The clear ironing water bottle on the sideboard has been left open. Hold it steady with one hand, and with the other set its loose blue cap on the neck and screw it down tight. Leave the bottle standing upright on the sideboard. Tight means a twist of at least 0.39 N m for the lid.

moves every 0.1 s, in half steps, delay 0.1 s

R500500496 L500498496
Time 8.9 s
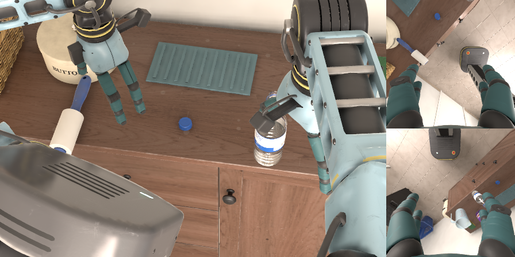C555 R528664356500600500443500582112t519434631i519566631m481566631r481434631e528608279 L455688403500600500557500418111t519566631i519434631m481434631r481566631e383638377

R500502496 L498502496
R500512496e499514503 L499510498e501512502
R498524496e499528503 L499524498e501526502
R498540496e499544503 L501540497e501544502
R499554498e499554503 L501556497e500552500
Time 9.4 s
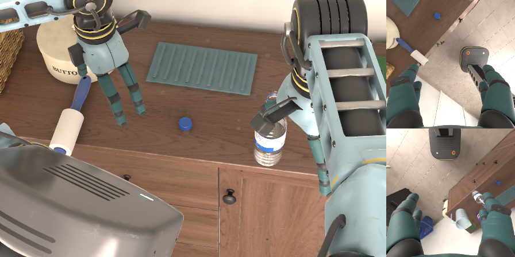C555 R528666356500600500443500582112t519434631i519566631m481566631r481434631e528611279 L455690403500600500557500418111t519566631i519434631m481434631r481566631e384641377

R501568497e501560502 L500568496e500558500
R500568496e501560502 L498568496e500560500
R500564496e501560502 L500562496e500560500
R500558496e501560502 L500558496e500558500
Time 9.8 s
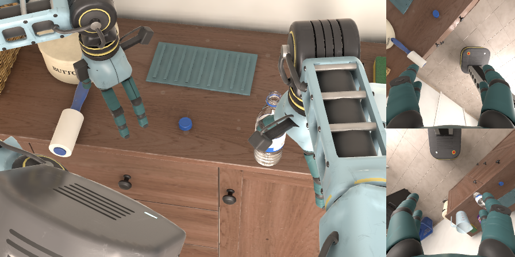C555 R528676356500600500443500582112t519434631i519566631m481566631r481434631e528620279 L455700403500600500557500418111t519566631i519434631m481434631r481566631e383650377

R498558496e499560503 L500556496e500558500
R498558496e499560503 L498558496e500558500
R498558496e499560503 L499558498e500558500
R501558497e499560503 L499558498e500560500
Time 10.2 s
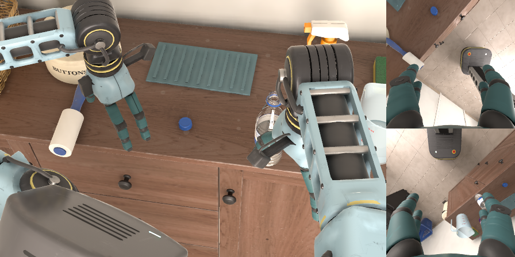C555 R528686356500600500443500582112t519434631i519566631m481566631r481434631e528629279 L455710403500600500557500418111t519566631i519434631m481434631r481566631e383659376

R501556497e499560503 L501556497e501560502
R501554497e499560503 L500554496e501560502
R498554496e499560503 L500554496e500558500
R498556496e501560502 L498554496e500560500
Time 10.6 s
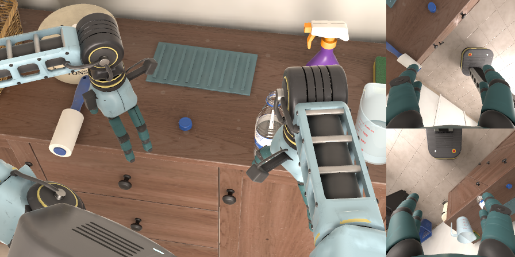C555 R528695356500600500443500582112t519434631i519566631m481566631r481434631e528639279 L455719403500600500557500418111t519566631i519434631m481434631r481566631e383668376

R498558496e500560500 L499556498e500558500
R500554496e498560501 L499554498e501560502
R500546496e496560502 L501546497e501560502
R501532497e496546502 L501532497e501546502
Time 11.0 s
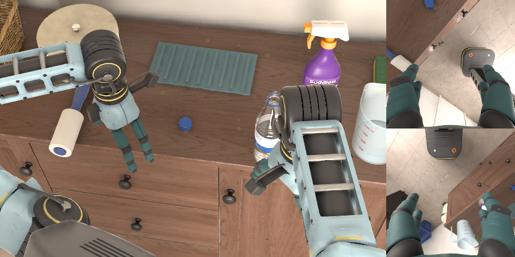C555 R528703356500600500443500582112t519434631i519566631m481566631r481434631e528648279 L455727403500600500557500418111t519566631i519434631m481434631r481566631e383677376

hold
hold
hold
hold
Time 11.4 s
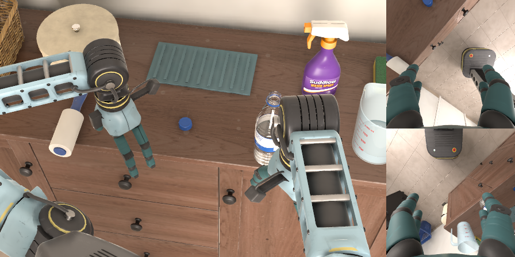C555 R528706356500600500443500582112t519434631i519566631m481566631r481434631e527651279 L455730403500600500557500418111t519566631i519434631m481434631r481566631e384680377

R498502496e510506501
Re538520502
Re565540506
Re582558512
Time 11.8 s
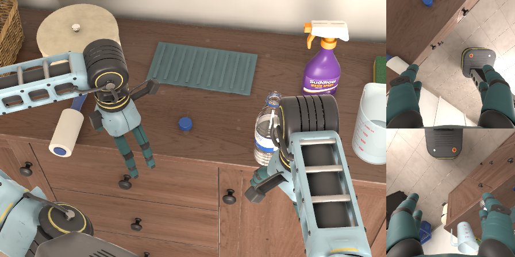C555 R528707356500600500443500582112t519434631i519566631m481566631r481434631e532653279 L455730403500600500557500418111t519566631i519434631m481434631r481566631e384680377

Re585572517
Re579584523
Re569592530 L498500496
R501498497e559600536
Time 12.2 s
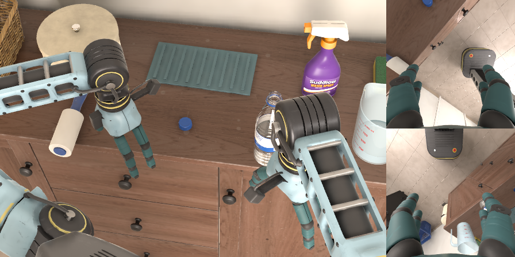C555 R528707356500600500443500582112t519434631i519566631m481566631r481434631e544665282 L455730403500600500557500418111t519566631i519434631m481434631r481566631e384680377

Re544604542
R502500499504500498500t500505500i500495500m500495500r500505500e531600540 L500500500500496500500t500493500i500507500m500507500r500493500
R501510506509494495500e521578530 L508500511500478500500t500488500i500512500m500512500r500488500
R500518516518488490500t500505500 L518502524500458500500t500488500i500512500m500512500r500488500
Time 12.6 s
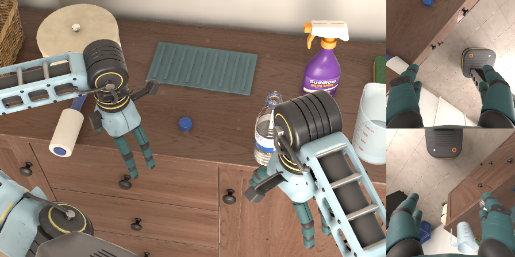C555 R528706356500600501443500582111t519437631i519563631m481563631r481436631e550679288 L455731403500600500558500419108t519562631i519437631m481437631r481563631e384680377

R498528526525482487500t500504500i500496500m500496500r500504500 L529504536500434500500t500489500i500511500m500511500r500489500
R499532532532476483500t500504501i500493502m500493502r500507502 L536506544500420500500t500489500i500511500m500511500r500489500
R500536537536474482500t500513502i500479503m500479503r500521503 L539506550502410499500t500489500i500511500m500511500r500489500
R501536538538472482500t500504501i500494501m500494501r500506501 L540508551502406499500t500489500i500511500m500511500r500489500
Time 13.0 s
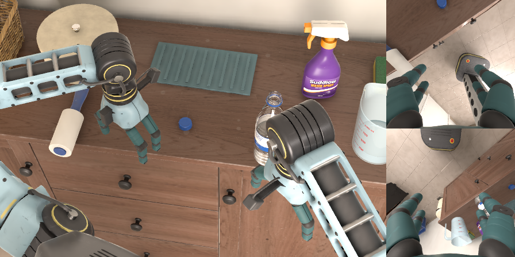C555 R528711360507599514435494576099t519442632i519557632m481557632r481443632e553684287 L459731409500600499582500442079t519547631i519451631m481451631r481549631e389680383

R499538539538472482500t500510501i500486501m500486501r500514501 L541508553503406501500t500489500i500511500m500511500r500489500
R500536541538472482500t500493498i500510497m500510497r500490497 L541508553502404499500t500496500i500511500m500511500r500489500
R500538541538472482500 L541508553502404499500t500495500i500504500m500504500r500496500
R500538541537472480500 L541508553502404499500t500496500i500505500m500505500r500495500
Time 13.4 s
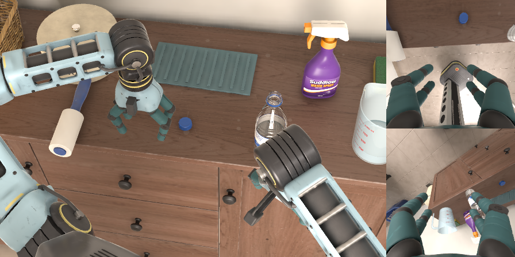C555 R528717368513593534424487563086t519447632i519550633m481550633r481450633e557688284 L466733417500600499599500489057t519537631i519464631m481464631r481536631e396681390

R499538539537472480500 L540510551502406499500t500495499i500506499m500506499r500494499
R499536539538472482500 L540512551502406499500t500489498i500518497m500518497r500482497
R499536539538472482500 L540516551502404499500t500495499i500507499m500507499r500493499
R500536541538472482500 L540516551502404499500t500503500i500497500m500497500r500503500
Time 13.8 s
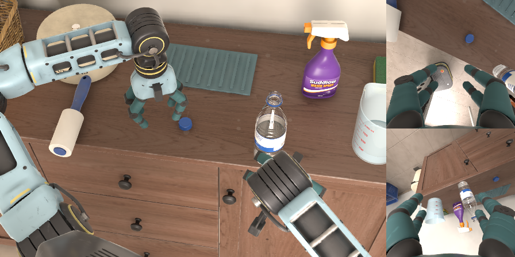C555 R529722375515583554414485548100t519442631i519557631m481557631r481443631e560693281 L472734426500600499592501539038t519528630i519474630m481474630r481526630e403682396

R500536541538472482500 L540520551502404499500t500506501
R500536541538472482500 L540522551502406499500i500493501m500493501r500507501
R501538543538474482500 L539526550502406499500
R501536543538472482500 L538528548502406499500
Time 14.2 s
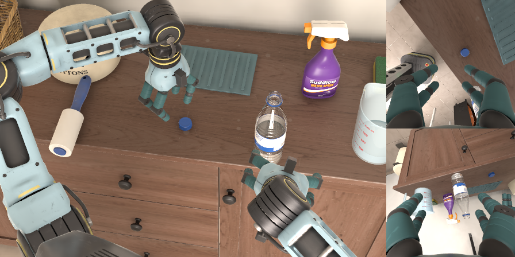C555 R529728382514569571406486532100t519442631i519558631m481558631r481442631e563699279 L478738434500600499561501579048t519533631i519468631m481468631r481532631e412676398

R501536543537472480500 L537534546502404499500
R503536542537472480500 L535538543502404499500
R501536543538472482500e502570492 L532544537504404498500
R502536545538474482500e495584496 L527550533504406500500
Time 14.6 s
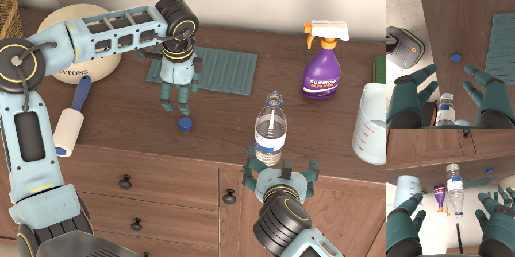C555 R529733390509553584402491516100t519442631i519558631m481558631r481442631e564707278 L483743442500600499514501599049t519533631i519467631m481467631r481533631e422673400

R502536549534476483500e487596501 L522558527503414501500
R503536551528480485500e477594508 L516560521502426499500
R501534547519486489500e472580515 L511558512502448499500
R502528540e471562518 L506550506
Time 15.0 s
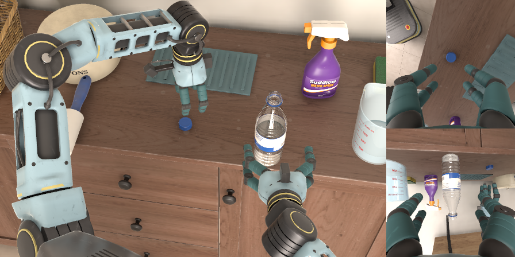C555 R529738398501538593400498502100t519442631i519558631m481558631r481442631e561721279 L487753446500600499470501595049t519533631i519467631m481467631r481533631e430674402

R502518524e478540514 L503532501
R502508512e487520509
Re493510504
hold
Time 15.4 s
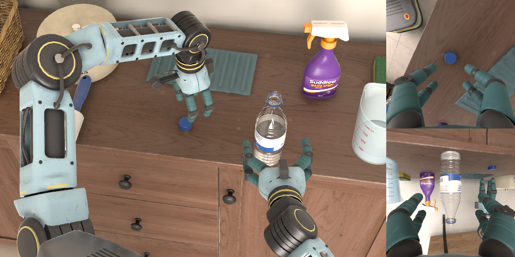C555 R529741403500535594400500499100t519442631i519558631m481558631r481442631e559725280 L487758447500600500462500592049t519533631i519467631m481467631r481533631e431675402

hold
hold
hold
hold
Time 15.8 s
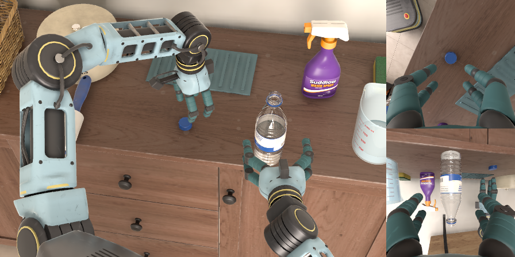C555 R529741403500534594400500500100t519442631i519558631m481558631r481442631e558726280 L487758447500600500462500592049t519533631i519467631m481467631r481533631e431675402

R500498496 L498498496
R499498494 L497496495
hold
hold
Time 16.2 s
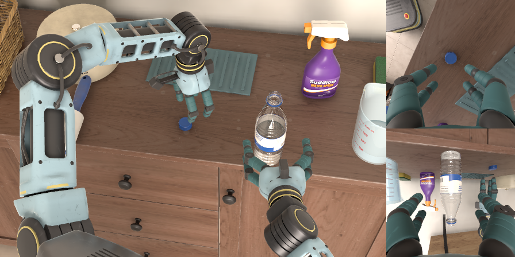C555 R529741403500534594400500500100t519442631i519558631m481558631r481442631e559726280 L487758447500600500462500592049t519533631i519467631m481467631r481533631e431675402

hold
R500498500t500502500i500498500m500498500r500502500 L499500498t500499500i500501500m500501500r500499500
R498502513t500512500i500488500m500488500r500512500 L498508496t500495500i500505500m500505500r500495500
R498506529t500509501i500487502m500487502r500513502 L498518496
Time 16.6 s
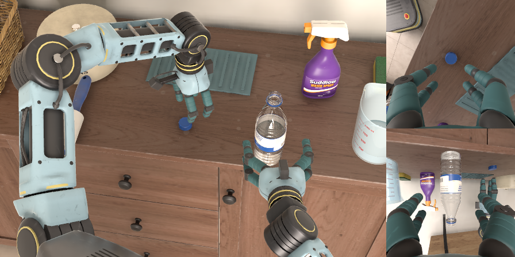C555 R529741403500534594400500500097t519443631i519557631m481557631r481443631e558726280 L487758447500600500462500592049t519532631i519467631m481467631r481533631e431675402

R497514545t500503500i500496500m500496500r500504500e472496540 L495530496i500506499m500506499r500494499
R498518558t500502500i500497500m500497500r500503500e464496547 L495538496t500489497i500518495m500518495r500482495
R499520564t500515500i500480499m500480499r500520499e456496554 L495544496t500496499i500507499m500507499r500493499
R500522566502502499500t500504500i500498500m500498500r500502500e451494557 L496544497t500501501i500497501m500497501r500503501
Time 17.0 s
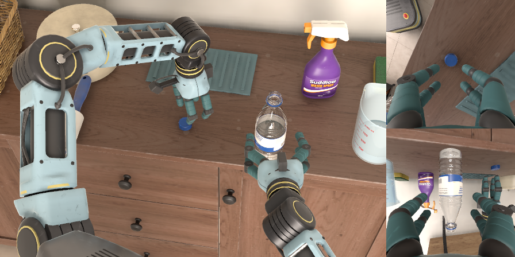C555 R529743410499534594400500499080t519451631i519548632m481548632r481452632e554725287 L487763447500600500462500592028t519523630i519479629m481479629r481521629e431677403

R500520562t500510500i500485499m500485499r500515499e451492552 L498542496
R499518553t500495499i500508499m500508499r500492499e454490548 L498536496
R500514541 L498528496
R499510528m500510500r500490500 L498518496
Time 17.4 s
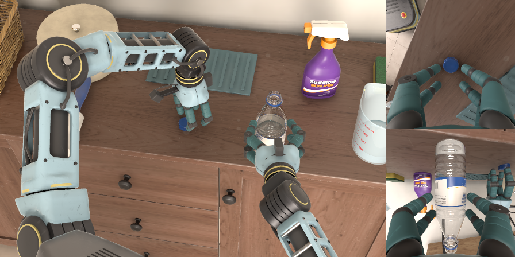C555 R529747420500534594400500500065t519458631i519539631m481539631r481460631e547724294 L486769447500600500462500592037t519527631i519473631m481473631r481527631e433679404

Rm500505500r500495500 L498510496
Rm500502500r500498500
R500498500
hold
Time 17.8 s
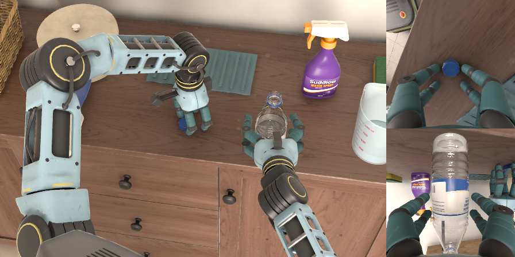C555 R528748423500534594400500500075t519455631i519546631m481546631r481454631e545724296 L486771446500600500462500592038t519527631i519473631m481473631r481527631e433680404

hold
hold
Rt500507500i500493500m500494500r500506500 Lt500493500i500506500m500506500r500494500
Rt500513500i500487500m500488500r500512500 Lt500487500i500512500m500512500r500488500
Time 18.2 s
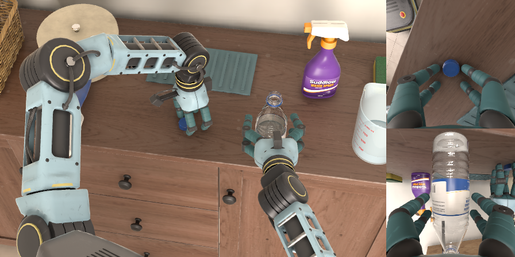C555 R529748423500534594400500500075t519455631i519546631m481546631r481454631e544724296 L486771446500600500462500592038t519527631i519473631m481473631r481527631e433680404

Rt500513500m500488500r500512500 Li500512500m500512500r500488500
Rt500506500i500489500m500488500r500512500 Lt500494498i500508498m500508498r500492498
Rt500505499m500493499r500507499 Lt500485492i500525488m500520490r500480490
Rt500518497i500472494m500477495r500522495 Lt500475486i500539477m500531480r500469480
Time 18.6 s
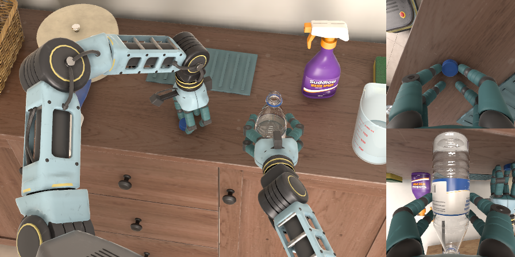C555 R529748423500534594400500500059t519463631i519538631m481535631r481465631e544724296 L486771446500600500462500592026t519520632i519477632m481485630r481515630e433680404

Rt500529492i500457485m500462486r500538486 Lt500474487i500540476m500529481r500471481
Rt500532491i500454482m500459484r500541484 Lt500474487i500540476m500521486r500479486
L501498497i500541475
Rt500529491
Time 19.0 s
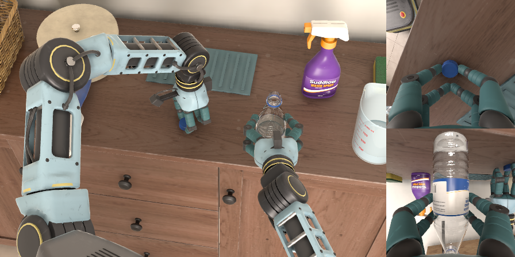C555 R529748423500534594400500500053t519466630i519535631m481532631r481469631e544724296 L486771446500600500462500592024t519519630i519479631m481495625r481505625e433680404

Rr500537485 Lr500479486
hold
hold
Rt500528492i500457483m500462485r500536486 L498476496
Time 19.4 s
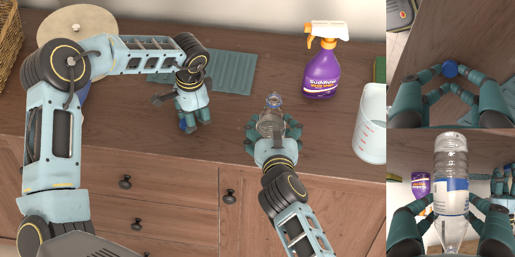C555 R529748423500534594400500500053t519466630i519535631m481532631r481469631e544724296 L487771446500600500462500592023t519519630i519479631m481495625r481505625e433680404

L500452496
L510416492500492500500
L520392487500482500500
L535376481500472500500
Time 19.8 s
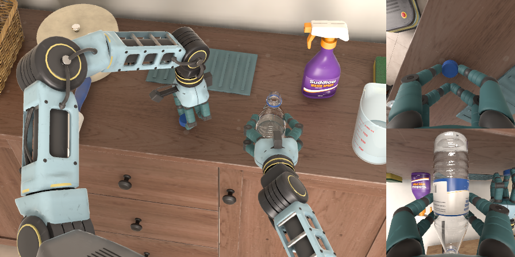C555 R529748423500534594400501500053t519466630i519535631m481532631r481469631e544724296 L487764446500600500460500592023t519519630i519479631m481495625r481505625e431676403

L547372477500466500500
L555372472500464500500
L559372470500462500500e535466481
L562372468500462500500e533478486
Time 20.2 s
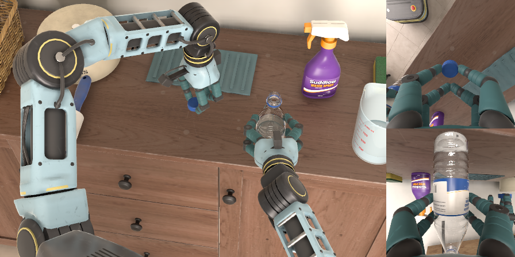C555 R529748423500534594400500500053t519466630i519535631m481532631r481469631e544724296 L494745443500600500445500583023t519519630i519479631m481495625r481505625e435668398

L562374468500460500500e536492494
L566378466500460500500e545498498
L574384464500460500500e556504499
L584400458500460500500e574506498
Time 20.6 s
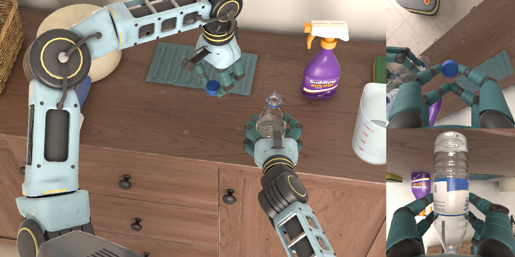C555 R529748423500534594400501500053t519466630i519535631m481532631r481469631e544724296 L504725439500600501429500570023t519519630i519479631m481495625r481505625e440666397

L597418451498460501500e591508491
L606446448500462500500e602516487
L610470446500468500500e603542496
L593492453499478498500e586560507
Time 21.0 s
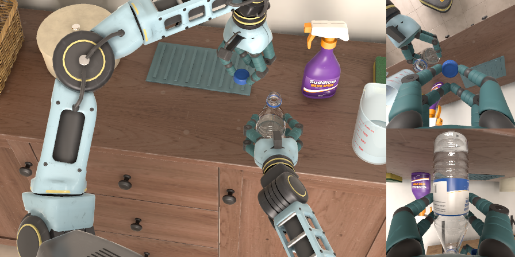C555 R529748423500534594400500500053t519466630i519535631m481532631r481469631e544724296 L519713432499600501416499554023t519519630i519479631m481495625r481505625e454668396

L568504465499486498500e563568515
L538508482e539552513
L516506491
Lt500475489i500541474
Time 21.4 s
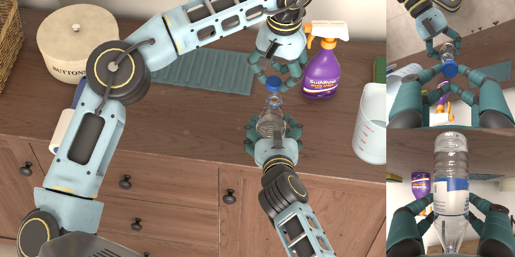C555 R529748423500534594400500500053t519466630i519535631m481532631r481469631e544724296 L530713428499600500412499547023t519519630i519479631m481495625r481505625e462676397

hold
hold
hold
hold
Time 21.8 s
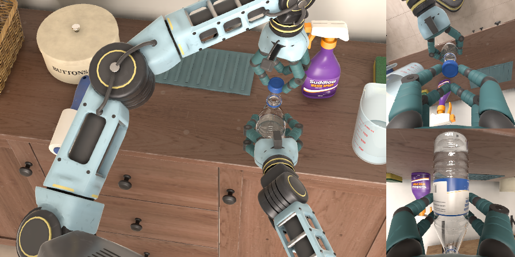C555 R529748423500534594400501500053t519466630i519535631m481532631r481469631e544724296 L530713427500600500412500547024t519519630i519479631m481495625r481505625e462677398

L499502494
L498508492
L498512492
L498512492
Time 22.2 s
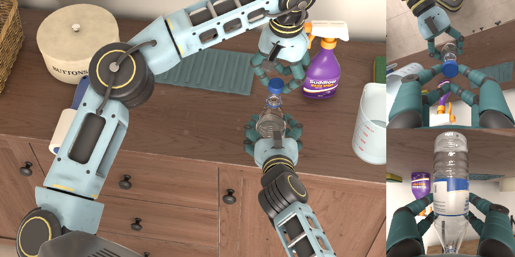C555 R529748423500534594400500500053t519466630i519535631m481532631r481469631e544724296 L530714427500600500412500547024t519519630i519479631m481495625r481505625e461677398

L497512490e497496499
L498512492
L498514492
L499514494
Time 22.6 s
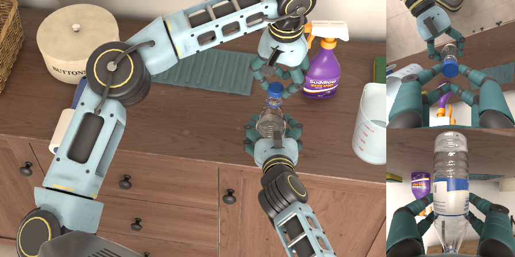C555 R529748423500534594400501500053t519466630i519535631m481532631r481469631e544724296 L530716426500600500412500547023t519519630i519479631m481495625r481505625e460677398

L500514496
L498514496
L498514496
L498512496
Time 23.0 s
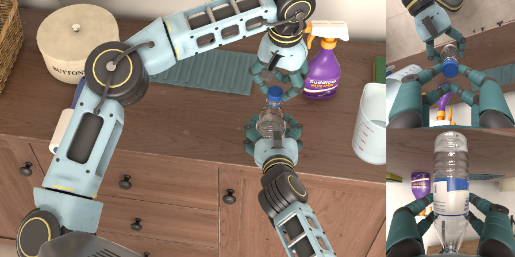C555 R529748423500534594400500500053t519466630i519535631m481532631r481469631e544724296 L530719426500600500412500547023t519519630i519479631m481495625r481505625e459677399

L499510498
L499508498
L498506496
hold
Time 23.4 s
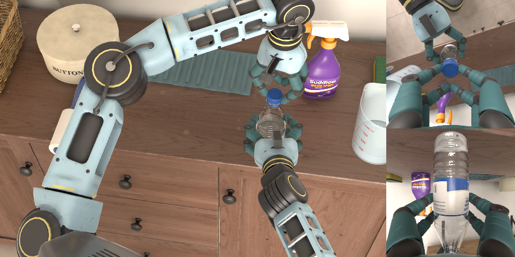C555 R529748423500534594400500500053t519466630i519535631m481532631r481469631e544724296 L530720426500600500412500547023t519520630i519480630m481495625r481505625e459678399

hold
hold
L503502496500518500500
L506502494500540500500e511496494
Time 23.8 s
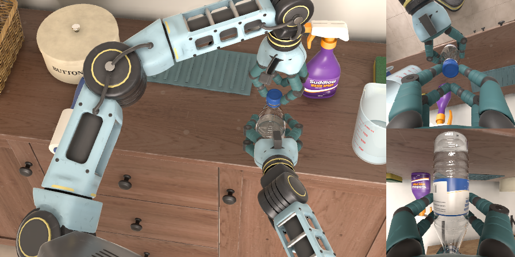C555 R529748423500534594400500500053t519466630i519535631m481532631r481469631e544724296 L530720426500600500412500547023t519520630i519480630m481495625r481505625e459678399

L509502491500572500500
L511502487501598502500
L511502483503620501500
L509502479502634499500
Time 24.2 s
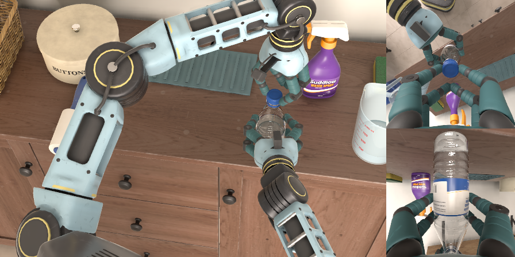C555 R529748423501534594400500500053t519466630i519535631m481532631r481469631e544724296 L531721425500600500434500576023t519520630i519480630m481495625r481505625e460677398

L508502477502642499500
L504502475500644500500
L500502475500646500500
L497502474500646500500
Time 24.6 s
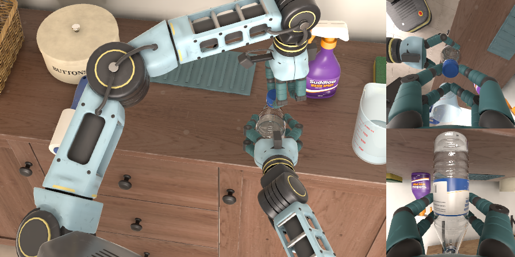C555 R529748423501534594400500500053t519466630i519535631m481532631r481469631e544724296 L532721422500600500502500600023t519520630i519480630m481495625r481505625e460677398

L492502477500646500500
L488502479500646500500
Rt500527492m500463486 L485502481500648500500
L481502483499648498500e478496505
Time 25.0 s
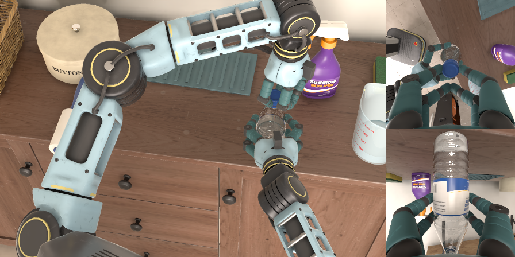C555 R529748423500534594400500500053t519466630i519535631m481532631r481469631e544724296 L531721419500600500571500570023t519520630i519480630m481495625r481505625e458677399

L479502487499648498500e478494505
L479502491499646498500e476498506
L479502495500646500500e482498505
L479502500500646500500e482498505
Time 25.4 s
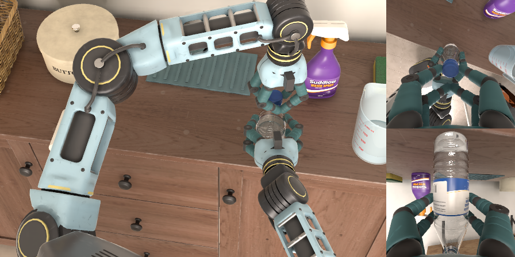C555 R529748423500534594400500500053t519466630i519535631m481532631r481469631e544724296 L528721418500600500600500500023t519520630i519480630m481495625r481505625e454676400

L480502504500646500500e482502505
L481502506500646500500
L482502510500640500500e490502503
L486502512498630501500e496502502
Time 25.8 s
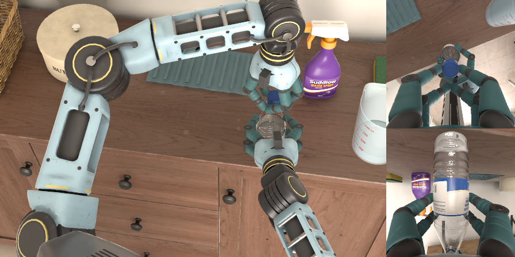C555 R529748423500534594400500500053t519466630i519535631m481532631r481469631e544724296 L525721419500600500572500430023t519520630i519480630m481495625r481505625e451676401

L491502512498618501500
L494502510498604501500
L495502507500588500500
L497502506500576500500
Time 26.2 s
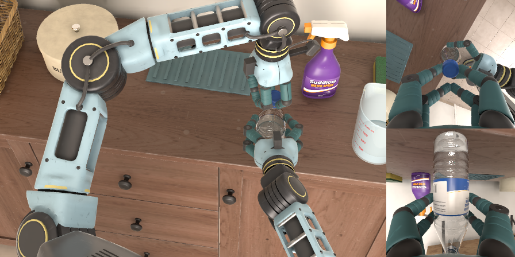C555 R529748423500534594400500500053t519466630i519535631m481532631r481469631e544724296 L524721421500600500518500402023t519520630i519480630m481495625r481505625e451676401

L498502505500564500500e505498497
L500502504498554501500
L499502503498546501500
L501502502498540501500
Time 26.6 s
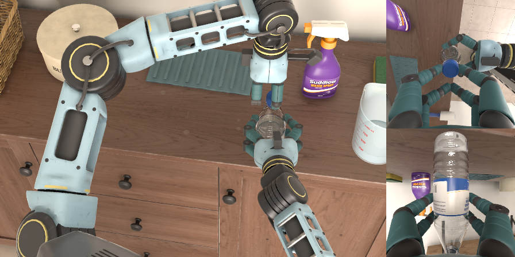C555 R529748423501534594400500501053t519466630i519535631m481532631r481469631e544724296 L524721423500600500485500401024t519520630i519480630m481495625r481505625e451676401

L498502501500536500500
L500502500500532500500
L500502500501530502500
L500502500501528502500
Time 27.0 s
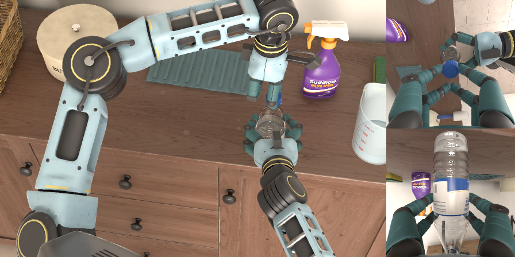C555 R528748423501534594400501501053t519466630i519536631m481533631r481469630e544724296 L524721423501600500467500406023t519519630i519480630m481495625r481505625e451676401

L499502498501524502500
L499502498500518500500
L499502498498514501500
L499502498498512501500
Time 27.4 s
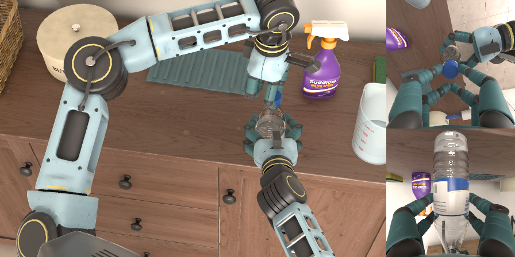C555 R528748423501534594400501501053t519466630i519536631m481533631r481469630e544724296 L524721424500600500457500410023t520519630i519480630m481495625r481505625e451676401

L499502498501512502500
R500500496499498503500 L498502496501512502500
L498502496501512502500
L499500498501512502500i501540474
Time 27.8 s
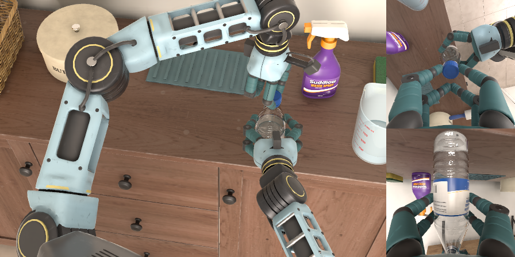C555 R528748423501534594400501501053t519466630i519536631m481533631r481470630e544724296 L524721424500600500453500412023t520519630i519480630m481495625r481505625e452676401

L497502499500512500500
L497502499500512500500
Ri500456482m500462486r500535487 L497502499500512500500i501540474
L499502498501512502500i501540474
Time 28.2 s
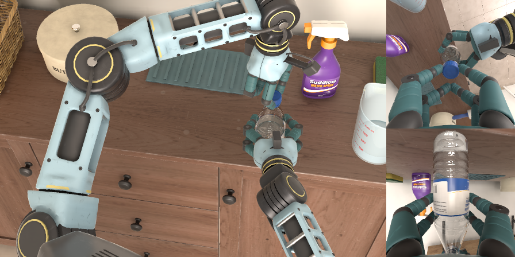C555 R528748423501534594400500501053t519467630i519536631m481533631r481470630e544724296 L524721424500600500449500414023t520519630i519480630m481495625r481505625e452676401

L499502498501512502500i502539474
L499502498501512502500i502539474
L498500496501510502500i502539474
L497500499501512502500t498475488i502539474
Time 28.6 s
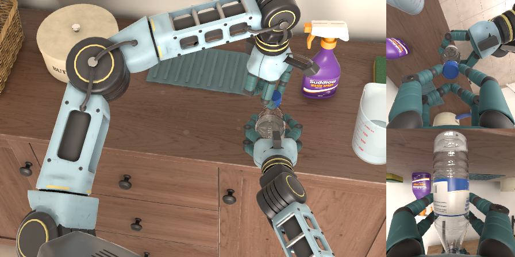C555 R529748423501534594400500501053t519467630i519536631m481533631r481470630e544724296 L525721424500600500445500417023t520519630i519480630m481495625r481505625e452676401

L499502498500512500500i502539474
L499502498500512500500i502539474
Li502539474
Li502539474
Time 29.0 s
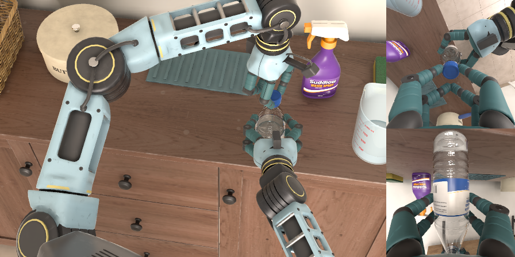C555 R529748423502534594400500502053t519467630i519536631m481533631r481470630e544724296 L525721424500600499441500419022t520519630i519480630m481495625r481505625e452676401

R499498498500500500500 L499498498500500500500i502539474
Li502539475
Rt500527493m500460485 Lt499476489i502538475
R502498495 L498498496i502538475
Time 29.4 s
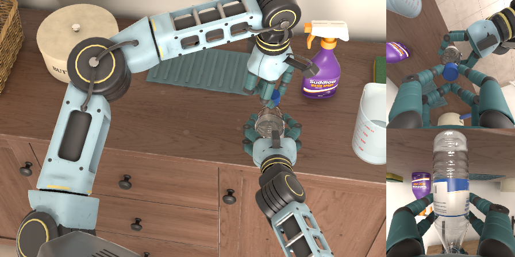C555 R528748423502534594400501502053t518467630i519536631m481533631r481470630e544724297 L525721425500600499441499419020t519518630i519481629m481495625r481505625e453676401

Li502538475
Lt500481492i502532482m500517489r500483489
L496498497500496500500t500492498i501513495m500507497r500493497
L495498496500490500500t500501500i500499500m500499500r500501500
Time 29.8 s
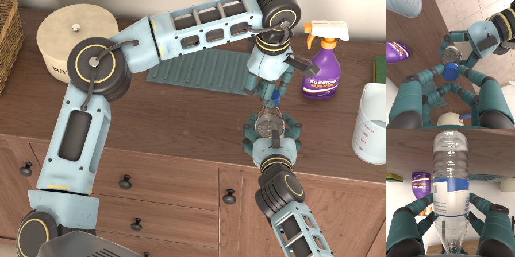C555 R528748423502534594400501502053t518467630i519536631m481533631r481470630e544724297 L525721424500600499441499419021t518518630i519481629m481495625r481505625e453676401

L495498496500484500500t500503500i500497500m500497500r500503500
L497498495503480501500t500504500i500496500m500496500r500504500
L496498493503470501500t500507500i500494500m500487503r500513503
L497498490500460500500t500508501i500493501m500485505r500515505
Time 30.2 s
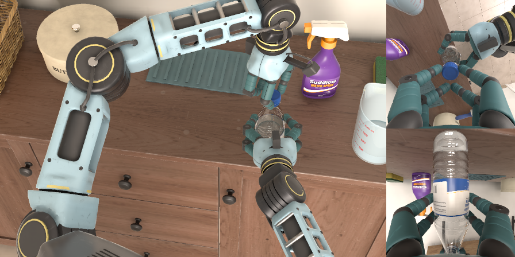C555 R529748423502534594400501502053t518466630i519536631m481533631r481470630e544724296 L525721424500600499448499415030t518522630i519476630m481491626r481509626e452676401

Ri500457482m500462486 L496498489500450500500t500503501i500496501m500486504r500514504
L496498489500446500500i500500501m500490503r500510503
L497498490500458500500
R498498496 L498498492500474500500m500496501r500504501
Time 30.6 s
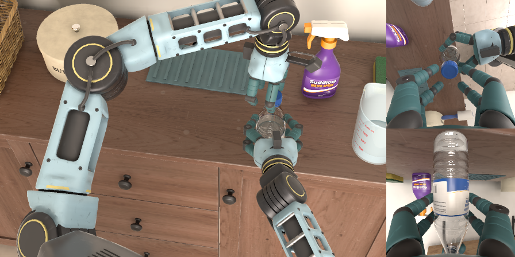C555 R529748423502534594400500502053t518466630i519535631m481533631r481469630e544724296 L524721423500600500471500404038t518527631i519472631m481476630r481524630e451675400

hold
hold
hold
hold
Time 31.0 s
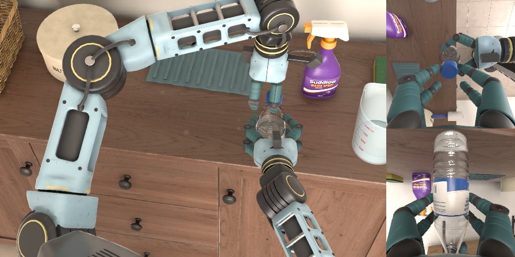C555 R529748423502534594400500502053t518466630i519535631m481533631r481469630e544724296 L524721423500600499479499402037t518527631i519473631m481473631r481527631e451674400

L496500500
L493500504
hold
L494498501
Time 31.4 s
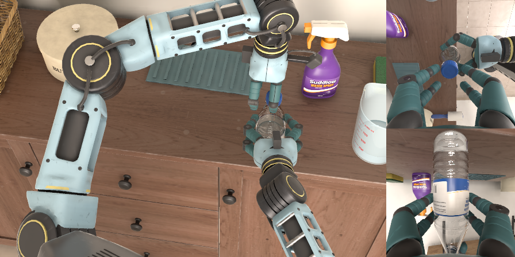C555 R529748423502534594400500502053t518466630i519535631m481533631r481469630e544724296 L524722423500600499479499402037t518527631i519473631m481473631r481527631e451675400

hold
hold
hold
Lt500494500i500506500m500506500r500494500
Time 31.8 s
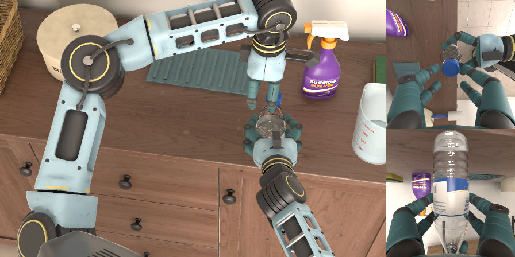C555 R529748423502534594400500502053t518466630i519535631m481533631r481469630e544724296 L523721424500600499479499402037t518527631i519473631m481473631r481527631e450675400

Lt500488500i500512500m500512500r500488500
Lt500489500i500512500m500512500r500488500
Lt500494498i500509497m500509497r500491497
Lt500485493i500525488m500520490r500480490
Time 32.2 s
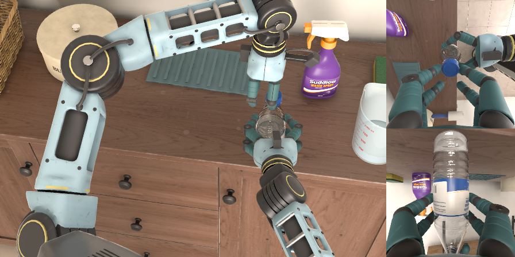C555 R529748423502534594400500502053t518466630i519535631m481533631r481469631e544724296 L523721424500600499479499402026t518521632i519478632m481484631r481516631e450675400

Lt500475487i500539477m500531480r500469480
Lt500474486i500540476m500528481r500472481
Lt500470485i500542474m500525484r500475484
Lm500524484r500476484
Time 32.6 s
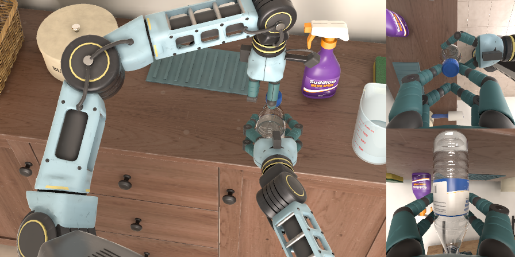C555 R529748423502534594400500502053t518466630i519535631m481533631r481469631e544724296 L523722424500600499479499402024t518520630i519479631m481495625r481505625e450675400

Lt500471486
hold
hold
L499498498500508500500
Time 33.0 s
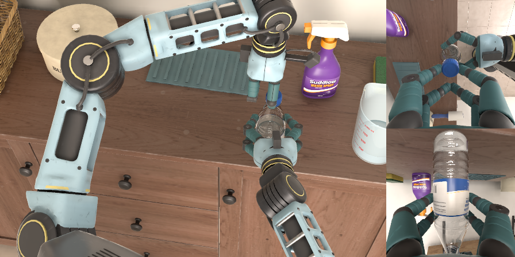C555 R529748423502534594400500502053t518466630i519535631m481533631r481469631e544724296 L523722424500600500479500402023t518519630i519479631m481495625r481505625e450675400

L500498500500518500500
L500498500500524500500
L500498500500524500500
L500498500500524500500
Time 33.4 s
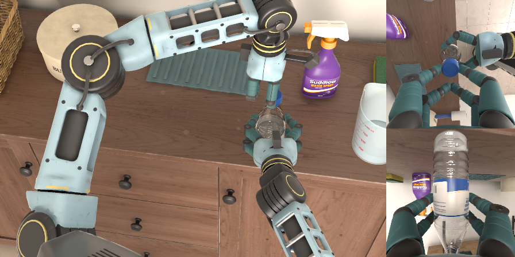C555 R529748423502534594400500502053t518466630i519535631m481532631r481469631e544724296 L523722424500600500471500404023t519519630i519479631m481495625r481505625e451675400

L500498500500524500500
L500498500500524500500
L500498500500524500500
L502498499500520500500
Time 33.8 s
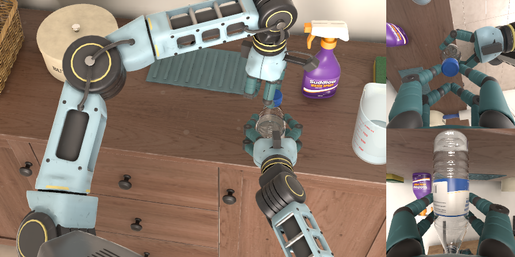C555 R529748423502534594400500502053t518466630i519535631m481532631r481469631e544725296 L523722425500600500460499408023t519519630i519480631m481495625r481505625e451675400

L502498499500514500500
L502498499500512500500e504512503
L501498497499510498500
L501498497499510498500
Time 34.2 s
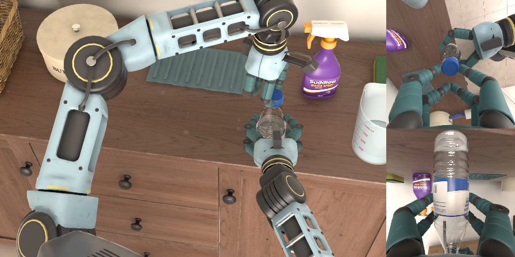C555 R529748423502534594400500502053t519466630i519535631m481532631r481469631e544725296 L524722425500600500453499412023t519519630i519480631m481495625r481505625e451676401

Rt500526493m500463486r500535488 L501498497500510500500
L501498497500514500500
L501498497500518500500
L501498497500516500500
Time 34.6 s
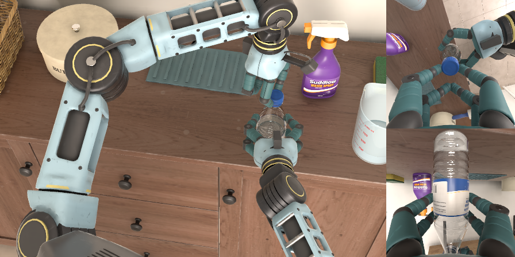C555 R529748423502534594400500503053t519466630i519535631m481532631r481469631e544725296 L524722425500600499449499414023t519519630i519480631m481495625r481505625e451676401

L501498497500514500500t499472487i501543473
L501498497500512500500
L501498497500510500500
L500498496500510500500
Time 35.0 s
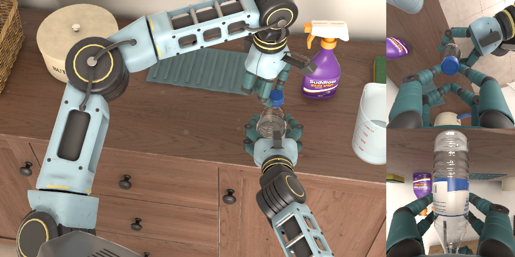C555 R529748423503534594400499503053t519466630i519535631m481532631r481469631e544725296 L524722426500600499443499418022t519519630i519480631m481495625r481505625e452677401

L500498496500510500500
L500498496500510500500
R498498496500500500500 L498498496500498500500
Ri500458483m500465487
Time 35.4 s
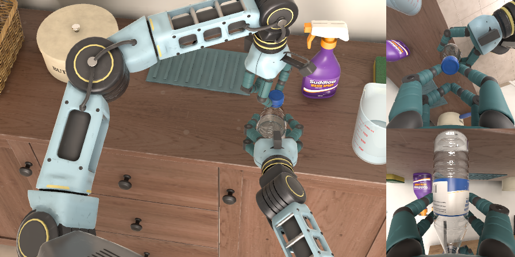C555 R529748423502534594400499503053t519466630i519535631m481531631r481469631e544725296 L524722426500600499440499420020t519517630i519481631m481495625r481505625e452677401

hold
hold
L500498496
Rt500527493i500458482m500464486r500536487 L500498496500496500500t500486495i501523490m500513493r500487493
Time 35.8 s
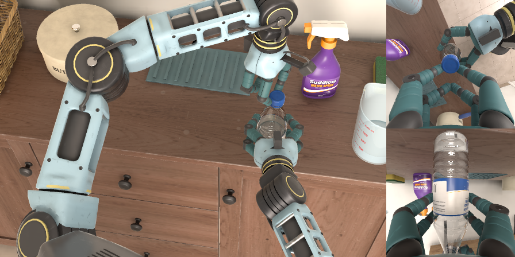C555 R529748423503533594400499503053t519466630i519535631m481532631r481469631e544725296 L524722426500600499442499418019t518517630i519481631m481495625r481505625e452676401

L500498496500492500500t501500500i500499500m500499500r500499500
L499498494500486500500t500502500i500498500m500498500r500502500
L499498494500484500500t500503500i500497500m500496500r500504500
L498500492500472500500t500507500i500494500m500489502r500512502
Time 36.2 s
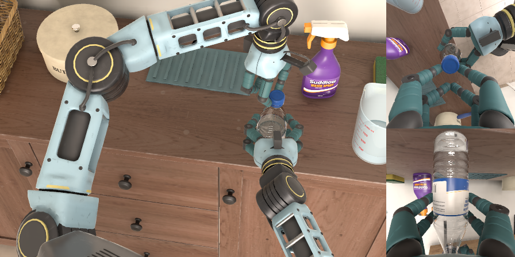C555 R529748423502534594400499503053t519466630i519535631m481531631r481468631e544725296 L524721426500600499446499416026t518520630i519478631m481492626r481507626e452676401

L497500490500456500500t500509500i500493499m500486503r500515503
L495498487500438500500t501508500i500496500m500486504r500515504
L494498485500428500500t500502500m500489503r500511503
L495498487500436500500
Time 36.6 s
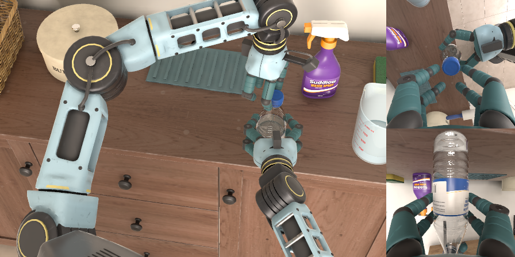C555 R529748423502534594400499503053t519466630i519535631m481532631r481469631e544725296 L523722425500600499467499406040t518529631i519472631m481479629r481521629e451675401

L499498489500458500500m500496501r500504501
hold
hold
L498498496m500499500
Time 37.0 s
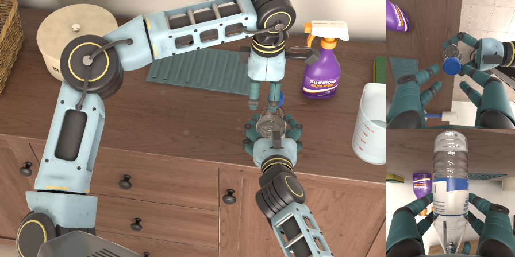C555 R529748423503534594400499503053t519466630i519535631m481532631r481469631e544725296 L523722423500600499490499401039t518528631i519473631m481474631r481526631e450674400

hold
hold
L502498495
L505498493
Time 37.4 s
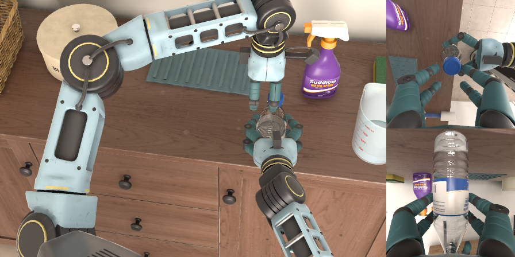C555 R529748423503534594400499503053t519466630i519535631m481532631r481469631e544725296 L523722423500600499490499401039t518528631i519473631m481473631r481526631e450674400

L507498492
hold
hold
hold
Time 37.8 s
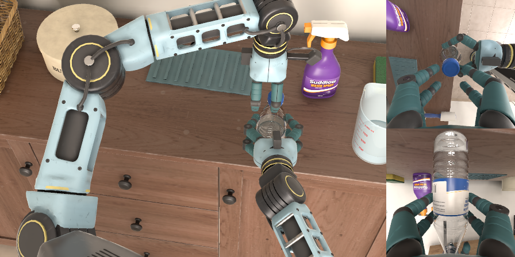C555 R529748423503534594400499503053t519466630i519535631m481532631r481469631e544725296 L524722423500600499490499401039t518528631i519473631m481473631r481526631e451674400

L498498496
hold
Lt500495500i500506500m500505500r500494500
Lt500489500i500512500m500511500r500488500
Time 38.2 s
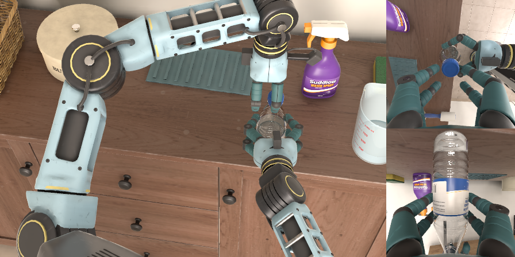C555 R529748423503534594400499503053t519466630i519535631m481532631r481469631e544725296 L524722423500600499490499401038t518528631i519473631m481473631r481526631e451674400

Lt500489500i500512500m500511500
Lt500498500i500503499m500502499r500498499
R501498497 Lt500491496i500519492m500515493r500485493
Lt500480490i500534481m500528484r500472483
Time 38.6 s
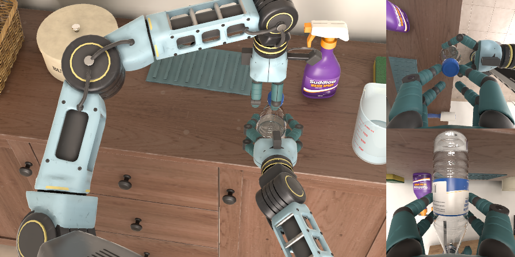C555 R529748423503534594400499503053t519466630i519535631m481532631r481469631e544725296 L524721423500600499490499401027t518521631i519478632m481482630r481517630e451674400

Lt500474487i500541475m500534479r500466478
Li500539476m500523485r500478485
Lt501473487i500542474m500524484r500476484
hold
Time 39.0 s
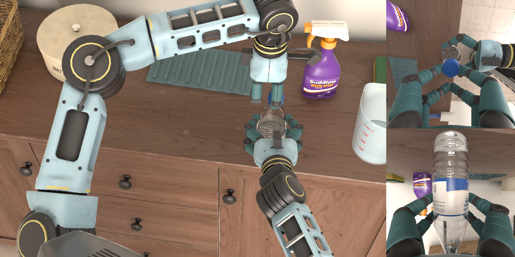C555 R529748423503534594400500503053t519466630i519535631m481532631r481469631e544725296 L524722423500600499490499401024t518520630i519480631m481495625r481505625e451674400

hold
L499496498500508500500
L499496498500516500500
L500496500500522500500e506510503
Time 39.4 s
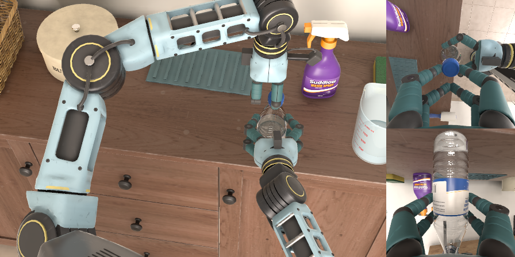C555 R529748423502534594400500503053t519466630i519535631m481532631r481469631e544725296 L524722423500600499488499401024t519520630i519480631m481495625r481504625e451674400

L500498500500524500500
L500498500500524500500
L500498500502524499500
L500496500502524499500
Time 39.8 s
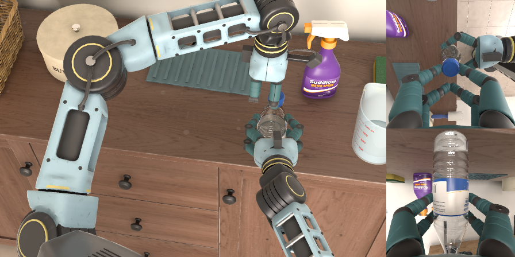C555 R529748423503534594400500503053t519466630i519535631m481532631r481469631e544725296 L524722424500600499476499403023t520520630i519480631m481495625r481504625e451675401

L500496500500524500500
L500498500500524500500
L500498500500522500500
L499498498500520500500
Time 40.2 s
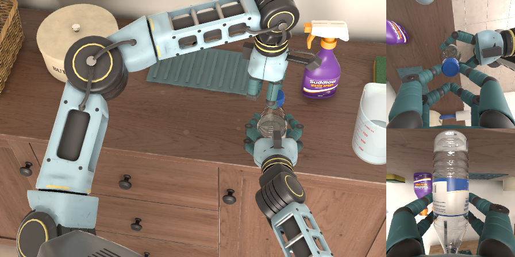C555 R529748423504534594400499504053t519466630i519535631m481532631r481469631e544725296 L524722424500600499465499406024t520520630i519480631m481495625r481504625e452676401

L499496498500516500500
L500498496500512500500
L501498497500510500500i501542474
L501498497500510500500i501541474
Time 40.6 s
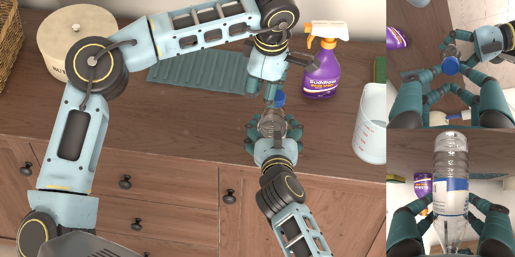C555 R529748423503534594400499504053t519466630i519535631m481531631r481468631e544725296 L524722425500600499458499409023t520519629i519480631m481495625r481504625e452676401

L501498497500510500500t498474488i502541474
L501498497499514498500i502541474
Ri501458482r501537486 L501498497499518498500i502541474
L501498497500522500500i502541474
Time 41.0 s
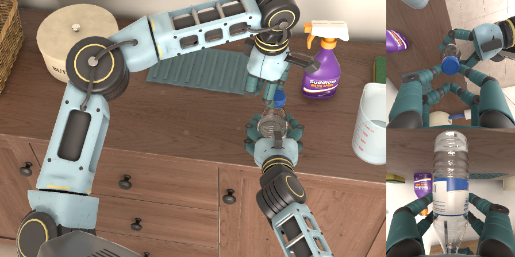C555 R529748423503533594400499504053t519466630i519535631m481531631r481468631e544725296 L524722425500600499453499412022t519519629i519480631m481495625r481504625e452676401

L502498499500522500500t500474488i502541474
Li502541474
Li502541474
L502498495500506500500i502540475
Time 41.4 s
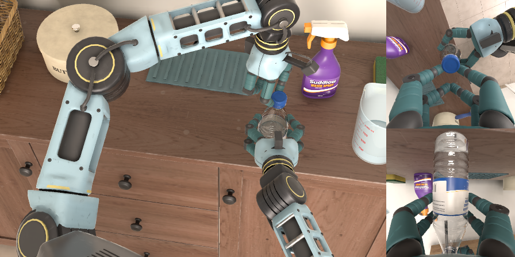C555 R529748423503533594400498504053t519465630i519535630m481531630r481468631e544725296 L524722425500600499445499417019t518517629i519482630m481495625r481504625e452676401

Rt499529492i501457481m501464486r501538485 Li502539475
Li502539475
Li502539475
L499498498500500500500i502539475
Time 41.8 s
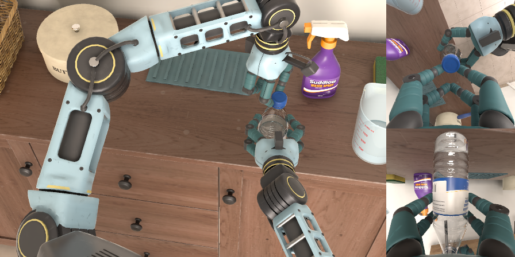C555 R529748423503533594400498504053t518465630i519535630m481531630r481468631e544725296 L524722425500600499444499417019t518517629i519482630m481495625r481504625e452676401

Li502539475
Li502539475
L500498496i502539475
Li502539475
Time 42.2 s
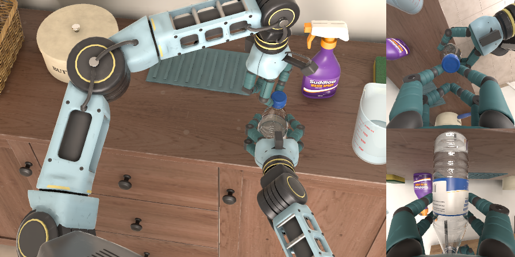C555 R529748423503533594400498503053t518465630i519534630m481531630r481468631e544725296 L524722426500600499444499417018t518517629i519482630m481495625r481504625e452676401

Lt500477489i502538477m500523485r500477485
L501498493500496500500t500488496i500520492m500511494r500489494
L502498492500492500500t500501500i500499500m500499500r500502500
L502498492500488500500t500502500i500498500m500496500r500504500
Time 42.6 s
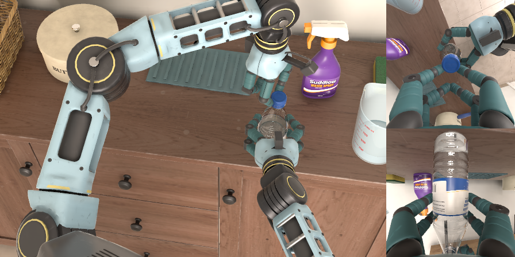C555 R529748423503533594400498503053t518465630i519534630m481531630r481468631e544725296 L524722425500600499444499417020t518518630i519482631m481494626r481505626e452676401

L500498491500484500500t500504500i500497500m500494500r500506500
L500498491500480500500t500507500i500494499m500487502r500514502
L498498492500474500500t501509501i500493500m500485504r500516504
L498498492500468500500i500494500m500486504r500514504
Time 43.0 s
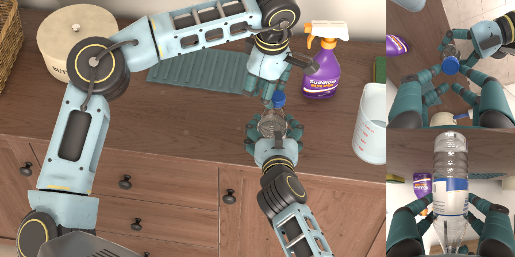C555 R529748423502533594400499503053t518465630i519534630m481531631r481468631e544725296 L524722425500600499452499412032t518524630i519476631m481485627r481514627e452675400

L497498490502466499500t500501501i500498500r500510503
L498498492502472499500m500494502r500506502
Li500501500
hold
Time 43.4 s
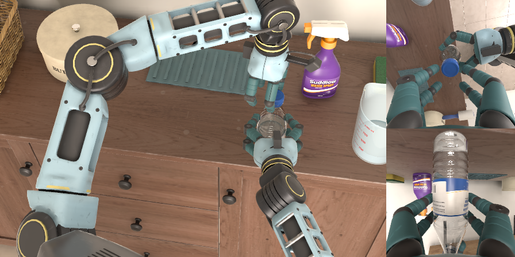C555 R529748423503534594400499503053t518466630i519534630m481531631r481468631e544725296 L524722424500600500467500406039t518527631i519472631m481474630r481526631e451675400

L498498496
hold
hold
L500498496
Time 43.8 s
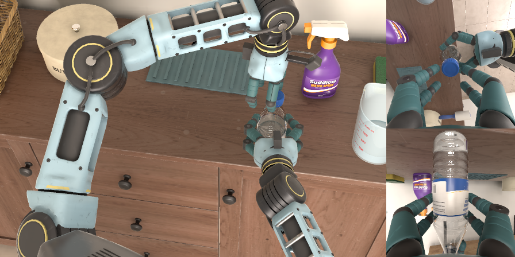C555 R529748423503534594400499503053t518466630i519534630m481531631r481468631e544725296 L524722424500600500468500405037t518527631i519473631m481473631r481527631e451675400

hold
L503498496
hold
Rt500528493i500458482m500464487r500537486
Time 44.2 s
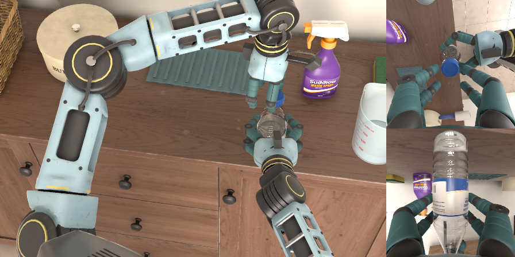C555 R529748423503534594400499503053t518466630i519534630m481531631r481468631e544725296 L524722424500600500468500405037t518527631i519473631m481473631r481527631e452675400

hold
L498498496
hold
Lt500494500i500505500m500506500r500494500
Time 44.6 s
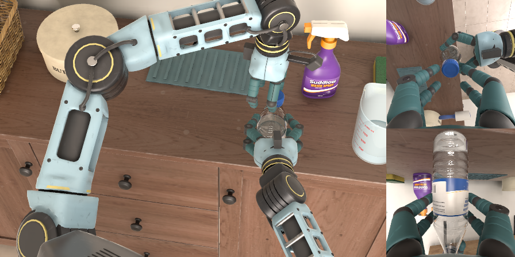C555 R529748423503534594400499503053t518465630i519534630m481531631r481468631e544725296 L524722424500600500468500405037t518527631i519473631m481473631r481527631e452675400

Lt500488500i500511500m500512500r500488500
Lt500488500i500511500m500512500
Lt500496498i500506498m500506498r500494498
Lt500487493i500523490m500519491r500481491
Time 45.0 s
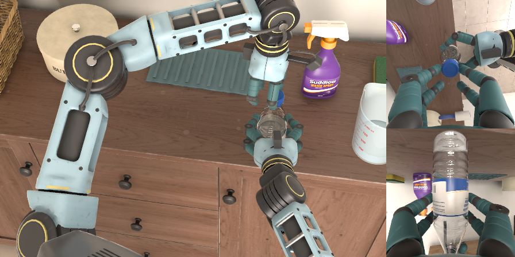C555 R529748423503534594400499503053t518465630i519534630m481531631r481468631e544725296 L524721424500600500468500405027t518520632i519477632m481483631r481517631e452675400

Lt500477487i500537479m500530481r500469481
Lt500473486i500540476m500531479r500469479
Lt500472486i500542475m500524484r500476484
Lt500472487
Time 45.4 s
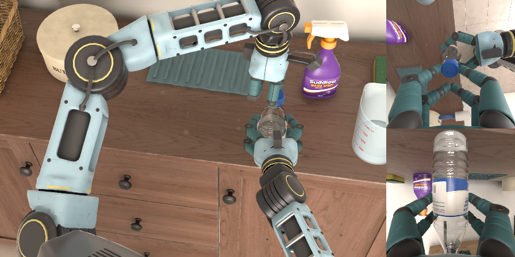C555 R529748423503534594400499503053t518466630i519534630m481531631r481468631e544725296 L524722424500600500469500405024t518519629i519479630m481495625r481505625e452675400

hold
hold
L499496498500508500500
L499496498500518500500
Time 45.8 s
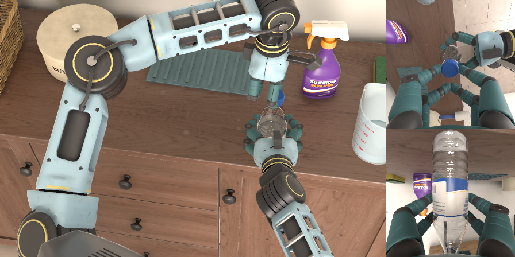C555 R529748423503534594400499503053t518466630i519534630m481531631r481468631e544725296 L524722424500600500469500405024t518519630i519479630m481495625r481505625e452675400

L500496500500524500500
L500498500500524500500
L502498499500524500500
L502498499500524500500
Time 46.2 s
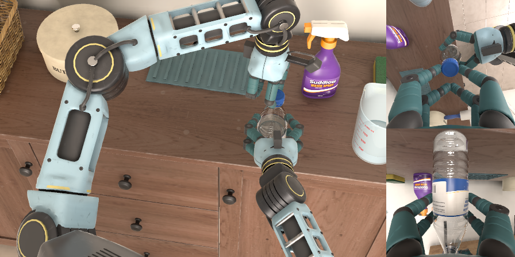C555 R529748423503534594400499503053t518466630i519534630m481531631r481468631e544725296 L524722424500600500459500409024t518519630i519479630m481495625r481505625e452675400

L502496499500524500500
L502498499500524500500
L502498499499524498500
L502498499499524498500
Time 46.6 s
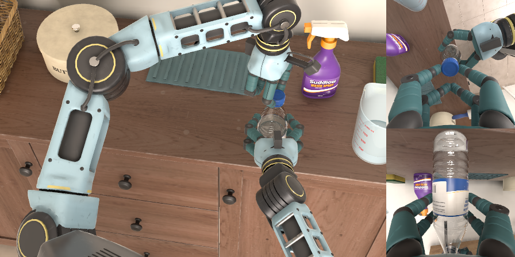C555 R529748423503534594400499504053t518466630i519535630m481531631r481468631e544725296 L525722425500600500448500415023t519519630i519479630m481495625r481505625e453675400

L501498497500520500500
L499498498500514500500
L501498497500512500500
L501498497500510500500
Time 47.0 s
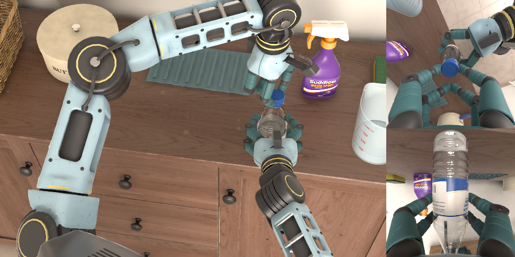C555 R529748423503534594400499504053t518466630i519535630m481531631r481468631e544725296 L525722425500600499440500420023t519519630i519479630m481495625r481505625e453675400

L501498497500510500500
L500498496500510500500
L498496496500510500500
L498496496500510500500t499473488i501542474
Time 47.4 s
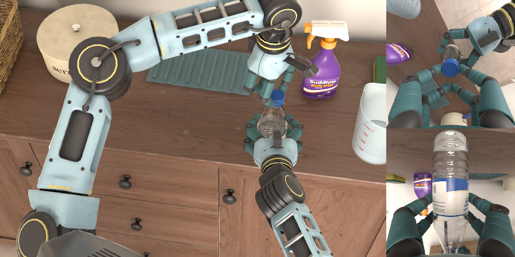C555 R529748423504534594400499504053t518466630i519535630m481531631r481468631e544725296 L525722425500600499437499422023t519519630i519479630m481495625r481505625e453675400

L499498498500510500500
L501498497500510500500
L501498497500510500500
L500498496500510500500
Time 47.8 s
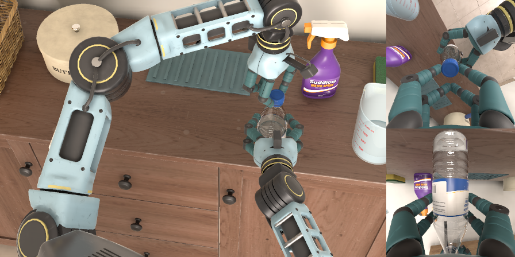C555 R529748423504534594400499504053t518466630i519535630m481531631r481468631e543725296 L525722426500600499434499425023t519519630i519479630m481495625r481505625e453676400

L498498496500510500500
L499498498500510500500
L499498498500510500500t499473487i501542474
R498498496500500500500 L498498496500500500500i501542474
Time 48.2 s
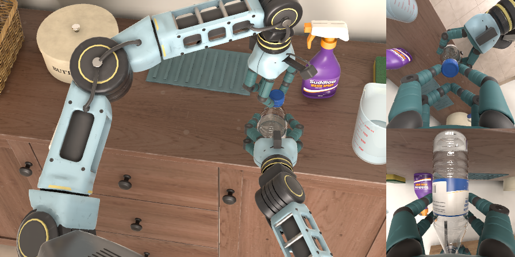C555 R529748423504534594400499504053t518466630i519535630m481531631r481468631e543725296 L525722426500600499431499427023t519519630i519479630m481495625r481505625e454676400

Li501542474
Li502542474
Li502542473
R500498496 Li502542473
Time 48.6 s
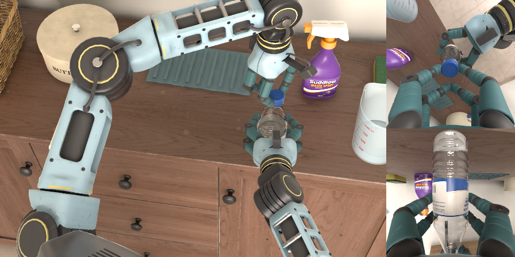C555 R529748423505534594400499505053t518466630i519535630m481531631r481468631e543726297 L525722426500600499432499426023t520519630i519479630m481495625r481505625e454676400

Rt500527493i500460484m500466488r500535487 Lt499475488i502541475m500522485r500478485
Rt500513498i500479495m500483496r500518496 Lt499487496i501522492m500511494r500489494
R499498494t500499500i500501500m500501500r500499500 L500496496t500501500i500499500m500499500r500501500
Rt500498500i500502500m500502500r500498500 Lt500502500i500498500m500498500r500502500
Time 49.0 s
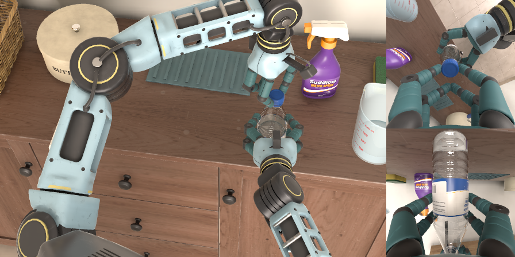C555 R529748423505534594400499505055t518465630i519536630m481533631r481468631e543726296 L525722426500600499432499426024t520519630i519478631m481494626r481505626e454676400

Rt500496500i500503500m500503500r500496500 Lt500504500i500496500m500496500r500504500
R499498494t500490500i500509500m500512500r500487500 L498496496t499511500i500489500m500484503r500517503
Rt500476500i500524500m500526499r500473499 L498494496t499521500i500481500m500473505r500527505
R499498494t500480500i500521500m500523499r500477500 L498488496t499515500i500487500m500474504r500526504
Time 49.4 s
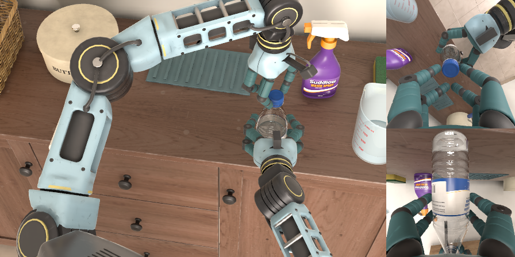C555 R529748423504534594400499505070t518457631i519543631m481541631r481459631e544725296 L525721426500600499432499427040t519528631i519471631m481485627r481515627e454675400

R499498494t500489500i500512500m500514500r500487500 L499480498i500493500m500482502r500518502
R498494483t500499500m500504500 L497462495t500501500m500490501r500510501
R497488465i500499500 L492442490
R497476436m500499500 L479432478
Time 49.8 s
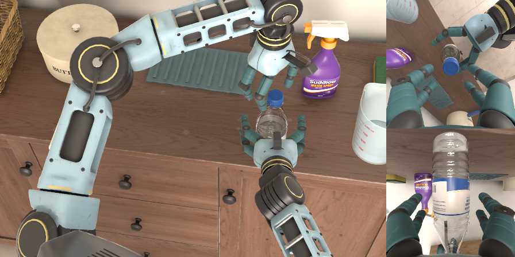C555 R529748422504534594400499504102t518441631i519559631m481559631r481442631e545726295 L525718426500600499432499427062t519540631i519461631m481463631r481537631e454674399

R495466407e562512434 L463434461
R494460389e569508421 L448448447m500499500r500501500
R493458383e565504419 L439462440
R493464396e553500430 L442476445
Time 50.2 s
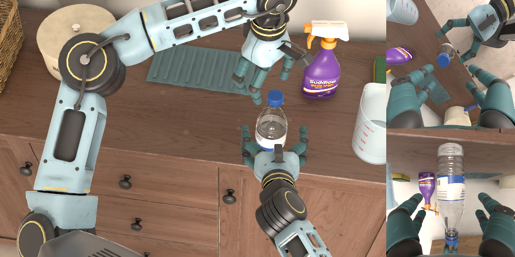C555 R528743409504534594400499505100t518442631i519558631m481558631r481442631e555728284 L520709420500600500432500427062t519539631i519461631m481462631r481538631e446670399

R495470421 L455484456
R497482449 L470492471
R498490471
L492498490
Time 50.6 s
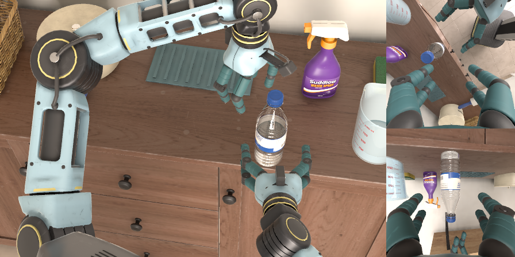C555 R528739397504534594400499505100t518442631i519558631m481558631r481442631e560728277 L513706414500600500432500427062t519539631i519461631m481461631r481538631e440670399

hold
hold
hold
hold
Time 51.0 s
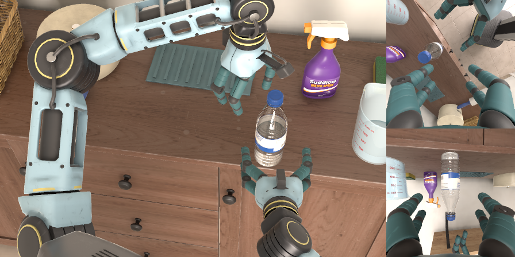C555 R528738396504534594400499504100t518442631i519558631m481558631r481442631e560728276 L513706413500600499432499427062t519539631i519461631m481461631r481538631e440670399

hold
hold
hold
hold
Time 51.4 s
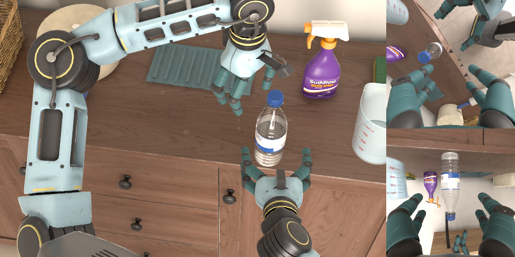C555 R528738396504534594400499504100t518442631i519558631m481558631r481442631e560728276 L513706413500600499432499427062t519539631i519461631m481461631r481538631e440670399

hold
hold
hold
hold
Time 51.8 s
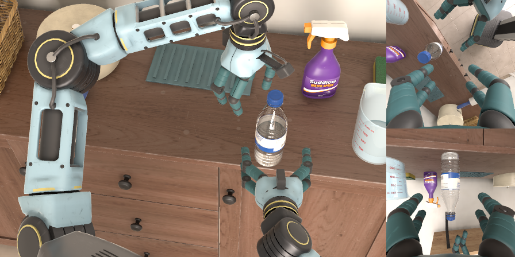C555 R528738396504534594400499504100t518442631i519558631m481558631r481442631e560728276 L513706413500600499432499427062t519539631i519461631m481461631r481538631e440670399

hold
hold
hold
hold
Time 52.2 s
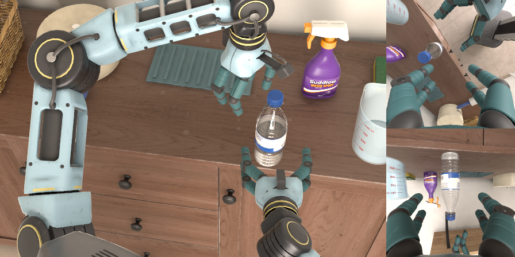C555 R528738396504534594400499504100t518442631i519558631m481558631r481442631e560728276 L513706413500600499432499427062t519539631i519461631m481461631r481538631e440670399

done
